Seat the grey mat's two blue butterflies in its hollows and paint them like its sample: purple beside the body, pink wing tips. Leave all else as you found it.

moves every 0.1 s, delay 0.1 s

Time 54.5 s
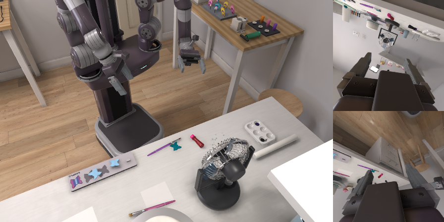C547 R455677449542590491518502598094e395584498 L529678478513507401597518514094e508607540

hold
L500499500 B503499496
B511495487
R500500499 L500500499 B523490474
B534485461
B543481450
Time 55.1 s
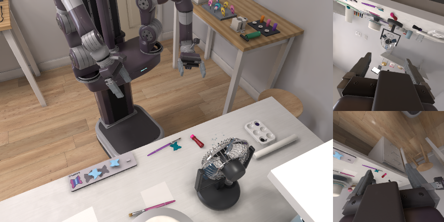C547 R452676439541590487525503597094e396584491 L527678463506507400598518507094e511607526

B549477442
B554474435
B558471430
B560471429
B558472431
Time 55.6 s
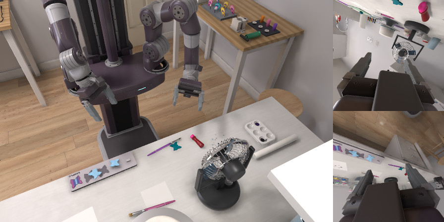C547 R435677404537590478547502588094e393584469 L514678409482507402597518483094e514607474

B554474435
B548477442
B541481450
B533485461
B522491474
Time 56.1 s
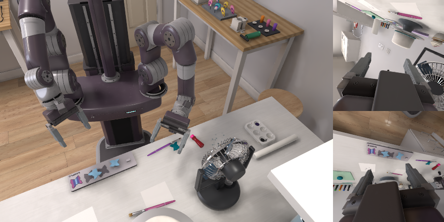C547 R415677378532590471564502577094e387584451 L493678367462508408592518464094e506607432

B511496487
hold
hold
hold
hold
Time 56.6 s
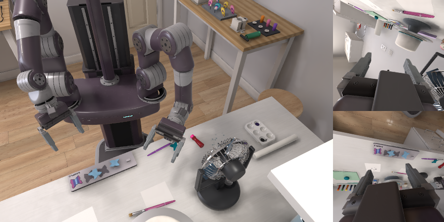C547 R413676377531590470566502575094e387584449 L491678364460507409591518462094e505607427

hold
hold
hold
R502498499499490505489 L516502509506496499488
R505499497498479511476 L533506518514492497473
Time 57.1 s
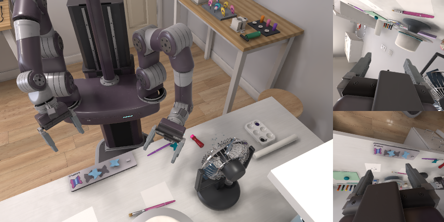C547 R413676376530591472561504579083e386584448 L493679365462510408592519464094e505605429

R509508494497470515500 L548513526521488496500
R513518492497465516490 L557519532526485495461
R516526490499462516500 L560522538528483494500
R516531489500461516489 L559521542527482494460
R517535488500459514500 L558517547526482493474
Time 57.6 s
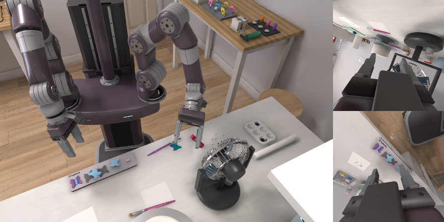C547 R420687372517597484498516599049e392584429 L522688383488552415598519498054e502595444

R517538488501459513497 L556512550525482493500
R516539489503460511500 L552505551523483494500
R514539491504462510500e516511473 L548500551520485494500e497486508
R510535494504468508500e524521465 L540496544515488495500e500491504
R507528496504475506500e521517471 L529494534511491497500e496494505
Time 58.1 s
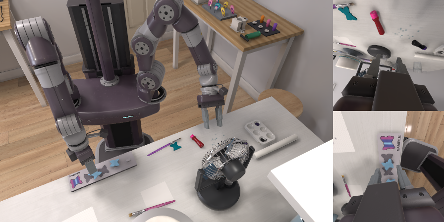C547 R428707366503600497432504573046e406594405 L548691408515578440595505529044e499589450

R503518497502485503500e513511482 L517494520507494497500e496496503
R500509500500493500500e505506493 L508497510e498499501
R499502501500497499500e501502498 L503498505502499499500e499499500
R499501501500499500500e501501499 Le499500500
R499500500e501501500 L499499501
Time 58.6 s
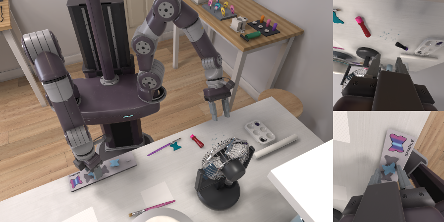C547 R429713366500600500421500561046e409598400 L553689414520582446594500535044e498588451

Re500500500
hold
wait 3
L499498500
R499499501
hold
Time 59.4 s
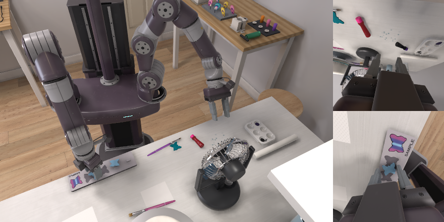C547 R429712366500600500421500561046e409597400 L553689414520582446594500535044e497588451

R499499500 L499499501
R499499500
hold
R499500501
R499502501
R499504502
R500505502
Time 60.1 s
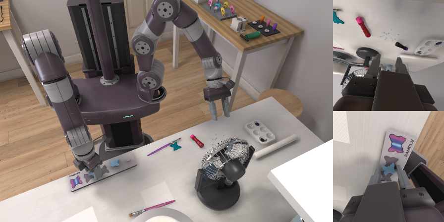C547 R428713366500600500421500561046e409598400 L553689414520582446594500535044e497588451

R500505502
R499504501
R499503500
R499502500
R499502500
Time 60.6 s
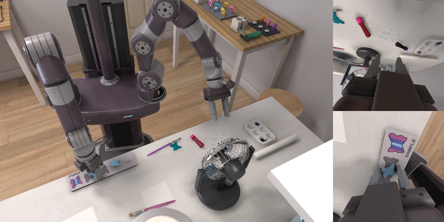C547 R429716366500600500421500561046e410599398 L553689414520582446594500535044e497588451

R499502501
R499499500
hold
hold
R500500501
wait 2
R499499501500500500497
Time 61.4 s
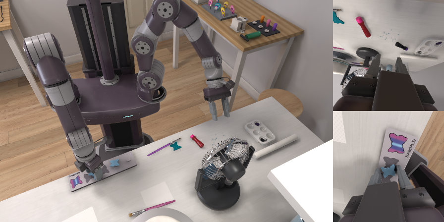C547 R429716366500600500421500561046e410599398 L553689414520582446594500535044e497588451

hold
R499500500500500500497
hold
R499499500500500500497
hold
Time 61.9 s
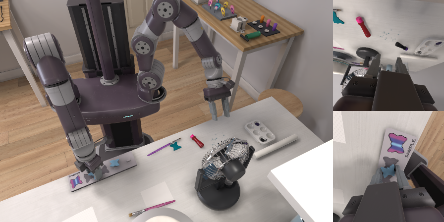C547 R428716366500600500421500561038e410599398 L553689414520582446594500535044e497588451

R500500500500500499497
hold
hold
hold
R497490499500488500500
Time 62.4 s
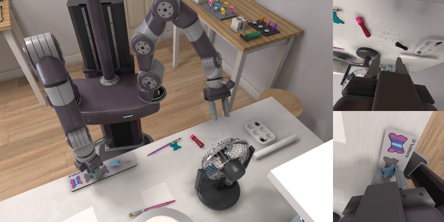C547 R429716366500600500421500561036e410599398 L553689414520582446594500535044e497588451

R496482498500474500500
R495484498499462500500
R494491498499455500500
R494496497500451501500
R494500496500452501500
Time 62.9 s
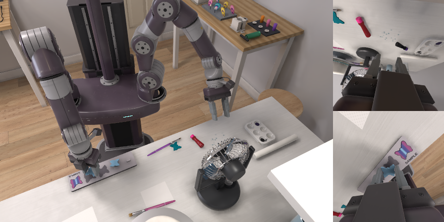C547 R426710365500600500400500496037e407596401 L553689414520582446594500535044e497588451

R494506496500455500496
R495510498500463500509
R497509499500478500509
R498506500
R499503500
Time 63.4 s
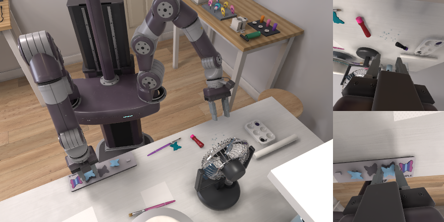C547 R424713364500600501416500446036e407598398 L553689414520582446594500535044e497588451

R499502500
hold
hold
hold
R499500501499499500500
R499501501500498500500
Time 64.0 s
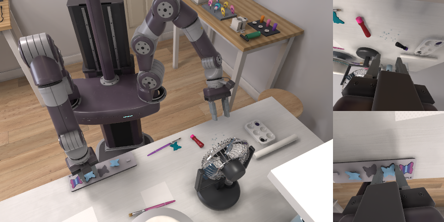C547 R424714363500600500416500446036e407599398 L553689414520582446594500535044e497588451

R500502500500498500500
R500503500
R499503500
R499502501
R499501501
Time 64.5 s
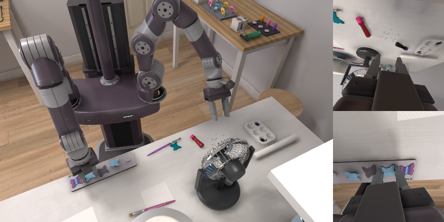C547 R424716364500600500417500444036e408599397 L553689414520582446594500535044e497588451

R499499501
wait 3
R500500500
hold
R499499500500500500510
R499499500500500500507
hold
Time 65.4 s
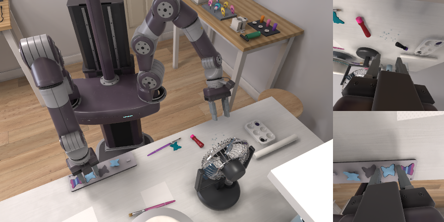C547 R424716363500600500417500444043e408599397 L553689414520582446594500535044e497588451

hold
R500496501500498500500
R501489502499495499500
R505483505497488498500
R514480510493476498500
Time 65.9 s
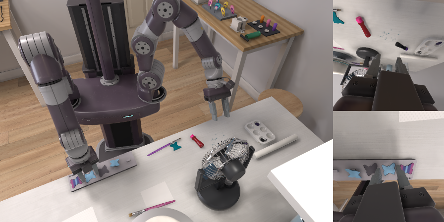C547 R425712364501600498423500436043e407597401 L553689414520582446594500535044e497588451

R522481516491467498503
R529484520489462498500
R531490522488460499500
R530497522488461501500
R526503519488465502500
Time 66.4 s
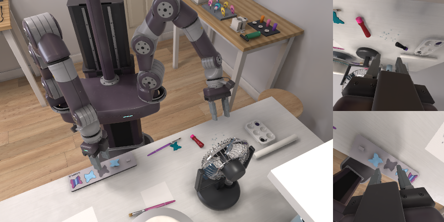C547 R440705374510598481479484404046e408591415 L553689414520582446594500535044e497588451

R520509514490471501500
R513511510493479501500
R506509505496488500500
R501505501498495500500
R499503500499498500500
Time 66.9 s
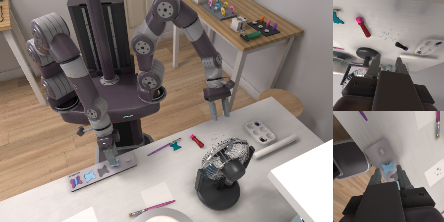C547 R446709379515595474513472405046e411595417 L553689414520582446594500535044e497588451

hold
hold
hold
R499501500
R499503499501499502500
R499504499
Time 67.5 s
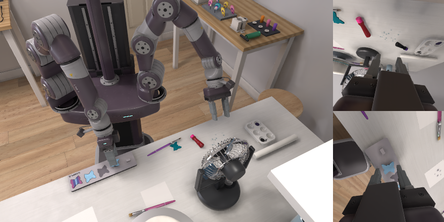C547 R446711378514596475514473405046e411595417 L553689414520582446594500535044e497588451

R499505499501499502500
R499504499
R500504499
R500503499
R499502500
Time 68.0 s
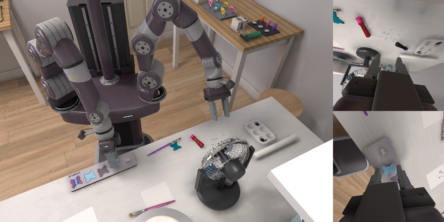C547 R446713378513596475515474405046e413597415 L553689414520582446594500535044e497588451

R499502500
R499502500
R499502500
R499500500
hold
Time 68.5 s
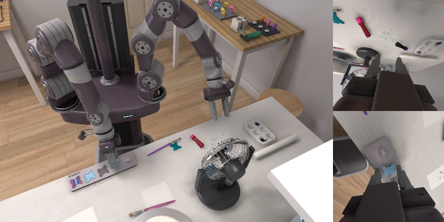C547 R446714378513596475515473405046e413597415 L553689414520582446594500535044e497588451

hold
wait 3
R499500500500500500497
hold
R499499499500500500497
hold
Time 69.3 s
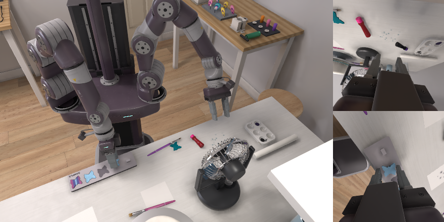C547 R446714378513596476515474405040e413597415 L553689414520582446594500535044e497588451

R499500500500500499497
hold
R499499500500500500497
hold
R500500500500500500497
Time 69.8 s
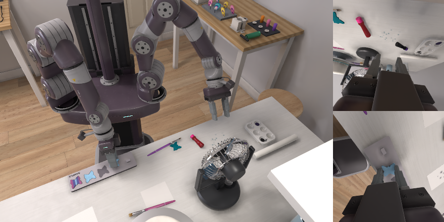C547 R446714378513596476515474405031e413597415 L553689414520582446594500535044e497588451

hold
R499499500500500500497
hold
R499500500500500500497
hold
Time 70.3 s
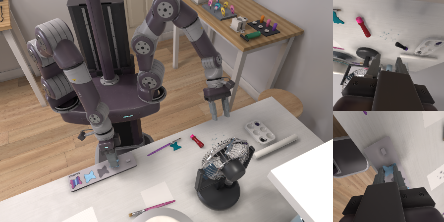C547 R446714378513596476515474405025e413597415 L553689414520582446594500535044e497588451

R500499500500500500497
hold
R499500500500500500497
hold
R499499500500500499497
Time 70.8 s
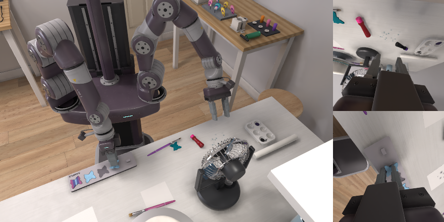C547 R446714378513596476515474405016e414597414 L553689414520582446594500535044e497588451

hold
R499499500500500500497
hold
R499500500500500500497
hold
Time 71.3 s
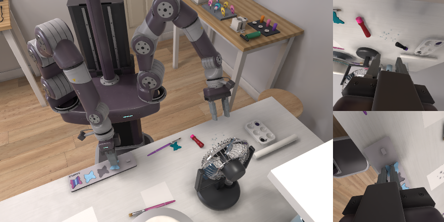C547 R446713378513596476515474405010e413597415 L553689414520582446594500535044e497588451

R500500500500500500497
hold
R499500500500500500497
hold
hold
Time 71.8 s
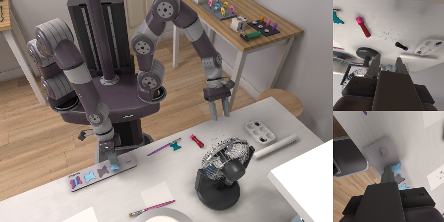C547 R446714378513596476515474405000e414597414 L553689414520582446594500535044e497588451

hold
hold
R500499502
R500499503
R500499503
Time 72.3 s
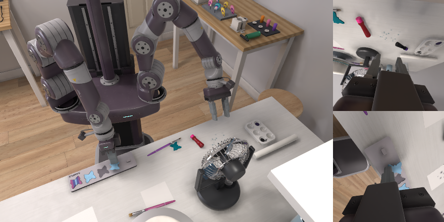C547 R446714378513596476515474405000e413597415 L553689414520582446594500535044e497588451

R500499503
R500498502
R499496501
R499495500
R499493498501500500525
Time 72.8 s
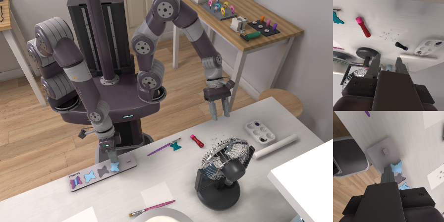C547 R446712379513596476515474405003e413596416 L553689414520582446594500535044e497588451

R500493495505501503500
R501495492510501506500
R502497491513501506525
R503497492514501506500
R502498493511501505500
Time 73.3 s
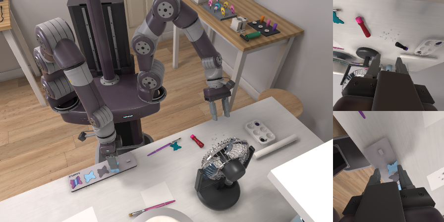C547 R447710375504600493515492401050e417595408 L553689414520582446594500535044e497588451

R501500496507501503500
R500500499504500501500
hold
R498500500500500500500
R498500500
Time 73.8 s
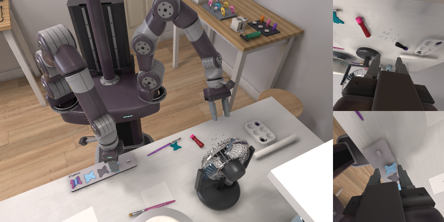C547 R448710374501600500515500401050e418597405 L553689414520582446594500535044e497588451

hold
hold
R498504498500505500496
R497508496500508500495
R496510496500506500500
R497510498500503500500
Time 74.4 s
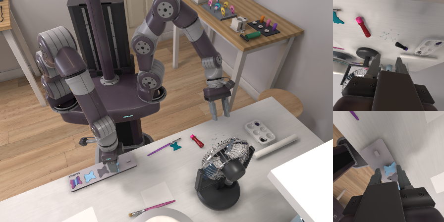C547 R447712373500600500508500400045e419598403 L553689414520582446594500535044e497588451

R498506499
R499502500
hold
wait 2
R499500500
R499501500
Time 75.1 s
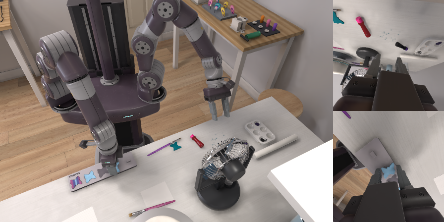C547 R447715373500600500506500400045e420600402 L553689414520582446594500535044e497588451

R499502500
R500502500
R500502500
R499502501
R499499500
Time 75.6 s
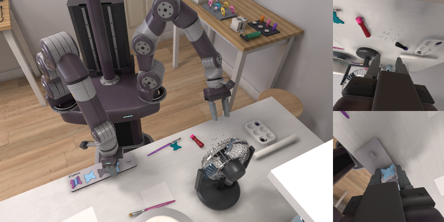C547 R447716372500600500506500400045e421600401 L553689414520582446594500535044e497588451

hold
hold
R499500501
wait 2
R499499501
R499499501500500500497
hold
R499499500500500500497
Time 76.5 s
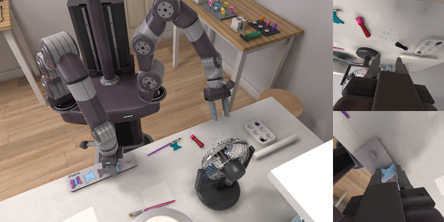C547 R447716373500600500506500400042e421600401 L553689414520582446594500535044e497588451

hold
R499499500500500500497
hold
R499500500500500500497
hold
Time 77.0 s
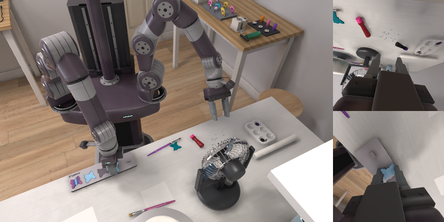C547 R446715372500600500506500400033e421600401 L553689414520582446594500535044e497588451

R499500500500500499497
hold
R499499500500500500497
hold
R500500500500500500497
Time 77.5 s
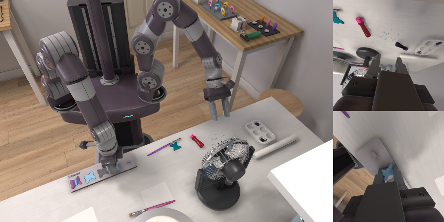C547 R446715372500600500506500400028e420600401 L553689414520582446594500535044e497588451

hold
hold
R499500500499500500497
hold
R499501500500500500500
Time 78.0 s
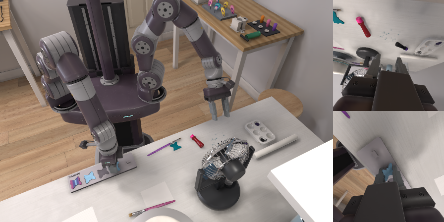C547 R447715373500600499506499400024e420600402 L553689414520582446594500535044e497588451

hold
hold
R499500500
hold
hold
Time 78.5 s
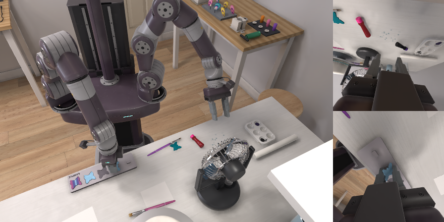C547 R447715373500600500506500400023e420600402 L553689414520582446594500535044e497588451

R499500500500500500497
R499499500500500500496
R499500500500500500509
R499501500500500500497
hold
hold
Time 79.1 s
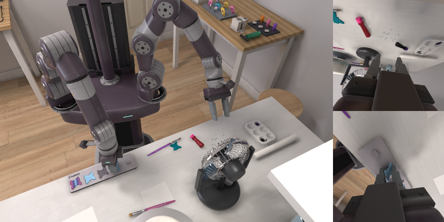C547 R446715373500600500507500400018e420600402 L553689414520582446594500535044e497588451

R499500500500500500510
R499501500
R500501500
hold
R499500501500500500505
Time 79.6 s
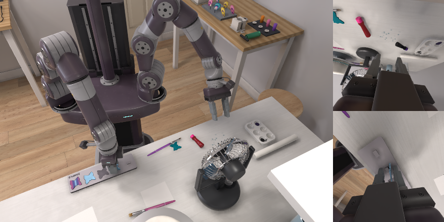C547 R447715372500600500507500400028e420600401 L553689414520582446594500535044e497588451

hold
R499499501500500500504
R499499501
R499499502500500500504
hold
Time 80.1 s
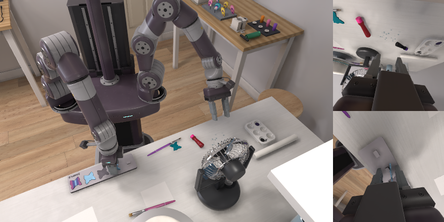C547 R447715373500600500507500400041e420600402 L553689414520582446594500535044e497588451

R499500502
hold
R499499501500500500503
R499499500
R499499499
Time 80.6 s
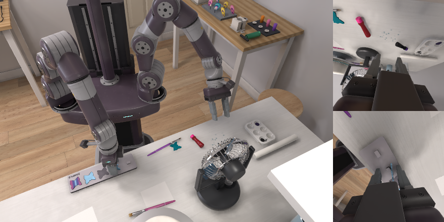C547 R446715373500600500507500400044e421600402 L553689414520582446594500535044e497588451

R499500498
R499500498
hold
hold
R500498501
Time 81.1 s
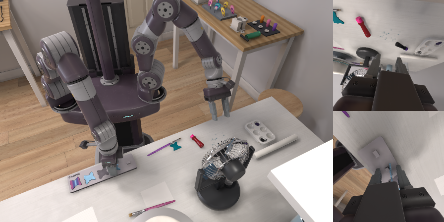C547 R446715373500600500507500400044e421600401 L553689414520582446594500535044e497588451

R499498502
R499497502
R499497502
R499497501
hold
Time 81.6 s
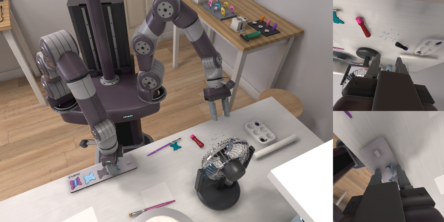C547 R446714373500600500507500400044e420599402 L553689414520582446594500535044e497588451

hold
hold
R499488500
R499477501500502499500
R499476501500510500500
R499480500500520500500
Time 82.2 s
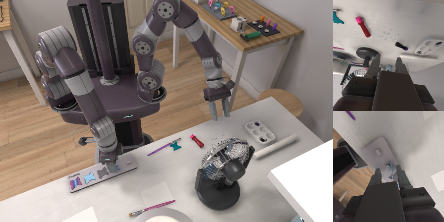C547 R446707373500600500501500400044e417596406 L553689414520582446594500535044e497588451

R500487498501532500500
R500493497501542500500
R500497496500547500500
R500498496500547500500
R500499497501547499500
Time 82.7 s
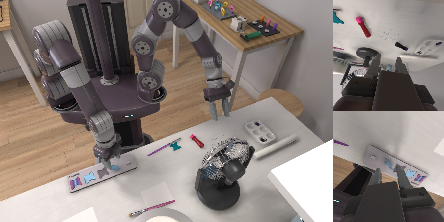C547 R447703372500600500439500421044e416595407 L553689414520582446594500535044e497588451

R500500497500548499500
R500501496500546500500
R500502497500542500500
R500502499500528500500
R499501500500512499500
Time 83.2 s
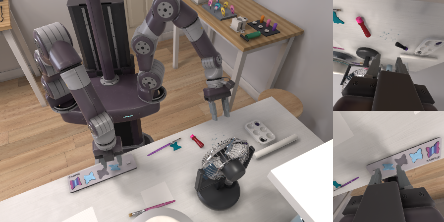C547 R447704370500600500400500493044e416596405 L553689414520582446594500535044e497588451

R499500500500504499500
hold
hold
R498504501500498500500
R498509501
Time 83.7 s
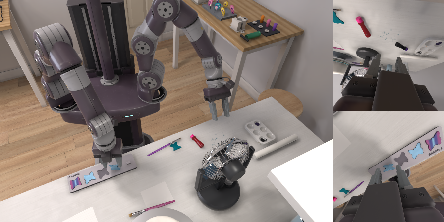C547 R447705370500600500400500496044e416596405 L553689414520582446594500535044e497588451

R498511501500499500500
R498511501
R498507501
R499502500
hold
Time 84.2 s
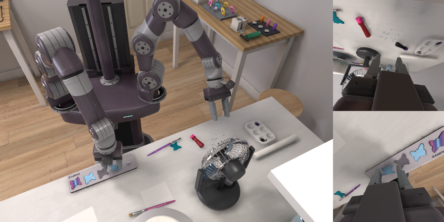C547 R447710370500600500400500495044e418598403 L553689414520582446594500535044e497588451

R499499500500500500497
R499499500500500500496
hold
R500499501500500500497
hold
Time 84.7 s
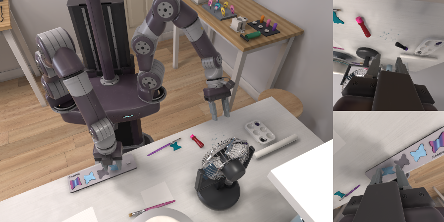C547 R447709370500600500400500495038e418598403 L553689414520582446594500535044e497588451

R499500500500500500497
R499500500
hold
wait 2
R499496491496500499500
R498493482491500499500
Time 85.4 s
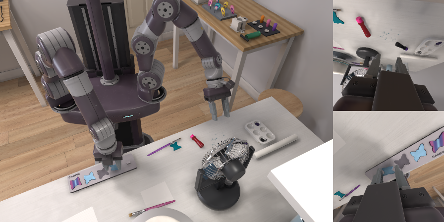C547 R447709369500600498400500495036e418598403 L553689414520582446594500535044e497588451

R497495476486500500500
R497499474483500500500
R498501474480500499500
R498503476480500499500
R499505480484500499500
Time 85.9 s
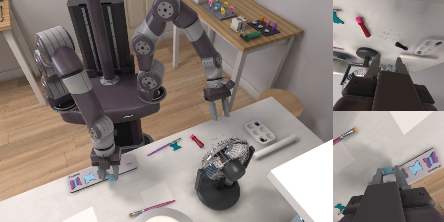C547 R446709357501596472400500495036e418598404 L553689414520582446594500535044e497588451

R500507484488500499500
R500506491492500499500
R499504498
R499503503502500500500
R499504505506500501500
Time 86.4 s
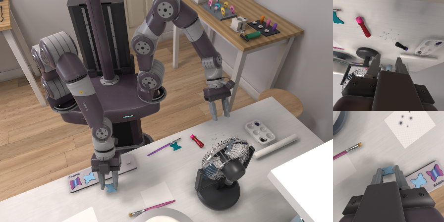C547 R446712352502591459400500495036e419602404 L553689414520582446594500535044e497588451

R499506505510500501500
R499507505513500500500
R499507505515500500500
R499506505516499500500
R499505505516499500500
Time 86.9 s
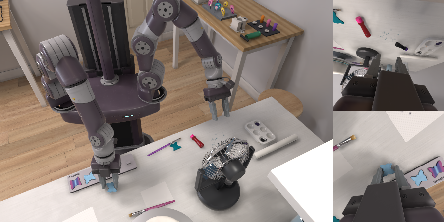C547 R446715354501598479400500495036e420602397 L553689414520582446594500535044e497588451

R500505504514500500500
R500505503511500500500
R499505502508499500504
R499504501505499500500
R499502501502500501506
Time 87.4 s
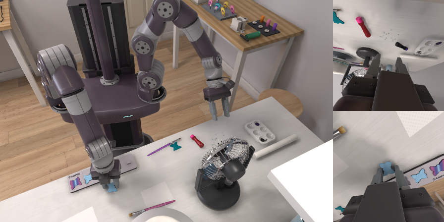C547 R446717355501600499400501494040e420606391 L553689414520582446594500535044e497588451

hold
R499498501500499500500
R499493500500493499500
R499489499500483500500
R499490499499469500500
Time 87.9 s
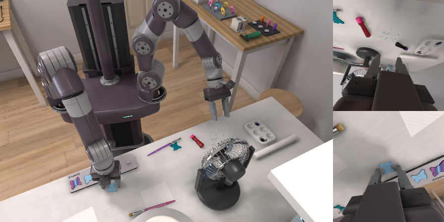C547 R446716355500600500401500486046e420605392 L553689414520582446594500535044e497588451

R500493498499458500500
R500495498500452500500
R500497497500451500500
R500499497500452500500
R500500497499451500500
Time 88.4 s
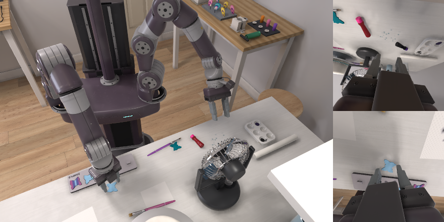C547 R446713354500600500448501414046e419605392 L553689414520582446594500535044e497588451

R500502498499452500500
R500503499499456500500
R499502500500472500500
R499501500500488500500
hold
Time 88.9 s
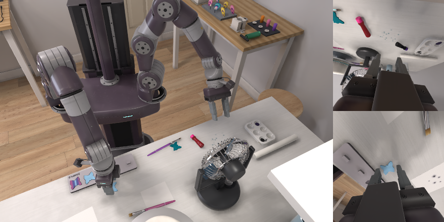C547 R447714353500600500507500400046e420606391 L553689414520582446594500535044e497588451

R500499500500499500500
hold
R499499501
hold
hold
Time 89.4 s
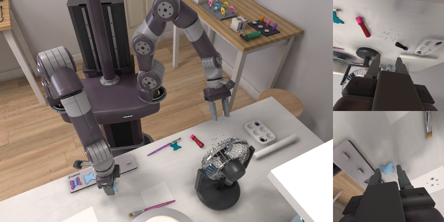C547 R447714353500600500509500400046e420606391 L553689414520582446594500535044e497588451

R499500500499499500497
R500502501499494500496
R500503502500489500500
R500504502500492500500
R500505501500497500500
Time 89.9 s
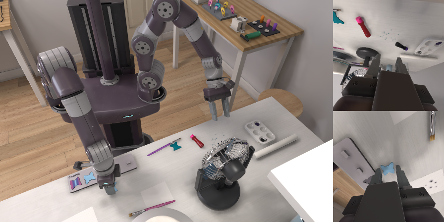C547 R447716353500600500519500402042e420606391 L553689414520582446594500535044e497588451

R499504501
R499503501
R499503501
R499503501
R499499501
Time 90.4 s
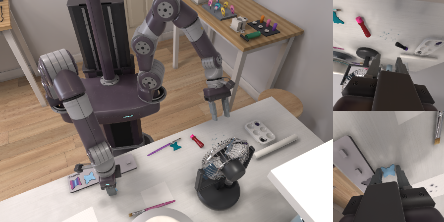C547 R447718353500600500520500402042e421607390 L553689414520582446594500535044e497588451

hold
hold
hold
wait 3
R499499500500500500497
R499499500500500500496
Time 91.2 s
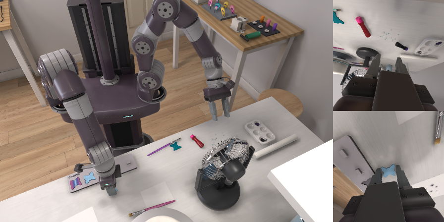C547 R447718354500600500520500402041e421607391 L553689414520582446594500535044e497588451

hold
R499499501500500500497
hold
hold
hold
hold
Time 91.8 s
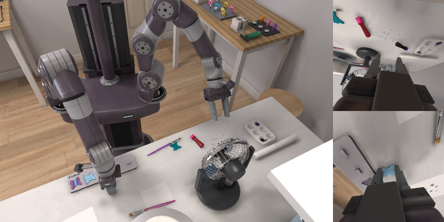C547 R447718354500600500520500402036e421607391 L553689414520582446594500535044e497588451

R495488505500509499500
R491477511500521499500
R487479516500535500500
R485487518500546500500
R484495518501551500500
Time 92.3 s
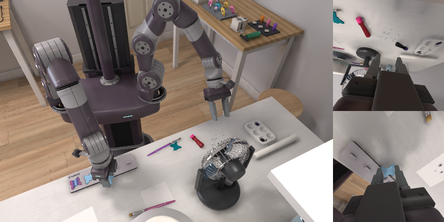C547 R442710359500600499473499404036e416600397 L553689414520582446594500535044e497588451

R484499518501553500500
R486505516501547500500
R488509514501539500500
R492509510501523500500
R496506505500508500500
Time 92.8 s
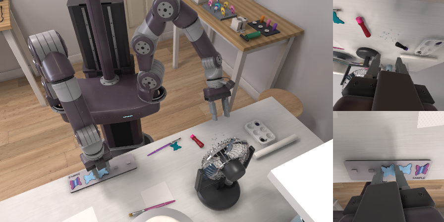C547 R436713367500600500414500449036e414598399 L553689414520582446594500535044e497588451

R498503501
R499501500
hold
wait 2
R500501501
R501502501
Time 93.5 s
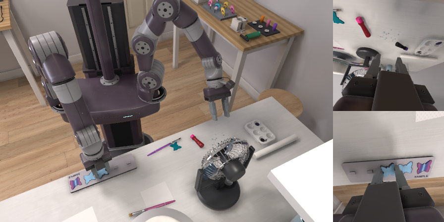C547 R436714367500600500414500450036e414599399 L553689414520582446594500535044e497588451

R501503500
R500503500
R499502501
R499502501
R499502500
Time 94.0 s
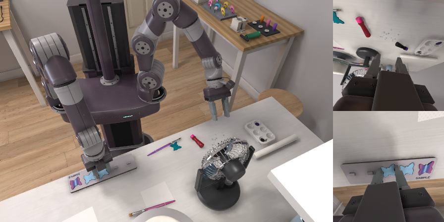C547 R436716367500600500414500450036e415599398 L553689414520582446594500535044e497588451

R499499500
hold
hold
hold
hold
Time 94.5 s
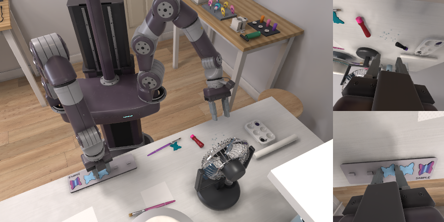C547 R436716367500600500414500450036e415599398 L553689414520582446594500535044e497588451

hold
R500500500500500500507 L490496496503496502500
R499498500 L480495490506492504500
R498492500 L471507484509490505500
R495483500 L466523480509489506500
R487474499498501499500 L466533480508489505500
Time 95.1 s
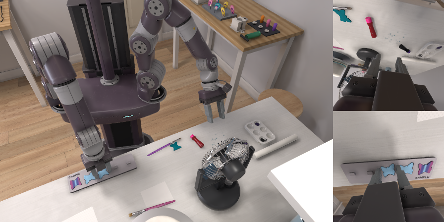C547 R435712367500600500414500449043e413597400 L542693408521589459588501548044e492586448

R476467498495503499500 L469536484508490504500
R464465496490507498500 L477533490506492503500
R457465494485510496500 L484528494504494503500
R455468493482512494500 L491518498502496502500
R457471492481513493500 L497509499
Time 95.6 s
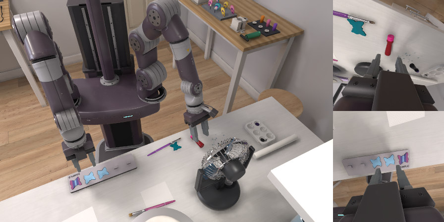C547 R420696364505598482408497460043e396586418 L532708402520594472581500559044e496593440

R463476493482512493500 L500503500
R471482495484511494500 L500501500500500500500
R482489496489507496500
R491495498495504498500
R496499499498502499500
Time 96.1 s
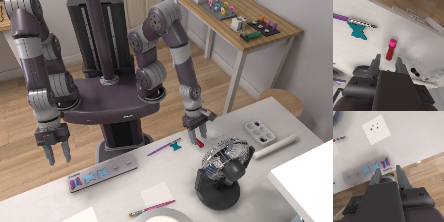C547 R406687362511589456403500477043e389584432 L531710402520594472580500560044e496594440

hold
hold
hold
L500506502
L501512502
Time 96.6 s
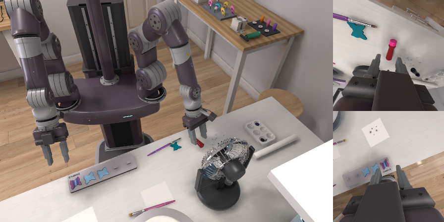C547 R405687361511588454402500478043e389584433 L531710402520594472580500560044e496595440

L501514502500499500500
L501513502
L500508501
hold
hold
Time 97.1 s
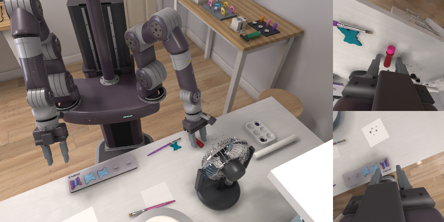C547 R405687361510588454402500478043e389584433 L532716403520594473580500560044e496600440

L500499500500500500494
hold
L500500501500500500494
hold
L499499500500500500494
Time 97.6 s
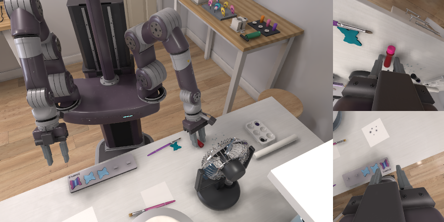C547 R405687361510588454402500478043e389584433 L532716403520594473580500560032e496600440

hold
L500500500500500500494
hold
L500499500500500500494
hold
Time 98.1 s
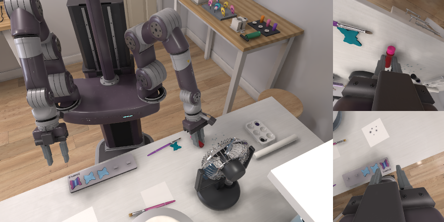C547 R405687361510588454402500478043e389584433 L532716403520594473580500560019e496600440

hold
hold
R510496503503507492497 L495486497496494505494
R524492506508515482500 L489473492493486512500
R542487510513521475500 L480468485490479519500
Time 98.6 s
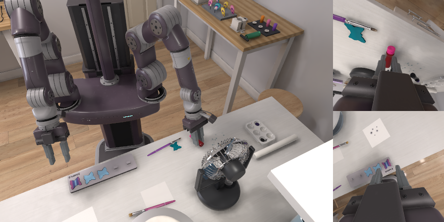C547 R409685363516589458401513490040e389584434 L530710401516594470573510568019e497594439

R557482512516524472497 L472470478488475524500
R564480514518525473500 L467472473488473527500e491485503
R565481515520524475500 L464475472490473529500e487494507
R565482515521522476500 L462477472492474530500e488498506
R566484515522521477497 L462480473494475531500e492500503
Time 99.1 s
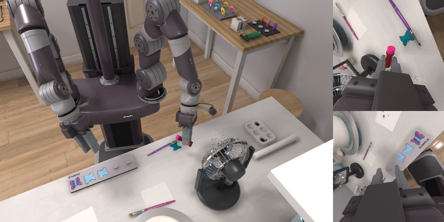C547 R441677369541588474423548542037e391583432 L513697388491589455519546587019e493586441

R566487514523520480500 L466483474496476531500e498502497
R566490514524520481500 L469486476498477531500e502503494
R566495513524519482500 L476491482499482527500e505503491
R562501511524517484500 L484495489500487521500e507504491
R551506508521514487500 L491497494500492514500e506503493
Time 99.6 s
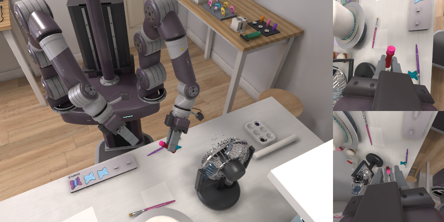C547 R476674376560579491461539584034e403586421 L499691377469577445464544582019e494587438

R538510505516510490500 L496499497500496507500e504502496
R522509503509506494500 L498499500499498503500e502501498
R509505501504503497500
R503501501502501498500
hold
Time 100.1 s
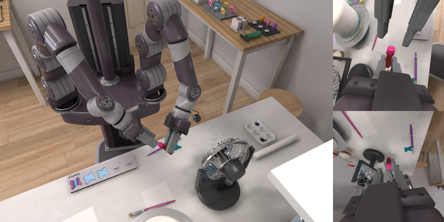C547 R487678377567574497474527593034e410590416 L498691376466575443458542580019e495588437

hold
hold
R502502501514516499500
R504504501529531499500
R505504501534537499500
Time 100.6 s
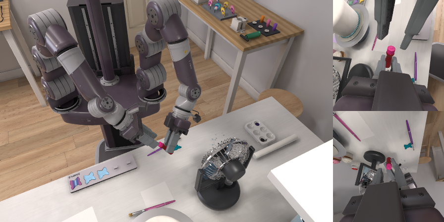C547 R488679377567574497496507600034e411590415 L498691377466575443458542580019e495588437

R504502501534538499500
R503502502534539498500
R503503502535539498500 L499499500
R505503501535539498500
R505504501532535499500
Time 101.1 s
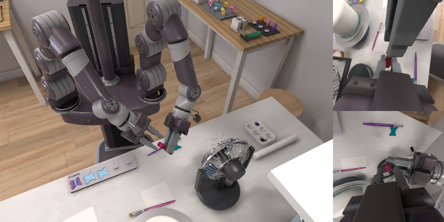C547 R491681378566575497559450563034e414591414 L498691376466575443458542580019e495588437

R503503500521523499500
R501502500509511499500
hold
R499499501501501500500
hold
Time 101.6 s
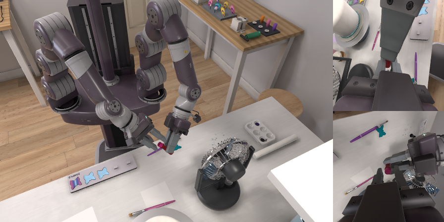C547 R492682378566575497571440537034e415592413 L498691376466575443458542580019e495588437

hold
R501502500500500500494
R502505500
R501504500500500500494
hold
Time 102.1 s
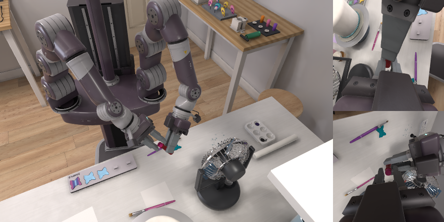C547 R493684378566575497571440537022e416593412 L498691376466575443458542580019e495588437

R499499501499500500494
hold
R499499501500500500494
hold
R499499500500499499494
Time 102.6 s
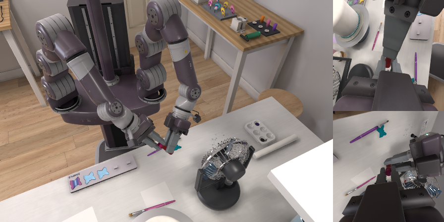C547 R493684378565576497571440537017e416593413 L498691376466575443458542580019e495588437

R499499500497497500500
R499498501485484501500
R499498501472468501500
R499499501466461501500 L499500501501500500500
R499499501464460502500
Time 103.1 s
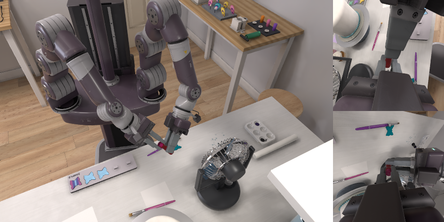C547 R493684378566575497549461578017e416593413 L498691376466575443457542580019e495588437

R499498501463459502500
R499498501464459502500
R499498501464459501500
R499499501464459501500
R499499501464459502500
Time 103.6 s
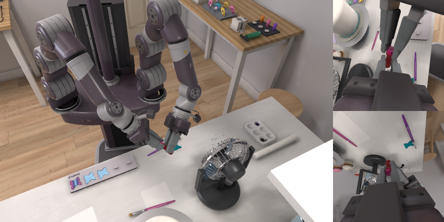C547 R493684378566575497470530591017e416594413 L498691376466575444458541581019e495588437

R498499501465460502500
R498499501464459502500
R499499501464459502500
R499499501464459502500
R498499501464459502500
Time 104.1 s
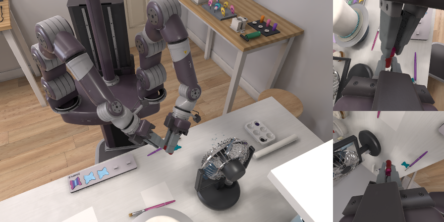C547 R493684377566575497427565523017e415595414 L498691376466575444458541581019e495588437

R498499501464459502500
R498499501465460502500
R498499501464459502500
R498499501464460502500e499500501
R498499501464460502500e500497500 Le499501501
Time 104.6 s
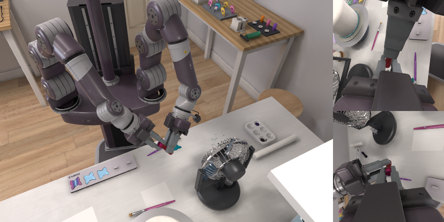C547 R493684378566575497445545430017e414597415 L498691376465575444458541581019e495588436

R499499501464459502500
R499499501464459502500
R498498501464459502500
R498499501464460502500
R498499500464460502500
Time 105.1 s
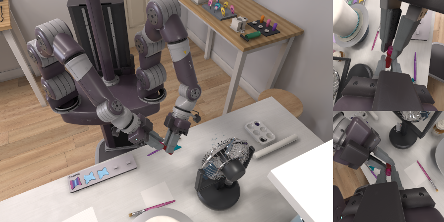C547 R493684378566575497515483403017e413598416 L498691376465575444457541581019e495588437

R498499500464460502500
R498499501467463502510
R499498501479476501500
R499498501492491500500e496507503 Le500499500
R499499500
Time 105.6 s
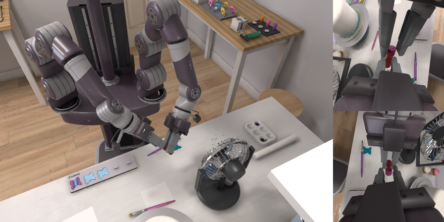C547 R492683378566575497558447439027e411602417 L498691376466575444458541581019e495588437

R499500500502503500500
R499500500515517499500
R499499501529533498500
R499499500536540498500
R500499500537541498500
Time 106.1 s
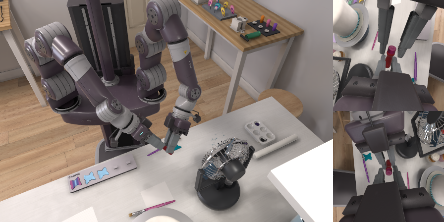C547 R492684378566575497526474407027e411600417 L498691376466575444458541581019e495588437

R500499500537541498500
R499499501536541498500
R499500501536541498500
R499499501535538498500
R499499501522524499500
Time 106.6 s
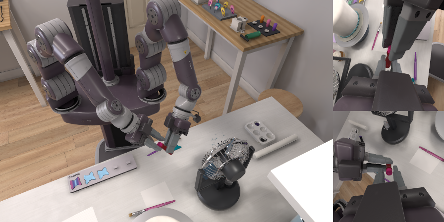C547 R492684378566575497454537419027e413597415 L498691376466575444458541581019e495588437

hold
R500499500501501500500
R500499500500500500494
hold
R499499501500500500494
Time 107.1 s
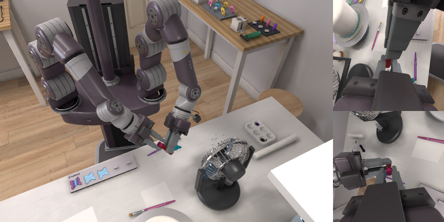C547 R492684378565576497448542426018e413597415 L498691376466575444458541581019e495588437

hold
R499499501500499499494
hold
R499499500497497500494
R499499501484483501500
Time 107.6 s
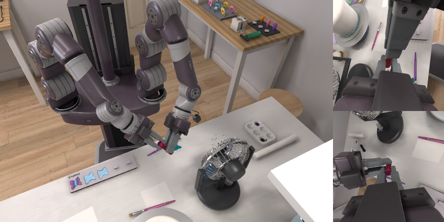C547 R492684378566575497449542424018e413597415 L498691376466575444457541581019e495588437

R499499501471468501500
R499499501465461502500
R498499500464459502500
R499499501463459502500
R499499501463459501500
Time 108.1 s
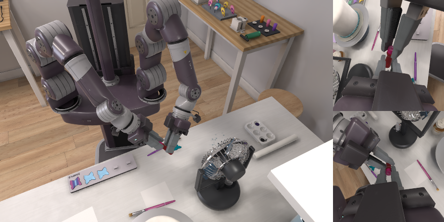C547 R492684378566575497513484402017e412600417 L498691376466575444457541581019e495588437

R499499501463459502500
R499499500465461502500
R499499500479476501500
R499499500492491500500
hold
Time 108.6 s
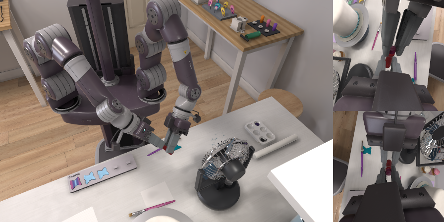C547 R492684378566575497558447438017e410603418 L498691376466575444457541581019e495588437

hold
R499499501500500500507 L499499501500500500507
R498498501
R497497501
R497497500
R497497500
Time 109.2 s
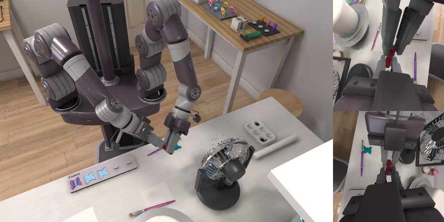C547 R492683378566575497558447439018e409603418 L498691376466575444457541581019e495588437

hold
R499498501
hold
hold
R491491501e494490502
R484482501e490482505 L502500501499501498500e500500500
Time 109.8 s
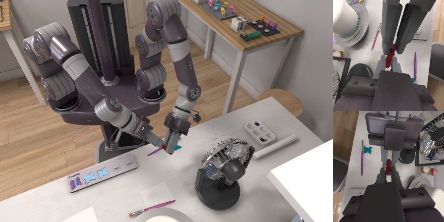C547 R491682378566575497558447438018e408601419 L498691376466575444457541581019e495588436

R483481501e489481506 L516504504494503490500e502504503
R486486502e491487505 L533508508490506482500e506507505
R492491501 L550508513488508476500
L561507517488509472500
L565505520490508471500
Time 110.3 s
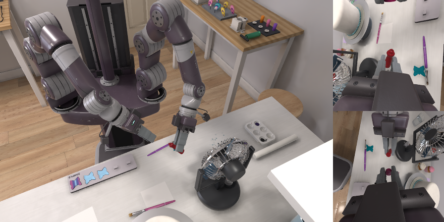C547 R485675378566575497558447438018e404595421 L518695381482573434485565575019e501591439

L565503521492508472500
L565502522493507472500
L565501522494507472500
L565501523496506471500
L565500523497506471500
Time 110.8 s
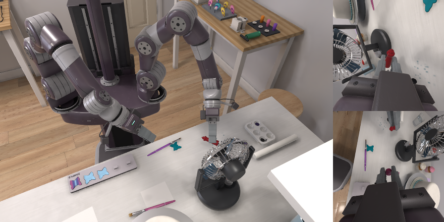C547 R485675378566575497558447438018e404595421 L552696393507566425530570565019e514598445

L565500524498505471500
L565501524498505470500
L564501524500504470500
L564501524501503469500
L564502524503503467500
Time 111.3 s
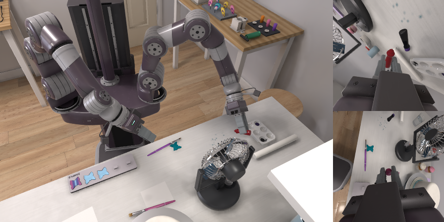C547 R485675378566575497558447438018e404595421 L583697404529555422565548559019e528610452

L560505523504502467500
L550507520505501469500
L537508515505500473500
R499499500 L520505508503499482500
L507503503501499491500
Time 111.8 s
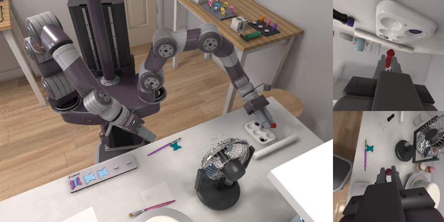C547 R485675378566575497558447438018e404595421 L610702414552539424582503558019e537624456

hold
L500500500501500499500
Re501499500 Le496504499
hold
hold
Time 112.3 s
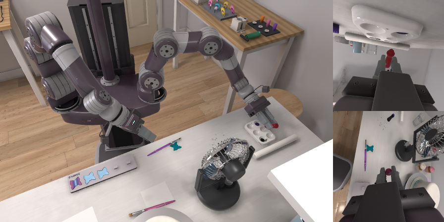C547 R485675378566575497558447438018e404595421 L610703414553538425582500558019e536626456

hold
L500499500500500500504
hold
L499498500
hold
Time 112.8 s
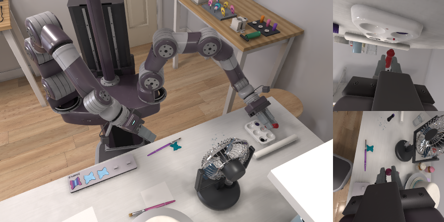C547 R485675378566575497558447438018e404595421 L610702414553538425582500558019e536626456

hold
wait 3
L499499500499500500507
hold
hold
hold
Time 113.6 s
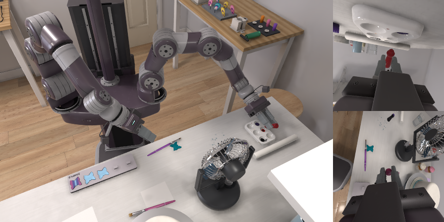C547 R485675378566575497558447438018e404595421 L610703414553538424582500558019e536626456

hold
hold
L499499501500500499504
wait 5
L499499500500500500507
hold
hold
hold
hold
L486492495498499512500
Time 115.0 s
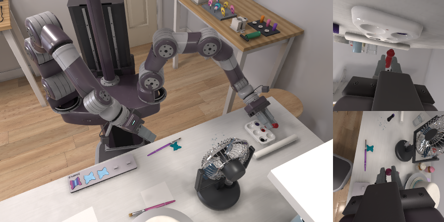C547 R485675378566575497558447438018e404595421 L610703414554537424582500558019e536626456

L470487489495499524500
L453487483495499530500
L441490478495499533500
L436494476496497533500
L435496476498497532500
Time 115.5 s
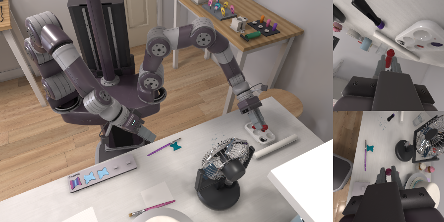C547 R485675378566575497558447438018e404595421 L589698406536552422569541559019e525610452

L435497476499497530500
L434497477500496529500
L432498477502495529500
L433498477503495529500
L433497477504494529500
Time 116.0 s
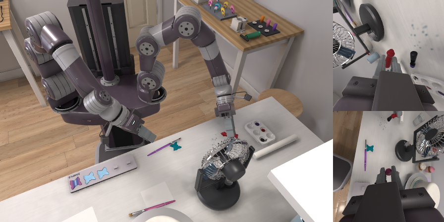C547 R485675378566575497558447438018e405595421 L555696394511565425533569565019e511599445

L434497478505494528500
L432497478506493528500
L433496479507493528500
L434494480509492528500
L435493482511492528500
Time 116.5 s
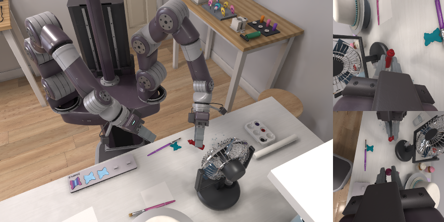C547 R485675378566575497558447438018e405595421 L517694381484574434483563575019e499592440

L445492486511493525500
R500500500 L457491491510493521500
R506506500 L474493496506495514500
R511512500 L488496499503498508500e501495495
R511514500e511508493 L496497500
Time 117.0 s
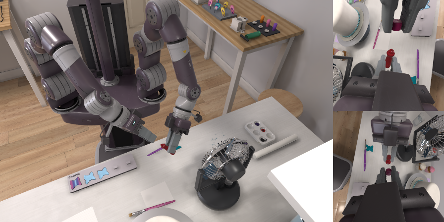C547 R486677378566575497558447438018e407596419 L499691377468575442459543580019e495588437

R509511500e508509496 L498498500501500501500e499499501
R506507501 Le500499498
R504503500
R502502500
R500501500
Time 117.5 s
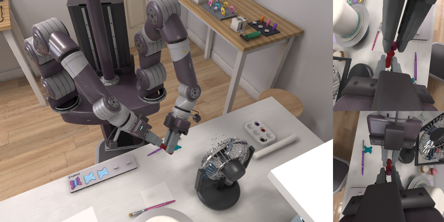C547 R491682378566575497558447438018e410599417 L498691376466575443458542580019e495588437

hold
hold
hold
R500500501500500500504
R500501501
R501501500
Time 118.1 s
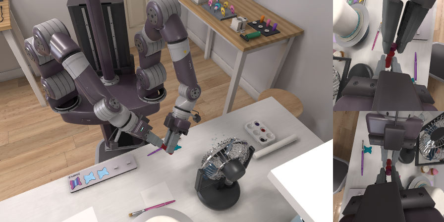C547 R491682378566575497558447438018e410599417 L498691376466575443458542580019e495588437

R501501500
R502502500
R502502500
R502502501
R501502501
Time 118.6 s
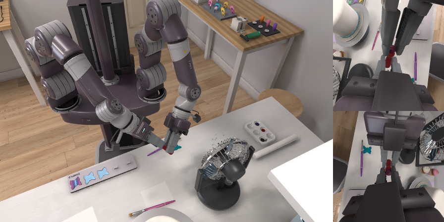C547 R492683378566575497558447438018e412600417 L498691376466575443458542580019e495588437

R501502501
hold
R499499501
hold
hold
hold
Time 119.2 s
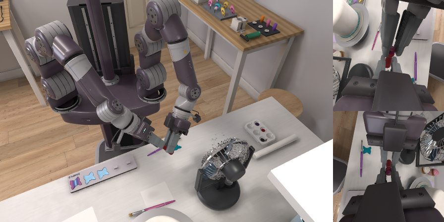C547 R493684378566575497558447438017e412600417 L498691376466575443458541581019e495588437

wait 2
R499500500515517499500 L499499501500500500504
R500500500530534498500
R500500500537541498500
R500500501536540498500 L499499500
R500500501537541498500
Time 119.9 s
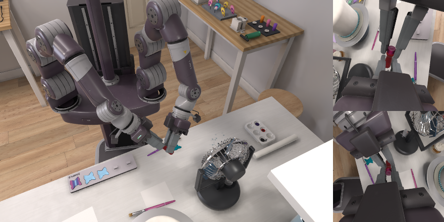C547 R493684378566575497511487402017e413598415 L498691376466575444458541581019e495588437

R500500501537541498500
R499500500537541498500
R499500500536540498500
R500500501536540498500
R500500501537541498500
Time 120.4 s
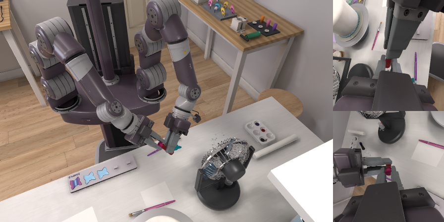C547 R493684377566575497442548434017e415595414 L498691376466575444458541581019e495588437

R500500501536541498500
R499500500537541498500
R499500500537541498500
R500500500536541498500
R500500501537541498500
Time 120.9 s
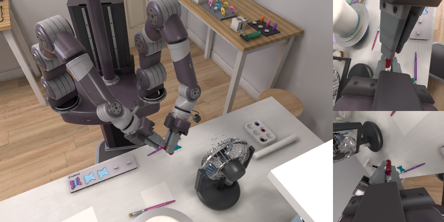C547 R493684377566575497429564530018e416594413 L498691376466575444457541581019e495588437

R500500501537541498500
R499500501537541498500
R499500500536541498500
R500500500536540498500
R500500501537541498500
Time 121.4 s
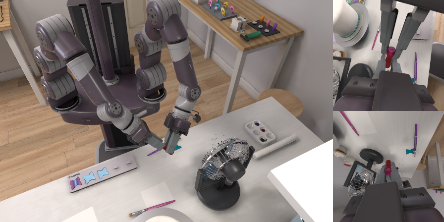C547 R493684377566575497492512599017e416593412 L498691376466575444458541581019e495588437

R500500501537541498500
R499499501537541498500
R499499501536540498500
R500500500537541498500
R500500500537541498500
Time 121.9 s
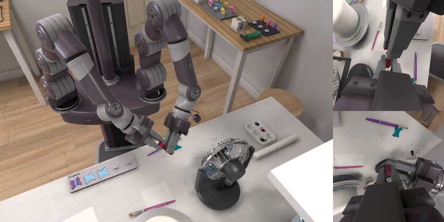C547 R493684377566575497559450563017e417592412 L498691376466575444458541581019e495588437

R500500501534538499510
R499499501521524499500 L499499501
R499499501508509500500
hold
R499499500498497500500
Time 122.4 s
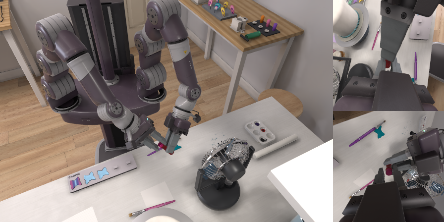C547 R493684378565576497573438529027e417592412 L498691376466575443458541581019e495588437

R499499500485483500500
R499499501471467501500
R499499501464460502500
R499499501463459502500
R499499501463458502500
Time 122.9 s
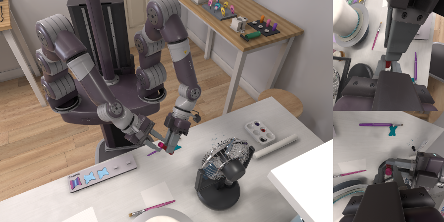C547 R493684378566575497540468586027e417593412 L498691376466575443458541581019e495588437

R499499500463459501500
R499499500464459501500
R499499501466462502494
R499499501478476501500
hold
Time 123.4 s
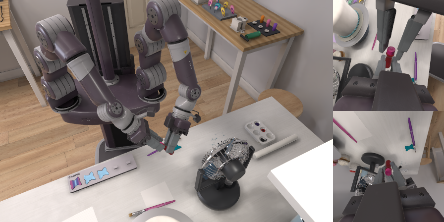C547 R493684378566575497476525594027e416593413 L498691376466575444458541581019e495588437

R499499500499499500500
hold
R499500501500500500494
R499500501
R499499501500500500494
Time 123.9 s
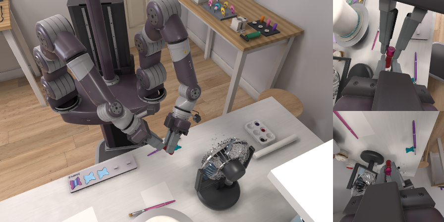C547 R493684377566575497475526593017e416593413 L498691376466575444458541581019e495588437

hold
R499499501500500500494
R499500501503503500500
R499500501515517499500
R499500501529532498500
R499499501535539498500
R499499501536541498500
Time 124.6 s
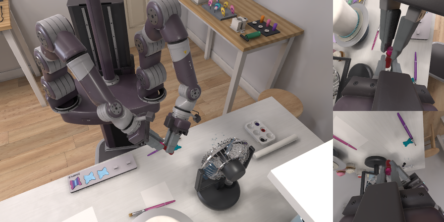C547 R493684377566575497522485596017e416593412 L498691376466575444458541581019e495588437

R500499501536541498500
R500500501537541498500
R499500500537540498500
R499499500534538498500
R499499500522525499500
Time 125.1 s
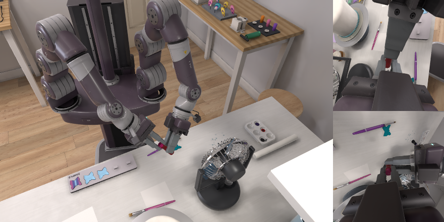C547 R493684377566575497570440539018e417592412 L498691376466575444458541581019e495588437

hold
L500498500499499500500
hold
R499500501500501500514
hold
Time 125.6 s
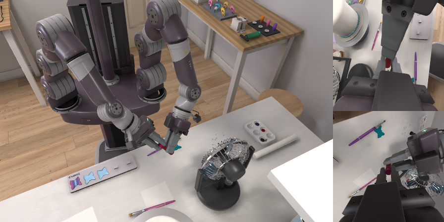C547 R493684377566575497573438529022e417592412 L498691376466575444458541581019e495588437

L499499501
hold
R497497501
R484491500
R469485499 L500500501500501498500
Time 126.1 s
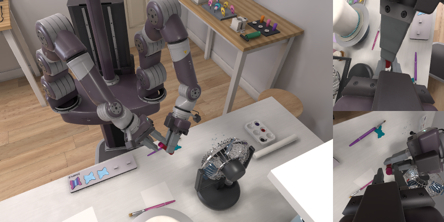C547 R490683377566575497573438529032e415591413 L498691376466575443457542580019e495588437

R452483497499499501500 L507505504500506491500
R441485495496498503500 L517511509500512482500
R436490494492495506500 L527515517500518473500
R434493493488493510500 L533516524501523468500
R434495492486492512500 L535517528503525467500
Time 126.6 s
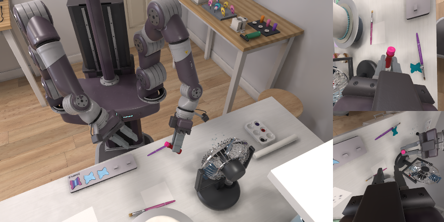C547 R461676374561579492575447540032e397584423 L509697383481584450497550586019e496589438

R433497492485491514500 L536517530505526467500
R432499491485490516500 L536517530508528468500
R433499491485489517500 L533517529510528470500
R432499491485488518500 L530518527511527472500e502508500
R432500491485487519500 L525519524512524475500
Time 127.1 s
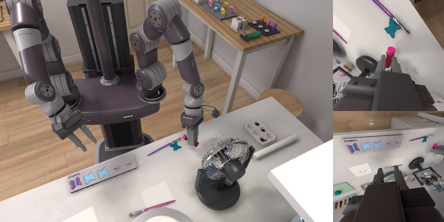C547 R426674370542588479574480565032e388583436 L527707398508593464561524575019e496592440

R430500490485486521500 L518519518511520480500
R431500490486486523500 L511516510508514486500
R430501490487485525500 L505511505505508492500
R431501490488484526500 L502507502
R433500491490484528500 L500506500501501499500
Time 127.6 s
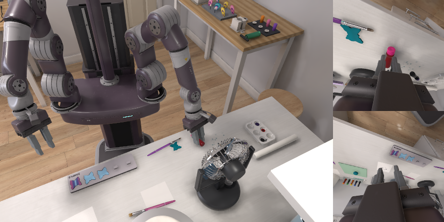C547 R390674364515592463551525582032e389583442 L532715403521594473580500560019e495599441

R441500492491484529500 L500506500
R457499494493487525500 L500503500
R474499497496491519500
R487499499498495511500
hold
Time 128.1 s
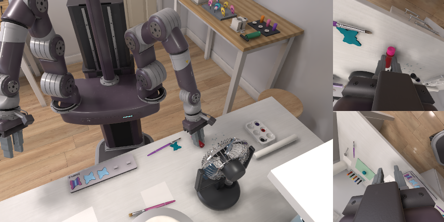C547 R371674361491588454520547586032e389583443 L532716403521594473580499560019e496600440

hold
hold
L500500500500500500517
hold
hold
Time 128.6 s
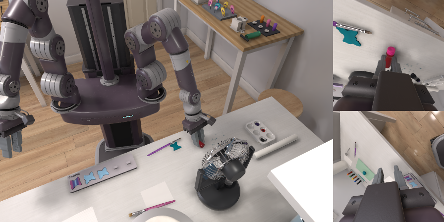C547 R371674361490588454519547586032e389583443 L532716403521594473580499560036e496600440

hold
L500498500
L499490501500498500500
L497482501500495501500
L490478499501483501500
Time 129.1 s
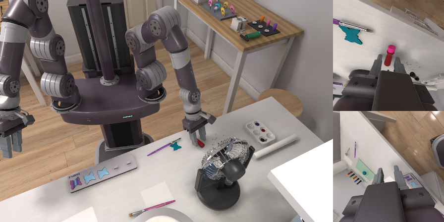C547 R371674361490588454519547586032e389583443 L532712403522594474578499563036e495596440

Re500501500 L481478498503471501503e490475490
L471483497504462501500e483484491
L462488497503456500500e480493491
L457493497502454497500e480500487
L456498497501455495500e482505478
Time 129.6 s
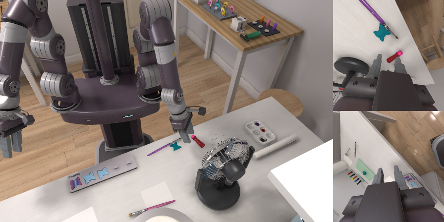C547 R370674361490588454519547586032e389583442 L516704402534594498520494598039e487589435

L457504497500456493500
L461508498500458491500
L470512499500464490500
L480513499499473491500
L489511500499483495500
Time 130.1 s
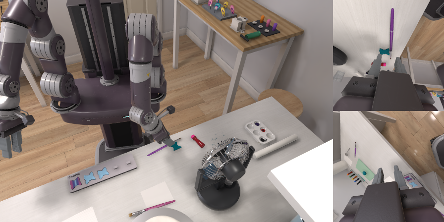C547 R370674361490588454519547586032e389583443 L499708401543587525452499588039e478596418

L496507501499492498500
hold
L500501501500499500500
hold
hold
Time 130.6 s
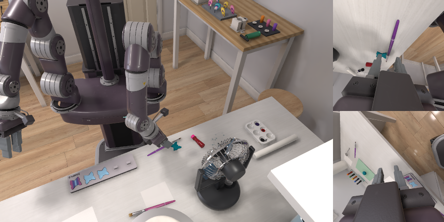C547 R370674361490588454519547586032e389583443 L498710401543586528446500584039e477598415

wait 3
L501500500
hold
L501499501
hold
hold
L503504502500500500485
L505508504
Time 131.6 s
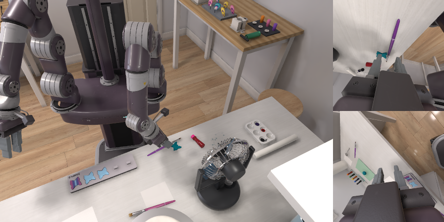C547 R370674361490588454519547586032e389583443 L498710401543586527446500584036e477598415

L505509505
L505509504
L503506503
hold
hold
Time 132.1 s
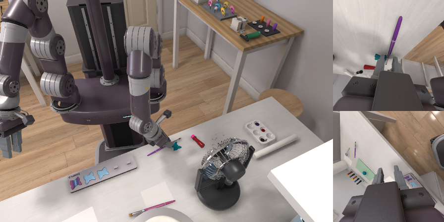C547 R371674361490588454519547586032e389583443 L501714403543586528446500584024e478601413

hold
L500501500
L500502500
L500502500
L500502500
L500502500
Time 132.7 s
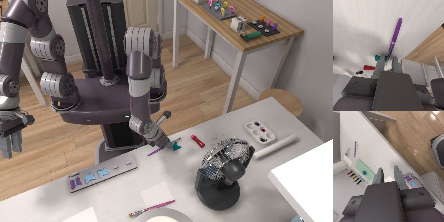C547 R371674361490588454519547586032e389583443 L500715402543586528446500584024e478601412

L500502501
L500500500
hold
hold
L500500501
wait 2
L501499501
L501499501500500500476
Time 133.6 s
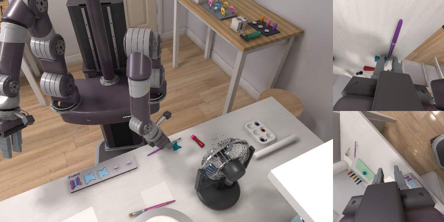C547 R370674361490588454519547586032e389583443 L501716403543586528446500584024e478601412

hold
hold
hold
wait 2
L510486503492492497500
L522473506484484494500
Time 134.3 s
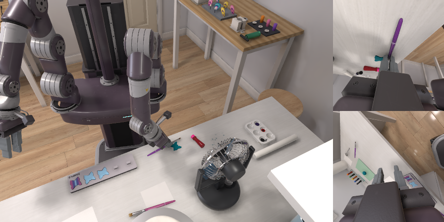C547 R370675361490588454519547586032e389583443 L502714403543587526442504581007e479600415

L539469510479478493500
L552472513478475493500e520481545
Re500499499 L559476516477474493500e518482538
L561479516478475493500e512488534
L561482516478476495500e507495531
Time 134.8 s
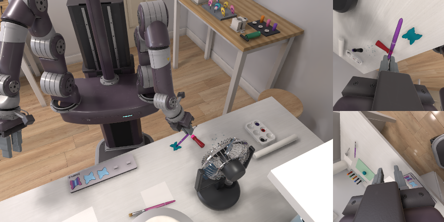C547 R371674361490588454519547586032e389583442 L528700409544589509417537541007e488590437

L561484517479476496500e506499524
Re500498499 L563485518479476497500
L563486517479476498500
L563488517478476499500
L560489516479477500500
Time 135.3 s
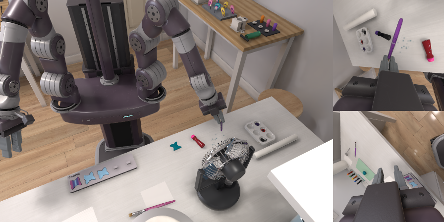C547 R371674361490588454519547586032e389583442 L564694419545589491412543479007e497589444

L547491513484482500500
L532494508490489500500
L520495505493493499500
L511497504496496500500
L505497502498498500500
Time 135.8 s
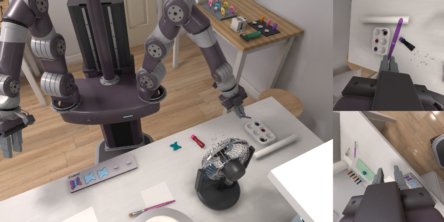C547 R371674361490588454519547586032e389583443 L577692422547587486417538459007e508587444

hold
hold
hold
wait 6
Le498502500
L501499501499500501500
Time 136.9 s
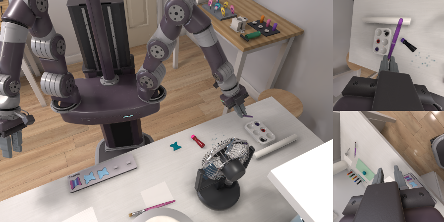C547 R371674361490588454519547586032e389583443 L577692422547587486417538458007e508588444

L505500501497498501500
L510499502496497501500
L511499503495497501500
L510500503494497501500
L510500502494497501500
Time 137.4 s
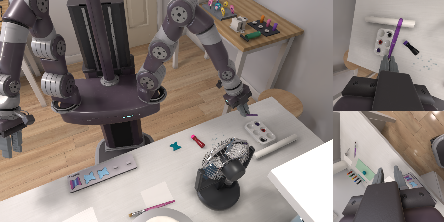C547 R371674361490588454519547586032e389583443 L582692423546587484419534451007e511589445

L514499502493495501500
Re500499500 L521499505490491502500e509512506
Re500498500 L528499506488489503500e513515506
L529499507488488503500
L527500506489488503500
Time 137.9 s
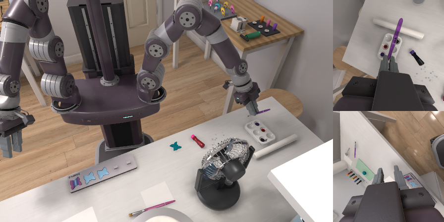C547 R371674361490588454519547586032e389583443 L594693425545586475427519434007e518595447

L521502504490489503500
L517503503490490503500
L514503502491491503500
L511503502492492502500
L506502501495495501500
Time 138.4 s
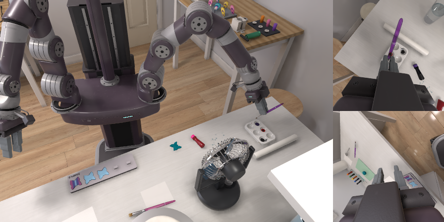C547 R371674361490588454519547586032e389583443 L603695427545583469441502419007e526599449

L502500500498498501500
L500500500499499501500
L499500500499499500500
L499500500
hold
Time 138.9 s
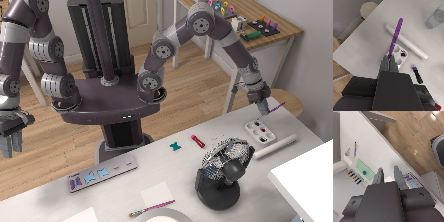C547 R371674361490588454519547586032e389583443 L604696427545583468442500418007e526600450

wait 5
L499499499
hold
hold
hold
L507501488
L514504477
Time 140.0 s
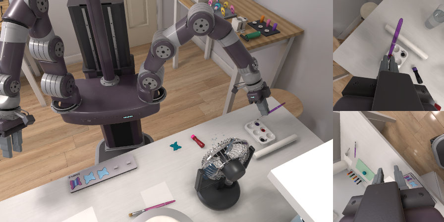C547 R371674361490588454519547586032e389583443 L605696425545583468442500418007e528601449

L514510476
L510513483
L505508491499500500500
hold
hold
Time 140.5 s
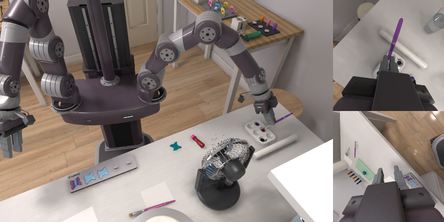C547 R371674361490588454519547586032e389583443 L610701417545583468442499418007e533605445

L499499501
hold
L499501500
L499502500
L499502500
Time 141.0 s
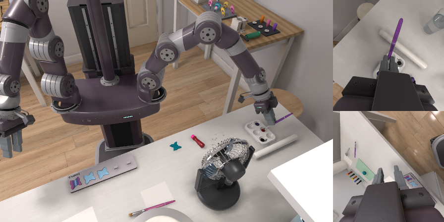C547 R371674361490588454519547586032e389583443 L610701417545583468442499418007e533606445

L499502500
L499502500
L500502500
L500502500
L499502500
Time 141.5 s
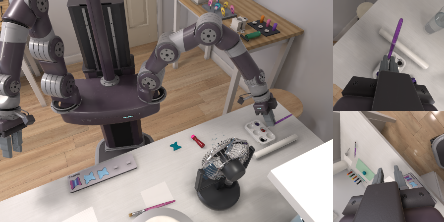C547 R371674361490588454519547586032e389583443 L610703417545583468442499418007e534607444

L499502500
L499502500
L499499500
hold
hold
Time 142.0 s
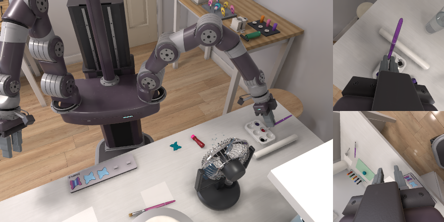C547 R371674361490588454519547586032e389583443 L610704417545583468442499418007e534607444

hold
hold
hold
L493483503
L486467507
L472458512
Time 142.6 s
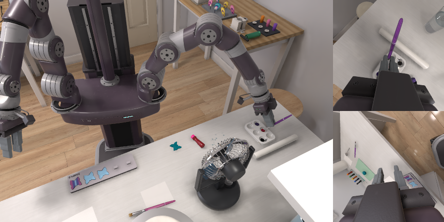C547 R371674361490588454519547586032e389583443 L609699418545583468442499418007e530602446

L459458515
L449463513
L444472506501500502500
L441484491500501506500
L440495477500503510500
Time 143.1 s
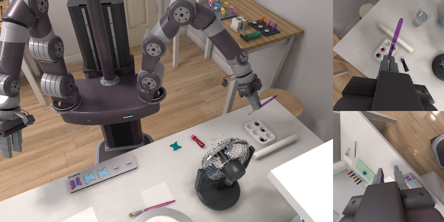C547 R371674361490588454519547586032e389583443 L585681423545583468443499418007e503588449

L439501470501505511500
L439502469502506511500
L439503470502507511500
L439504471503508510500
L439504471504509508500
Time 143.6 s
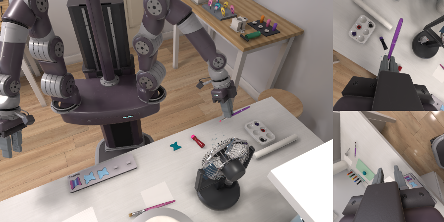C547 R371674361490588454519547586032e389583443 L553682408526591468437491423007e488584449

L439504472505511507500
L438504474505513505500
L438504475505514504500
L437504476505516503500
L437504477505517502500
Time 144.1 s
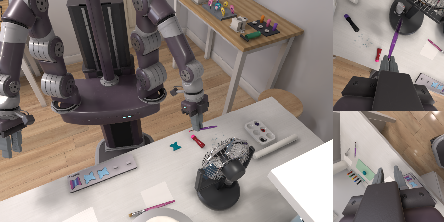C547 R370674361490588454519547586032e389583443 L518685393512596475420494440007e482584452

L436504478505517500500
L437504479505517499500
L438505480503517498500
L437505480501517497500
L436505480498515496500
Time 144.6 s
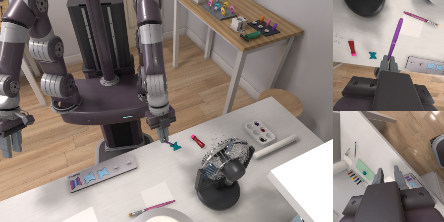C547 R371674361490588454519547586032e389583443 L489687383511597479407502463007e481584445

L436505481496513496500
L437505482495511497500
L437504482494510498500
L437505483491508499500
L436506484489505501500
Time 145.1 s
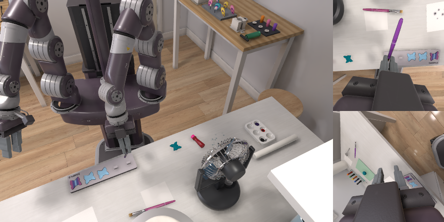C547 R370674361490588454519547586032e389583443 L456690372514594469402509483007e470588434

L436506485488504502500
L439507486489503503500
L449508489490501505500e471513489
L460508491491500505500e476511491
L476506494494500504500e485508495
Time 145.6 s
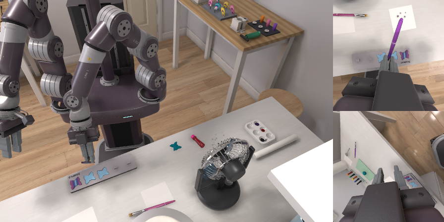C547 R370674361490588454519547586032e389583443 L426694365510587451401503485007e454595427

L489504497e493505497
L497502499e498502499
L499501500499500501500e499501499
L500500501e499501501
Le500500500
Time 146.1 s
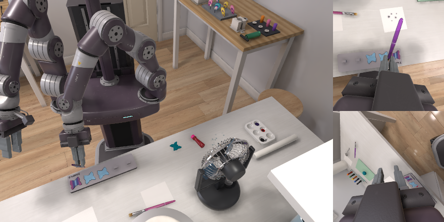C547 R370674361490588454519547586032e389583443 L421696364507585447401499485007e452596426

hold
hold
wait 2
L502500501
hold
hold
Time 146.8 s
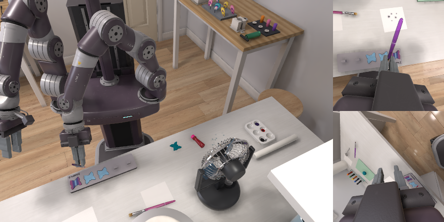C547 R370674361490588454519547586032e389583443 L421696364507585447401499485007e452596426

L501499500
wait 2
L503502492
L505504483
L506506478
L505505478
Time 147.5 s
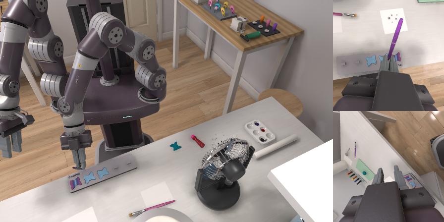C547 R370674361490588454519547586032e389583443 L423697359507585448401499485007e452598422

L505506482
L504506486
L502503492
hold
hold
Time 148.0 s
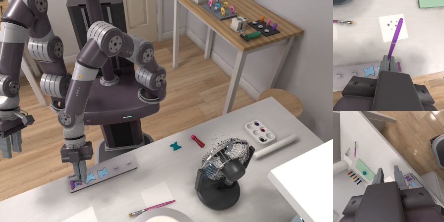C547 R370674361490588454519547586032e389583443 L424701351507585448401499485007e451601418

hold
hold
L501500501
L501501501
L501502501
hold
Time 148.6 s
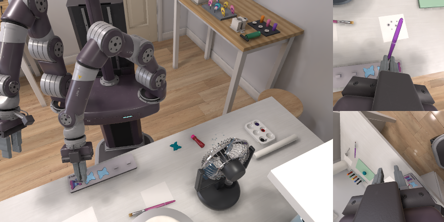C547 R370674361490588454519547586032e389583443 L424701352507585448401499485007e451601418

L500501500
L500502500
L501502501
L501501501
L501502501
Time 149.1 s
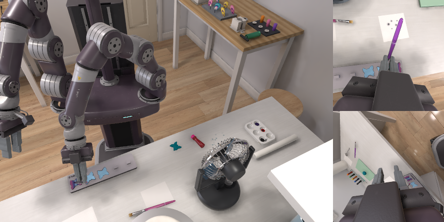C547 R370674361490588454519547586032e389583443 L424702351507585447401499485007e451601417

L501499501
hold
hold
hold
hold
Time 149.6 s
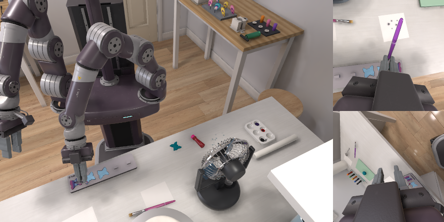C547 R370674361490588454519547586032e389583443 L424702352507585448401499485007e451601417

hold
hold
L501500500
hold
hold
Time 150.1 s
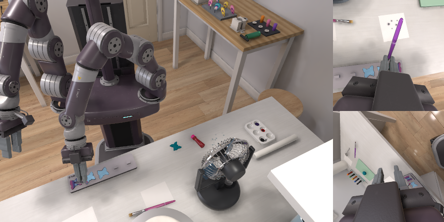C547 R370674361490588454519547586032e389583443 L424702351507585448401499485007e451601417

L500500501
L500500502
L498500505
L497500509
L496500511
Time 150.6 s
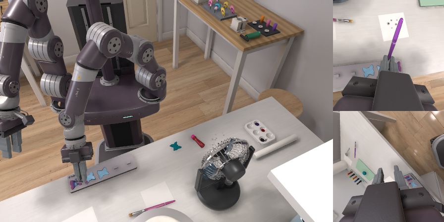C547 R370674361490588454519547586032e389583443 L423702354507584447401499485007e450601418

L496501512
L495501514
L495500514
L496499511
L501497505
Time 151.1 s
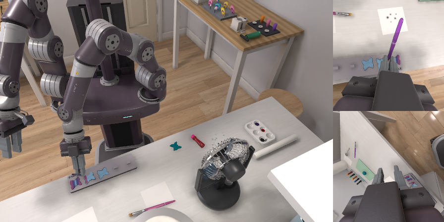C547 R370674361490588454519547586032e389583443 L421702359507585447401499485007e449600422

L516496495
L530498488
L527500489
L516500494
L507502498
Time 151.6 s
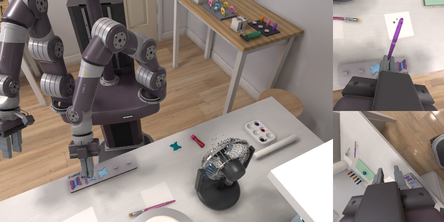C547 R371674361490588454519547586032e389583443 L430701355507585448401499485007e455599420

L502503500
hold
hold
L500500502
L499500503
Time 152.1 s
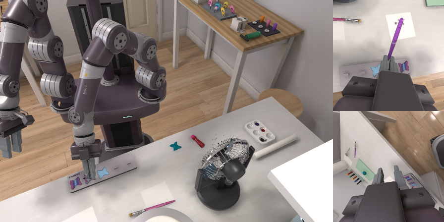C547 R370674361490588454519547586032e389583443 L431702355507585447401499485007e455599420

L497500505
L496500506
L496501507
L496501508
L496501510
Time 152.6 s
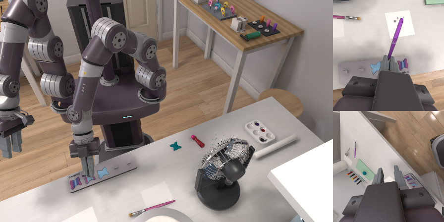C547 R370674361490588454519547586032e389583443 L429702358508584447401500485007e454599422

L496501512
L495499511
L495499510
L497497507
L500495505
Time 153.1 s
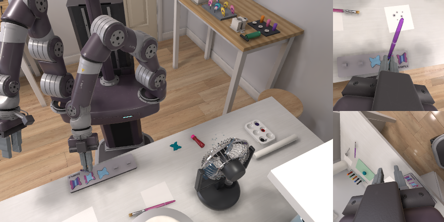C547 R370674361490588454519547586032e389583443 L426702363507585447401499485007e453599424

L508494506
L516495509
L519495511
L518495511
L513495507
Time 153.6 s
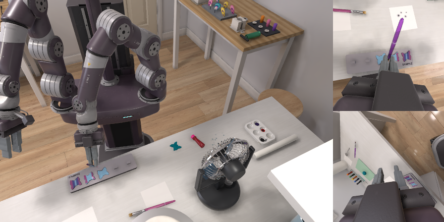C547 R370674361490588454519547586032e389583443 L434699368507585447401499485007e459595429

L507496504
hold
L501499501
L501499500
hold
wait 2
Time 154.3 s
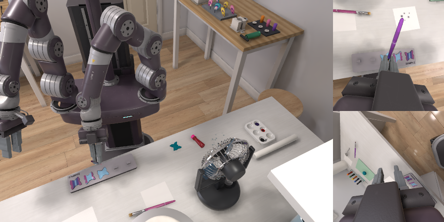C547 R370674361490588454519547586032e389583443 L435698368507585447401499485007e460594430

L501500491
L502502482
L503505477
L503506476
L502505480
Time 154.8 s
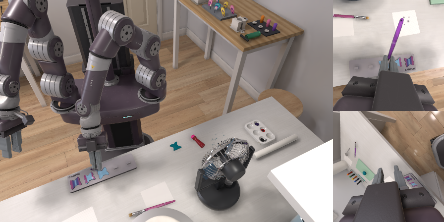C547 R370674361490588454519547586032e389583443 L436701358507585448401499485007e459597424

L502503486
L501503494
L501503499
hold
L500500501
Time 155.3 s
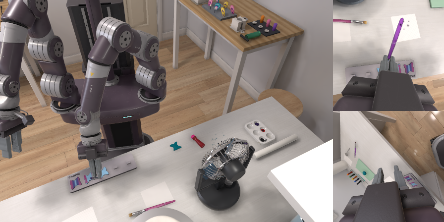C547 R370674361490588454519547586032e389583443 L436702356507585447401499485007e458599421

L500500502
L499500504
L498500507
L497501510
L496501512
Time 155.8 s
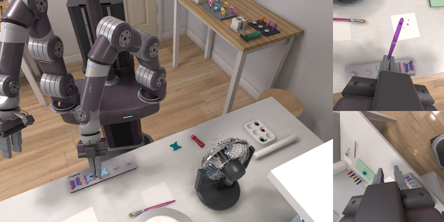C547 R370674361490588454519547586032e389583443 L435702358507584447401499485007e458598422

L495501513
L495501514
L495501514
L496499511
L501497505
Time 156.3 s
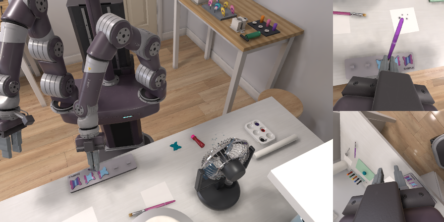C547 R370674361490588454519547586032e389583443 L433702364508585447401499485007e457598426

L516497495
L529498488500500500500
L526500489
L516500493e505499496
L507502497e500500496
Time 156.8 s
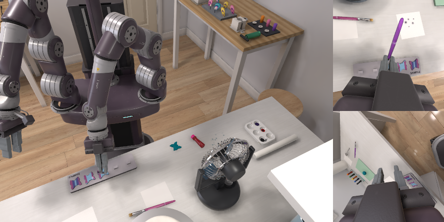C547 R371674361490588454519547586032e389583442 L442702360507585448401499485007e462597425

L502503500e498502498
Le499502500
hold
L500500502
L499500504
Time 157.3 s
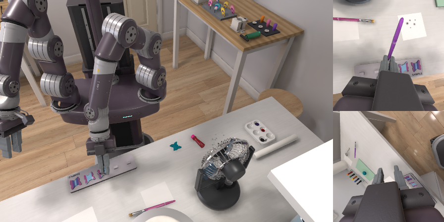C547 R370674361490588454519547586032e389583442 L443702360507585447401499485007e462597424

L497500506
L496501507
L495501507
L495501508
L495501510
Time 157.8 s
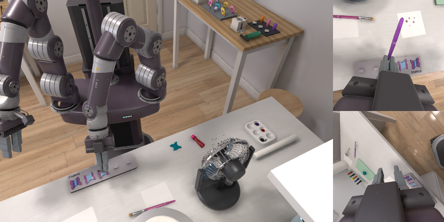C547 R370674361490588454519547586032e389583442 L441702363508584447401500485007e461597426

L496501512
L496501512
L496499510
L497498507
L499496505
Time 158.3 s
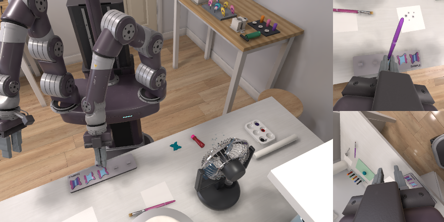C547 R370674361490588454519547586032e389583442 L439702368508585447401500485007e460596429

L504493507
L509491509
L508493507
L505495504
L502497501
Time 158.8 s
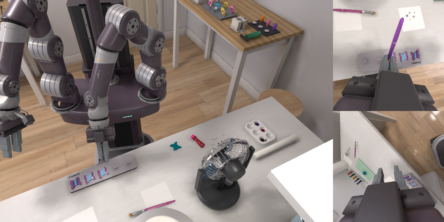C547 R370674361490588454519547586032e389583442 L441699371507585447401499485007e464593432

L501497500
hold
hold
hold
L492500491
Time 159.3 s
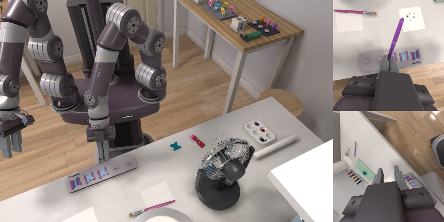C547 R370674361490588454519547586032e389583442 L441698371507585447401499485007e464593433

L484501481
L481502477
L480502476
L479503475
L478504474
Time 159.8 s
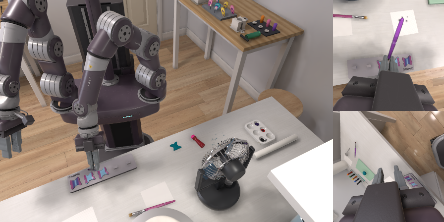C547 R370674361490588454519547586032e389583442 L431700359508585448401500485007e456597423

L480504476
L484503481
L491503489
L497503497
L500501501
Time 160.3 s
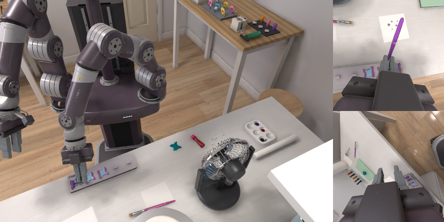C547 R370674361490588454519547586032e389583442 L424702351508585448401500485007e451602417

hold
L500500503
L500500504
L500500504
L500500503
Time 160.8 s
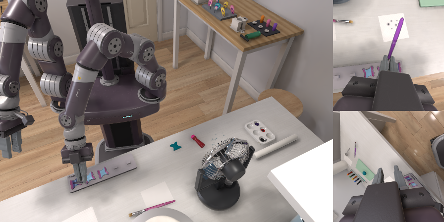C547 R370674361490588454519547586032e389583442 L424702352507585447401500485007e451602418

L499498503
L500495505
L505494514
L510494524
L512494529
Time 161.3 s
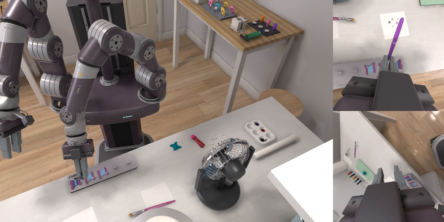C547 R370674361490588454519547586032e389583442 L425700357507585447401499485007e453599422

L512495528
L509496519
L505497509
L502498503
L501498501
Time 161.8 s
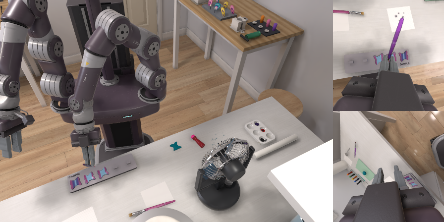C547 R370674361490588454519547586032e389583442 L429698366507585447401500485007e456596428

hold
hold
hold
L513489506
L527480512501500500500
L543478517504499500500
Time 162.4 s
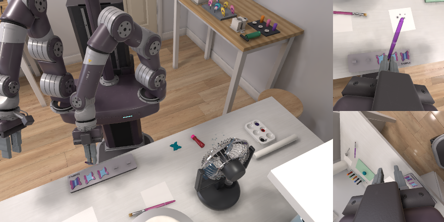C547 R370674361490588454519547586032e389583442 L434694368507585448401499486007e462592432

L555482519508497499500
L561488519512495499500
L563493518514494500500
L563496518514493500500
L564497519513492500500
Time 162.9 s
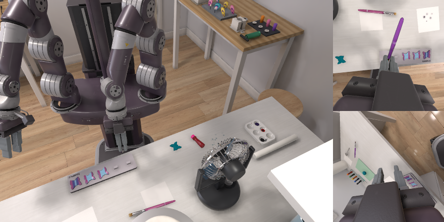C547 R370674361490588454519547586032e389583442 L465688378509594467403501478007e478585443

L563497519511490501500
L563497520509488502500
L562496520505486503500
L561495521501485503500
L562493521498484503500
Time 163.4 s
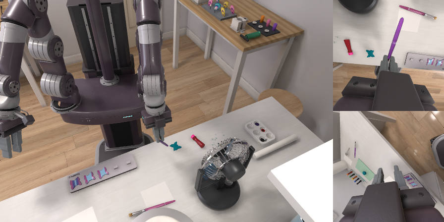C547 R371674361490588454519547586032e389583442 L498687388507598480410498457007e482583450

L561493522495483501500
L562493523494483499500
L562492523493484497500
L563492523492485495500
L564493523493487492500
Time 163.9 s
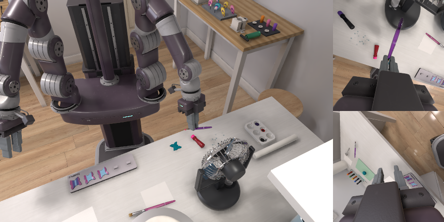C547 R371674361490588454519547586032e389583442 L533682401515594469427490433007e482583452

L565493521493488490500
L565492517494490489500
L566492512494492489500
L567491506495494489500
L567490496495497489500
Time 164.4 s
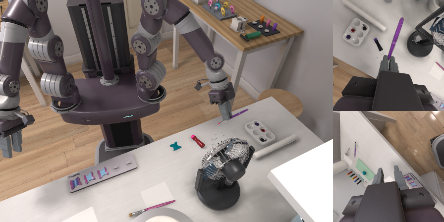C547 R371674361490588454519547586032e389583442 L564679407534586463435493424007e494585448

L564490487496500490500
L561491477496501491500
L557492469496502492500
L552494462497503493500
L546496456498502494500
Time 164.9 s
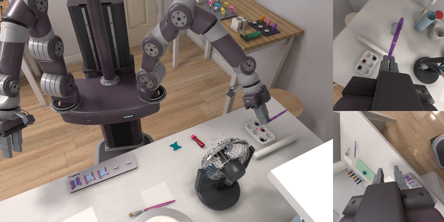C547 R371674361490588454519547586032e389583442 L598676392544578456432498427007e515593440

L540500451498501495500
L534503449498501496500
L526504455498501497500
L518503464
L511501477498500498500
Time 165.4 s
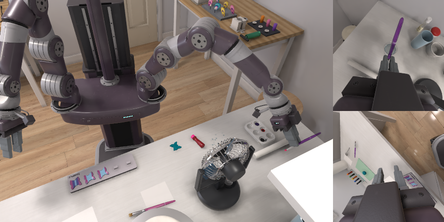C547 R371674361490588454519547586032e389583442 L612678371547576455431499428007e529605427

L505500488
L501499496
hold
hold
L499499500
hold
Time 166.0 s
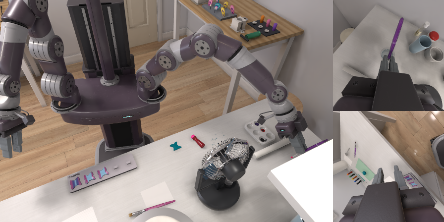C547 R371674361490588454519547586032e389583442 L613679367548575454431499428007e530606425

hold
hold
hold
L498498501
hold
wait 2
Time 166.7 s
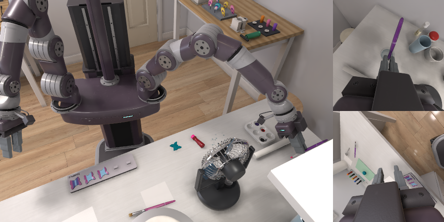C547 R371674361490588454519547586032e389583442 L613678367548575454431499428007e530606425

L510497489
L521499479
L521515478
L515531484
L507535492
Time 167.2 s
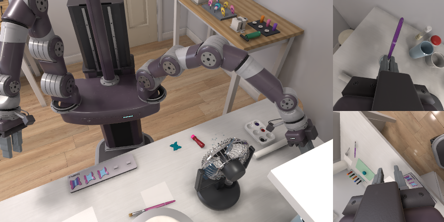C547 R371674361490588454519547586032e389583442 L622687359547575454431499428007e538617420

L500529498
L495516498
L495504498
L503499505
L509498511
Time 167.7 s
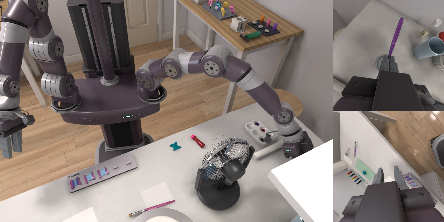C547 R371674361490588454519547586032e389583442 L622693359548575454431499428007e540621418

L500499501
L488498489
L495498497
L508498511
L503499504
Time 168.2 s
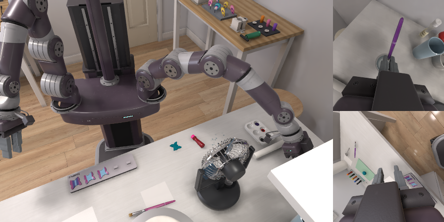C547 R371674361490588454519547586032e389583442 L623693360548575454431499427007e540621419

L491499491
L496498497
L507498511
L502499504
L490499491
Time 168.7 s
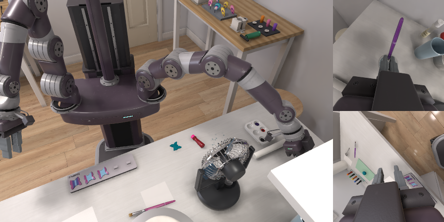C547 R371674361490588454519547586032e389583442 L622694360548575454431499428007e540621419

L496498497
L508498511
L502499504
L489498490
L494498495
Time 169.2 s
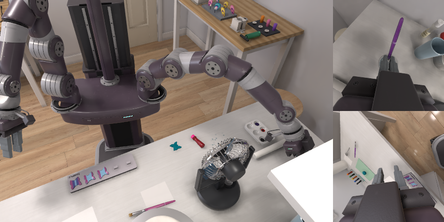C547 R371674361490588454519547586032e389583442 L621693358548575454431499428007e539621418

L506496508
L509483508
L503469501
L498465496
L497468497
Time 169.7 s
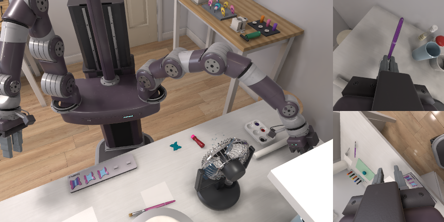C547 R371674361490588454519547586032e389583442 L623684359548575454431499428007e538618419

L496476510501499501500
L493484527501497502500
L488493544502496502500
L484501555502495503500
L483507559502496503500
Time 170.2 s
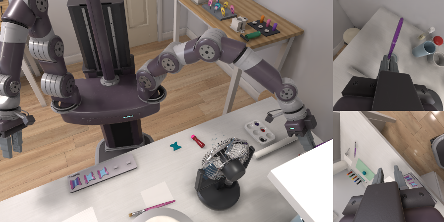C547 R371674361490588454519547586032e389583442 L618677378548577458436499423007e532607428

L484510560502496503500
L484513560503496503500
L484514559503496502500
L484516560502496502500
Re500501500 L484518560502495503500e494491523
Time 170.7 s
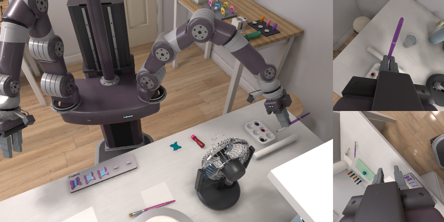C547 R371674361490588454519547586032e389583442 L610684406548580463441499420007e526600442

L485520558503495503500
L487521554503496502500
L490521545502496502500
L492519533502496502500
L496514520
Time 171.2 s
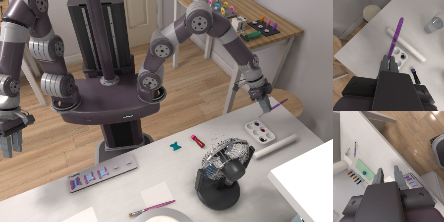C547 R371674361490588454519547586032e389583442 L604695432547583470447499415007e525599451

L498507508
L499503502501499500500
L500501500
hold
hold
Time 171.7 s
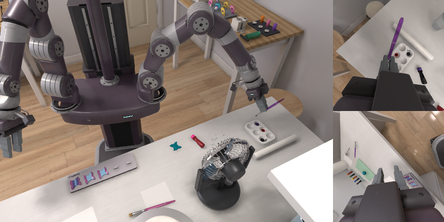C547 R371674361490588454519547586032e389583443 L604696433547583471448500415007e526600452

hold
L502502490
L505506481
L504511483
L502513490
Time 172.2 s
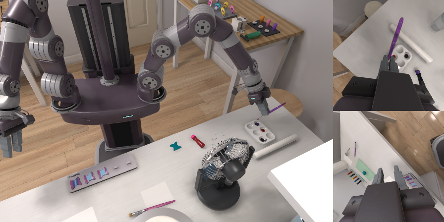C547 R371674361490588454519547586032e389583443 L606700427547583471448500414007e529603449

L500508495
L500502499
hold
hold
hold
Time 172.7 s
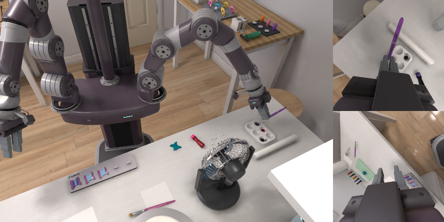C547 R371674361490588454519547586032e389583443 L606702426547583471448500415007e530604448

L499500500
L499501500
L499502500
L499502500
L499502500
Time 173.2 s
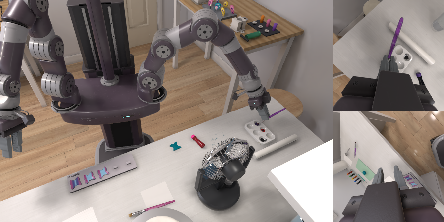C547 R371674361490588454519547586032e389583443 L606703426547583471448500415007e530605448

L500502500
L500502500
L499499500
hold
hold
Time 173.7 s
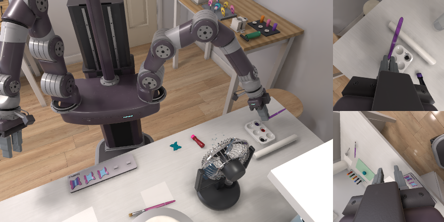C547 R371674361490588454519547586032e389583442 L606704426548583471448500415007e530605448

hold
hold
hold
L500499501
L500498502
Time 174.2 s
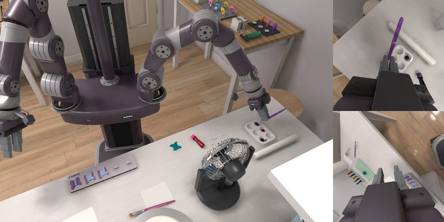C547 R371674361490588454519547586032e389583443 L606704426547583471448500415007e531606448

L499498500
L498499497
L499499499
L501498502
L500499501
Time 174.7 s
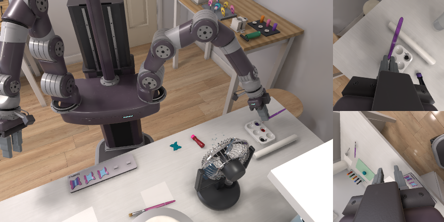C547 R371674361490588454519547586032e389583443 L607703427547583471448500415007e531605448

L498499498
L499499499
L500499502
L499499501
L498499498
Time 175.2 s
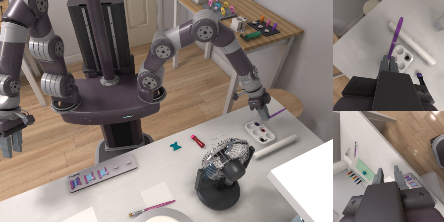C547 R371674361490588454519547586032e389583443 L606704427547583471448500415007e530605448

L499499499
L500499502
hold
L499499500
hold
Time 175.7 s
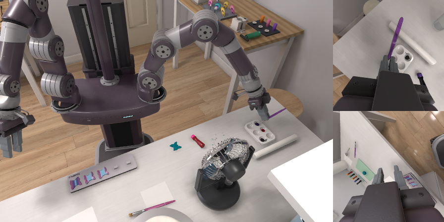C547 R371674361490588454519547586032e389583443 L606704427547583471448500415007e530605448

hold
hold
L492483498
L483467496
L467460492500501502500
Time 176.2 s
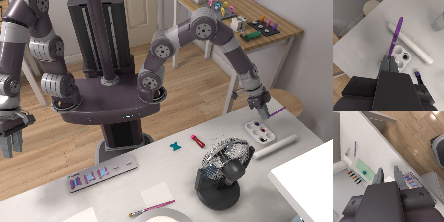C547 R371674361490588454519547586032e389583443 L603697426548583471448500414007e526600448

L453463487499503504500
L442472483500505506500
L437482481500506508500
L435489479500507510500
L434492477501508510500
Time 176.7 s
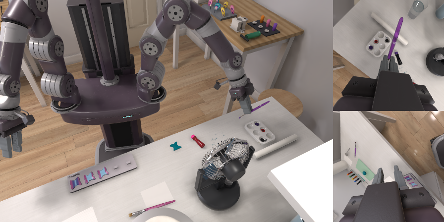C547 R371674361490588454519547586032e389583443 L574684417537587468442494419007e502587448

L434495477502508510500
L435498476503509509500
L434500475504510508500
L435501475504510507500
L435502475505511506500
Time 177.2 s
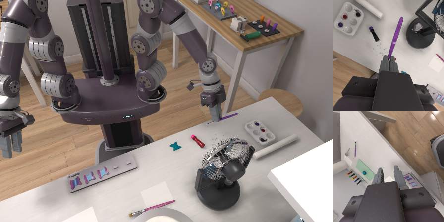C547 R371674361490588454519547586032e389583443 L540683404520593470431491428007e484584451

L436502476506513505500
L435503476506515503500
L435504476506517502500
L436505477506518500500
L436504477505518499500
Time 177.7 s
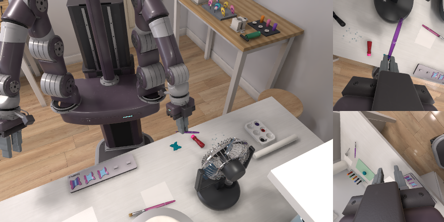C547 R370674361490588454519547586032e389583443 L507685392511597478415498448007e481583453

L435504478503518498500
L436504479501517498500
L436504479499515498500
L435504479496513498500
L435504479494510498500
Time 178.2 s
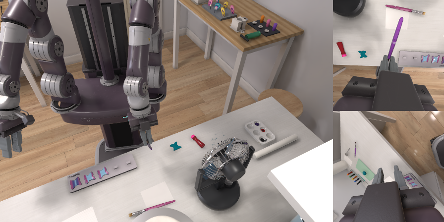C547 R370674361490588454519547586032e389583443 L474687380512596475404505474007e479584444

L434505479493509499500
L435506480492507500500
L436507481490506500500
L437509482489505501500
L439512483488503502500
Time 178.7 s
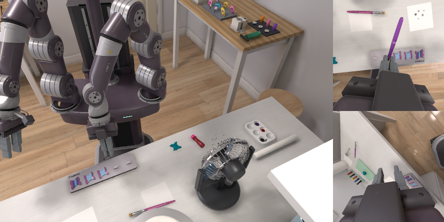C547 R370674361490588454519547586032e389583443 L440691369512591459401506484007e464590431

L449513486489502503500e467516484
L460513490491501504500e473514488
L475509494495501503500e484510493
L488504498497501502500e493506497
L496501499e498502499
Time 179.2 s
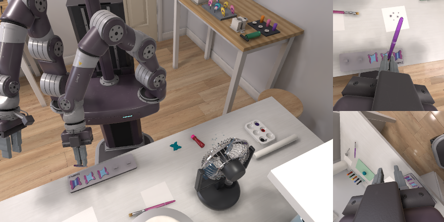C547 R370675361490588454519547586032e389583442 L422697364508585448401500485007e452596426

Le499501499
hold
hold
hold
hold
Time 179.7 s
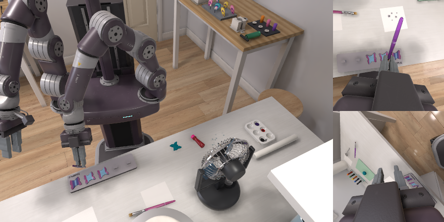C547 R370674361490588454519547586032e389583442 L421697364507585448401499485007e452596426

L502500501
hold
hold
hold
L503502492
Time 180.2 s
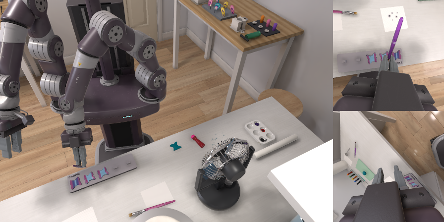C547 R370674361490588454519547586032e389583442 L422697364507585448401500485007e452596426

L506504484
L508505479
L507505479
L506505483
L505505488
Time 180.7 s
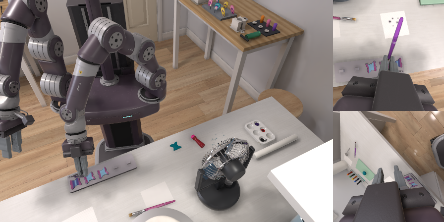C547 R370674361490588454519547586032e389583442 L425700354507585448401499485007e452599420

L503503494
hold
hold
hold
hold
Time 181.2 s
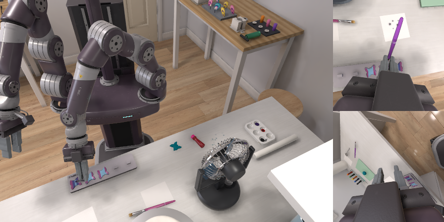C547 R370674361490588454519547586032e389583442 L425701353507585448401499485007e452600418

hold
L501500501
L501501501
L501502500
L500502500
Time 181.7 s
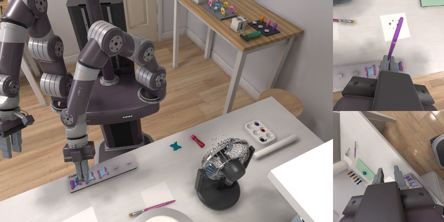C547 R370674361490588454519547586032e389583442 L426702353507585448401499485007e451601418

L500502501
L501502501
L501499501
hold
hold
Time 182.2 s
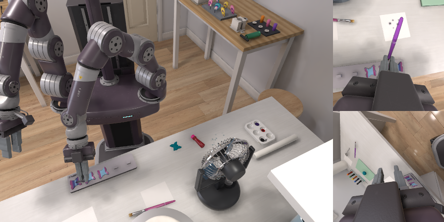C547 R370674361490588454519547586032e389583442 L425702353507585448401499485007e451601418

hold
hold
hold
hold
L501500501
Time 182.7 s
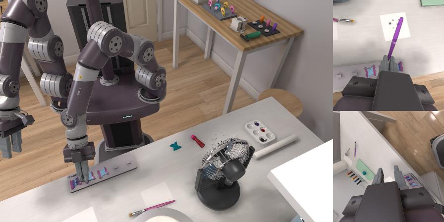C547 R370674361490588454519547586032e389583442 L425702353507585448401499485007e451601418

hold
hold
L500500501
L499500503
L498500506
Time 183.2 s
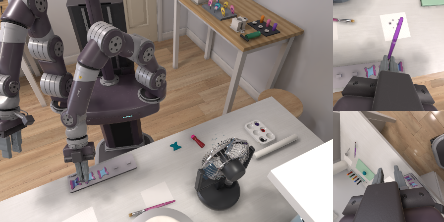C547 R370674361490588454519547586032e389583442 L425702353507585447401500485007e451601418

L498500509
L498501510
L497501510
L496501511
L496500511
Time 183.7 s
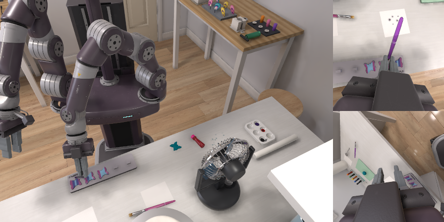C547 R370674361490588454519547586032e389583442 L423702358508585447401500485007e450600421

L498499508
L500497504
L509496495
L517497488
L516499489
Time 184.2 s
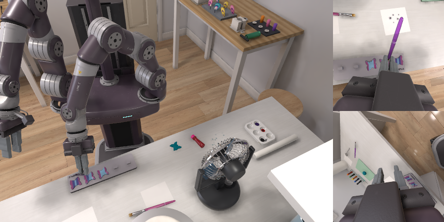C547 R370674361490588454519547586032e389583442 L427701356507585448401499485007e452599421

L510500494
L504502498
L501503500
hold
hold
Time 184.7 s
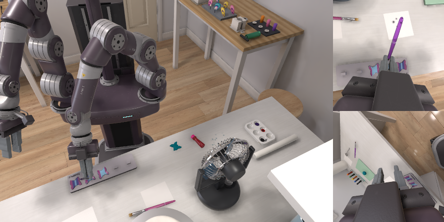C547 R370674361490588454519547586032e389583442 L428702355507585448401499485007e453600420

L500500503
L499500504
L498500506
L497501508
L497501509
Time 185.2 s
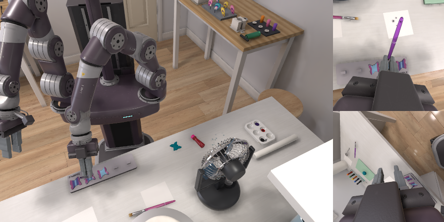C547 R370674361490588454519547586032e389583442 L427702358507585447401500485007e453600421

L497501510
L496501511
L496500511
L497499509
L500497507
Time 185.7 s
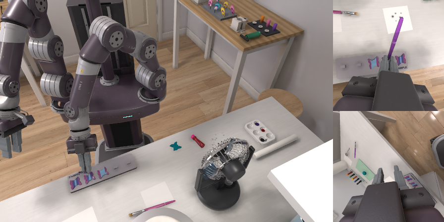C547 R370674361490588454519547586032e389583442 L425702362507585447401500485007e452599423

L509495508
L517494512
L521494514
L520495513
L514496509
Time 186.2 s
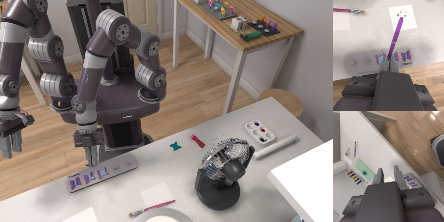C547 R370674361490588454519547586032e389583442 L433700368507585447401499486007e458595429

L507496504
L504497501
L502498501
hold
L500499500
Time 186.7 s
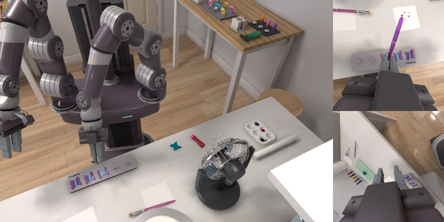C547 R370674361490588454519547586032e389583442 L435698369507585448401499485007e460594430

L500499500
hold
hold
L503501492
L504503483
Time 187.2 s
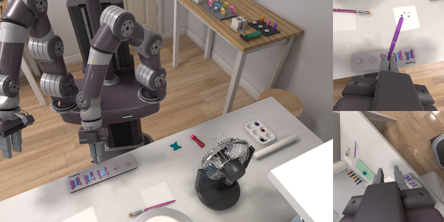C547 R370674361490588454519547586032e389583442 L435699368507585448401499485007e460594429

L505505478
L505505478
L504505482
L503504488
L502503495
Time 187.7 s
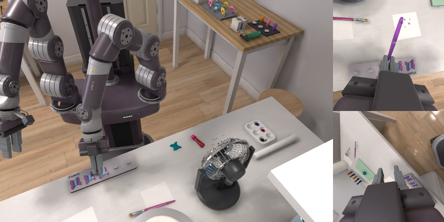C547 R370674361490588454519547586032e389583442 L437702357507585448401499485007e459598422

L500503499
hold
hold
L500500502500500500500
L499500504
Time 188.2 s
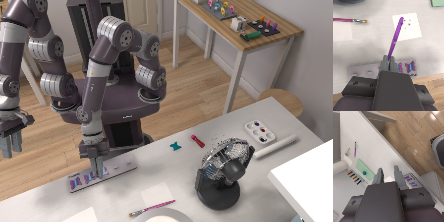C547 R370674361490588454519547586032e389583442 L437702357508585447401500485007e458598422

L498501507
L498501509
L497501511
L496501511
L496501512
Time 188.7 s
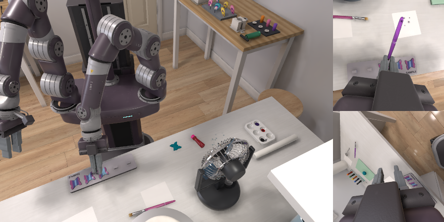C547 R370674361490588454519547586032e389583442 L436702361508584447401500485007e458598424

L496501511
L498499509
L500497504
L509497496
L517498489
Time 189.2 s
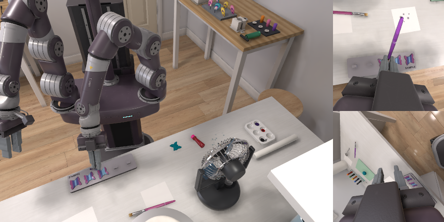C547 R370674361490588454519547586032e389583442 L436702363508585448401500485007e458597426

L516499489
L510500494
L504502498
L501503500
hold
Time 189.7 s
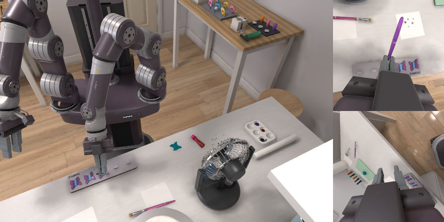C547 R370674361490588454519547586032e389583442 L440702360508585447401500485007e460597424

hold
L499500502
L499501504
L498501506
L497501508
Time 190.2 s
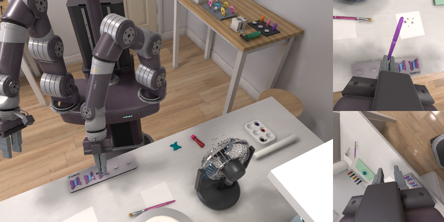C547 R370674361490588454519547586032e389583442 L440702361508584447401500485007e460597425

L496501510e496498502
L496501511e496498503
L496501511e497499504
L496501511e498500505
L497499509e499499504
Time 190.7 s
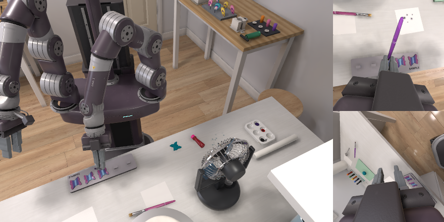C547 R370674361490588454519547586032e389582442 L438702366508584447401500485007e459597427

L499497507e501496504
Re500502502 L506494509
L512492512
L510492510
L506494505
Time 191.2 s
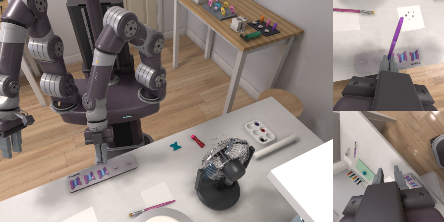C547 R370674361490588454519547586032e389583442 L440699370507585447401499485007e463594432

L502497502
L501498501
hold
hold
L513489506
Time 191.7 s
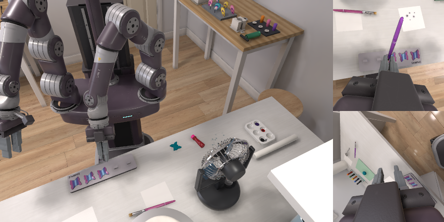C547 R370674361490588454519547586032e389583442 L441698371508585448401500485007e464593432

L528480511501500500500
L544478515506498500500
L556482517512495500500
L563488517516492500500
L563492516518490500500
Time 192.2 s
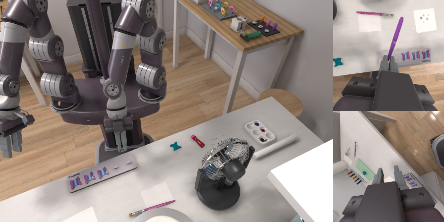C547 R371674361490588454519547586032e389583442 L465689379509592461402500480007e478584444

L562494517516489502500
L562495518513487503500
L563494519508485503500
L562494520503485503500
L562494521498484503500
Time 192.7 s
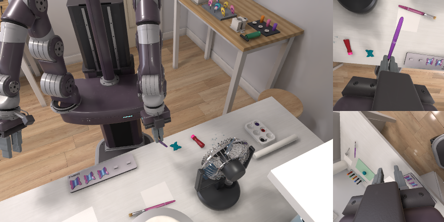C547 R371674361490588454519547586032e389583442 L497686388507598481410498457007e482583449

L561494522495483501500
L562493523493483499500
L562493524492484497500
L563493524492485495500
L564493523493487493500
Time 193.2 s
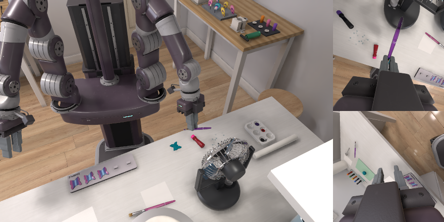C547 R371674361490588454519547586032e389583442 L529683399513594470425490434007e482583452

L565493521493489490500
L565493518494490489500
L567492513494492489500
L567491506495494489500
L566490496495496489500
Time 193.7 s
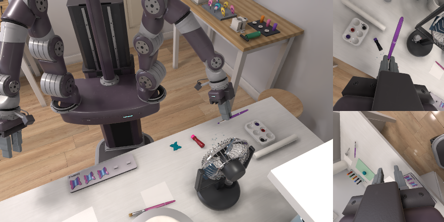C547 R371674361490588454519547586032e389583442 L563679407533586462435493425007e494585448

L564490487496499489500
L561490478497501491500
L557492470497502492500
L553494461497503493500
L547497456497502494500
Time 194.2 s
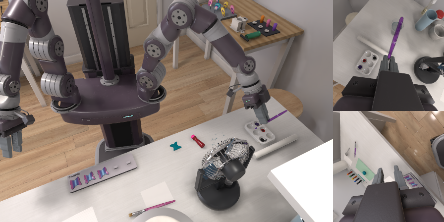C547 R371674361490588454519547586032e389583442 L595676394544579457432498426007e515592440

L540500451497502495500
L534502449
L526504455498500497500
L519504463
L510501477
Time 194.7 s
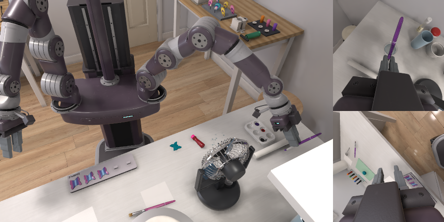C547 R371674361490588454519547586032e389583442 L612678371547576455431499427007e529604427

L504499489
L501498496499501499500
L500499499
hold
hold
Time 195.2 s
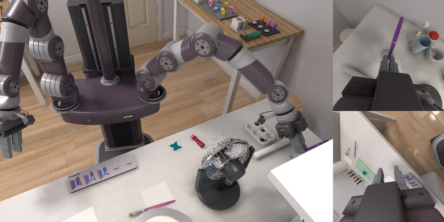C547 R371674361490588454519547586032e389583442 L613679367548575454431499428007e531606425

hold
hold
hold
L498498500
L497498500
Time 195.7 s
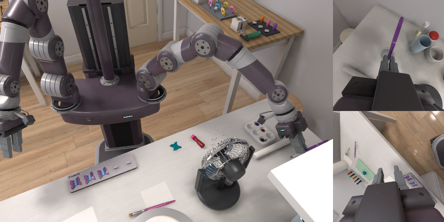C547 R371674361490588454519547586032e389583442 L613678367548575454431499428007e531606425

hold
hold
hold
L508496493
L516495484
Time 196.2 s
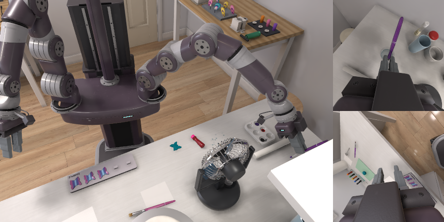C547 R371674361490588454519547586032e389583442 L615678365547575454431499428007e531607425

L519505481
L518516482
L512525487
L505529493
L500527498
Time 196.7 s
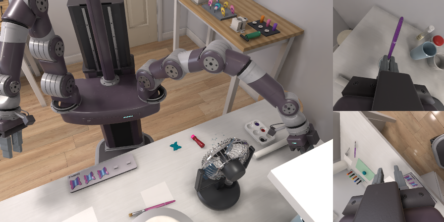C547 R371674361490588454519547586032e389583442 L622688358547575454431499428007e539619419

L498520501
L495510499
L495502498
L502499505
L509498511
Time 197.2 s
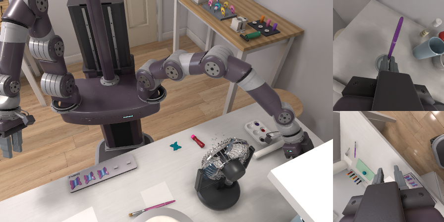C547 R371674361490588454519547586032e389583442 L623694359548575454431500428007e540621418

L500499501
L488499489
L495498497
L508498511
L503498504
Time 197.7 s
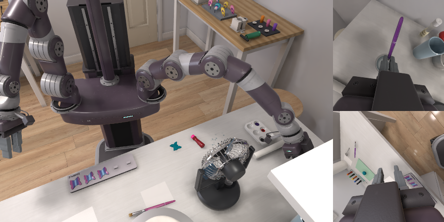C547 R371674361490588454519547586032e389583442 L623694359548575454431500428007e541621418

L490499491
L496498497
L508498510
L502498504
L490499491
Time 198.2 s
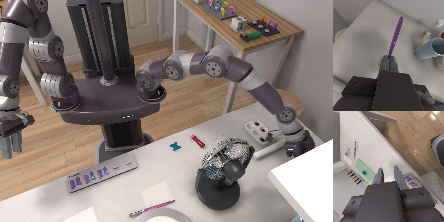C547 R371674361490588454519547586032e389583442 L622694358548575453431499428007e540621418

L496498498
L508498510
L502498504
L490498491
L494498495
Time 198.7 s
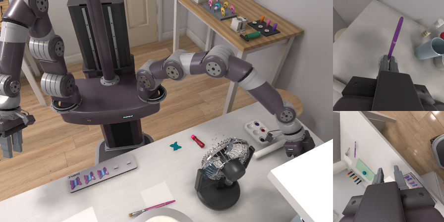C547 R371674361490588454519547586032e389583442 L621694357548575454431499428007e540621417

L506496508
L508483508
L503469500
L498465496
L496468498
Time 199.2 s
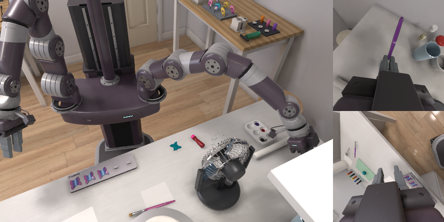C547 R371674361490588454519547586032e389583442 L623682358548575454431499428007e539618419

L489476511501499500500
L480481527503499500500
L470482541505499501500
L463484549506499502500
L460490554510500503500
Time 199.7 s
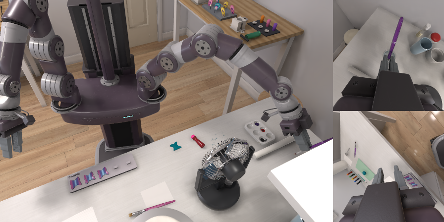C547 R371674361490588454519547586032e389583442 L612673373548577459432503427007e527602428

L458497555513502504500
L456503553517504505500
L453506550519506506500
L448509546521510506500
L444511541522514505500
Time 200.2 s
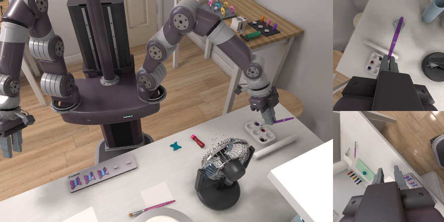C547 R371674361490588454519547586032e389583442 L584675402538590481422520440007e509589439

L441511532522518505500
L437512525522521505500
L435513517521524505500
L435514509520527504500
L435516502519529504500
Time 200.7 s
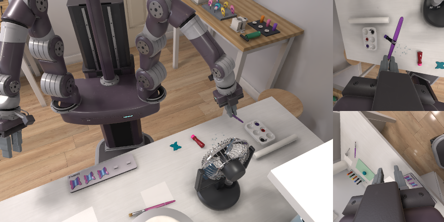C547 R371674361490588454519547586032e389583442 L555680411530595501406530482007e492585445

L435517497519531504500
L437519493518533504500
L439522490518534504500
L441526489519535503500
L442529488519535502500
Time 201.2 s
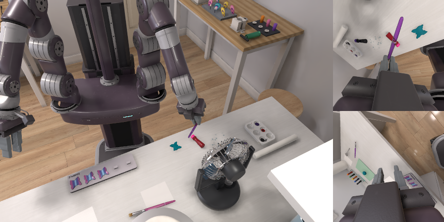C547 R371674361490588454519547586032e389583442 L522691408532593516415521548007e486585441

L448534489518532502500
L454539490517527501500
L466539493513520501500
L477534496509513501500
L487522499506508501500
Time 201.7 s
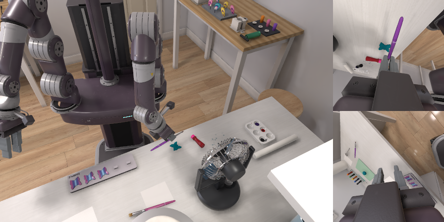C547 R370674361490588454519547586032e389583442 L502709403541587526444502583007e479595416

L494511500
L498505501
L499502501500501500500
hold
hold
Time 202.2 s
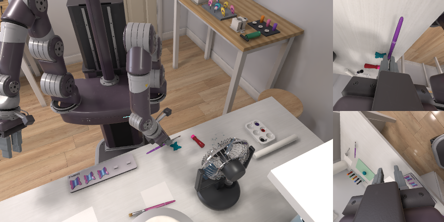C547 R370674361490588454519547586032e389583442 L500712403542587526447500585007e478597413

hold
hold
hold
L501501501
hold
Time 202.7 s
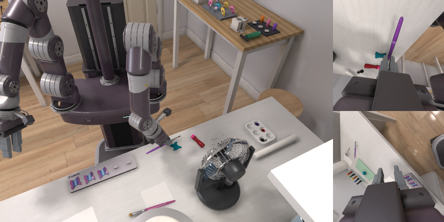C547 R370674361490588454519547586032e389583442 L500713403542587526447500585007e478598413

L501500500
hold
hold
hold
L500501502
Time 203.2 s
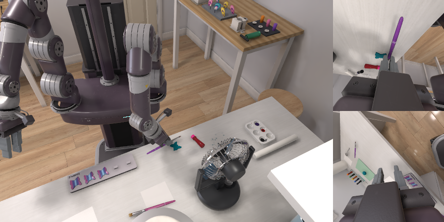C547 R371674361490588454519547586032e389583442 L500713403542587526447500585007e478598412

L499503502
L499504502
L499504501
L500504501
L500504501
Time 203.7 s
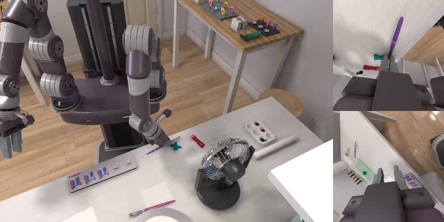C547 R370674361490588454519547586032e389583442 L500715403542587526447500585007e477599411

L500504501
L500504500
L500499500
hold
hold
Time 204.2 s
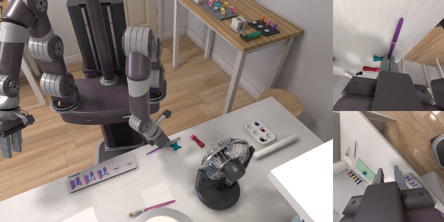C547 R371674361490588454519547586032e389583442 L500716403542587526447500585007e477600410

L501500501
hold
hold
L500499500500500500513
hold
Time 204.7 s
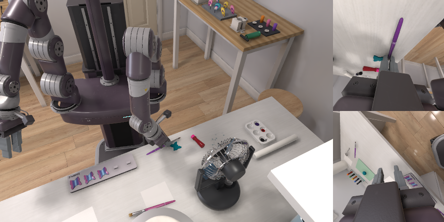C547 R370674361490588454519547586032e389583442 L500716403542587526447500585007e477600410

hold
L500500501
hold
L500494501
L500486501
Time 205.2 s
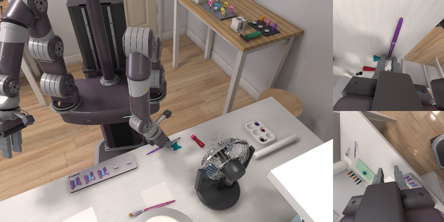C547 R371674361490588454519547586032e389583442 L500715403542587526447500585020e477599411

L499477503
L499470505
L498465507
L497462507
L498467507
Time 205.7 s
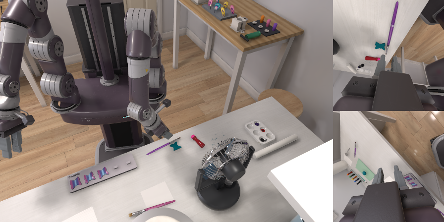C547 R370674361490588454519547586032e389583442 L499697406542587525447501585020e478589427

L499475505
L499485503
L500494501
hold
hold
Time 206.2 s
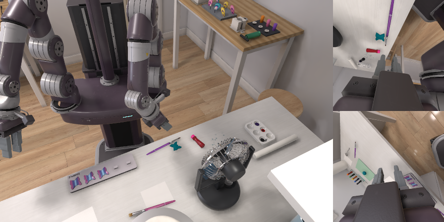C547 R370674361490588454519547586032e389583442 L499692407542587526447500585020e479587434

hold
hold
hold
hold
hold
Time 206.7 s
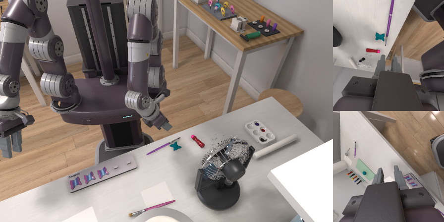C547 R371674361490588454519547586032e389583442 L499692407542587526447500585020e479587434

hold
hold
hold
hold
hold
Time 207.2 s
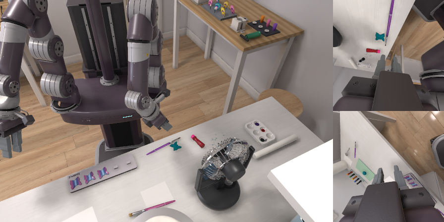C547 R371674361490588454519547586032e389583442 L499692407542587526447500585020e479587434

hold
hold
hold
hold
hold
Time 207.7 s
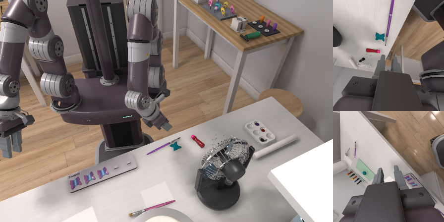C547 R371674361490588454519547586032e389583442 L499692407542587526447500585020e479587434

done
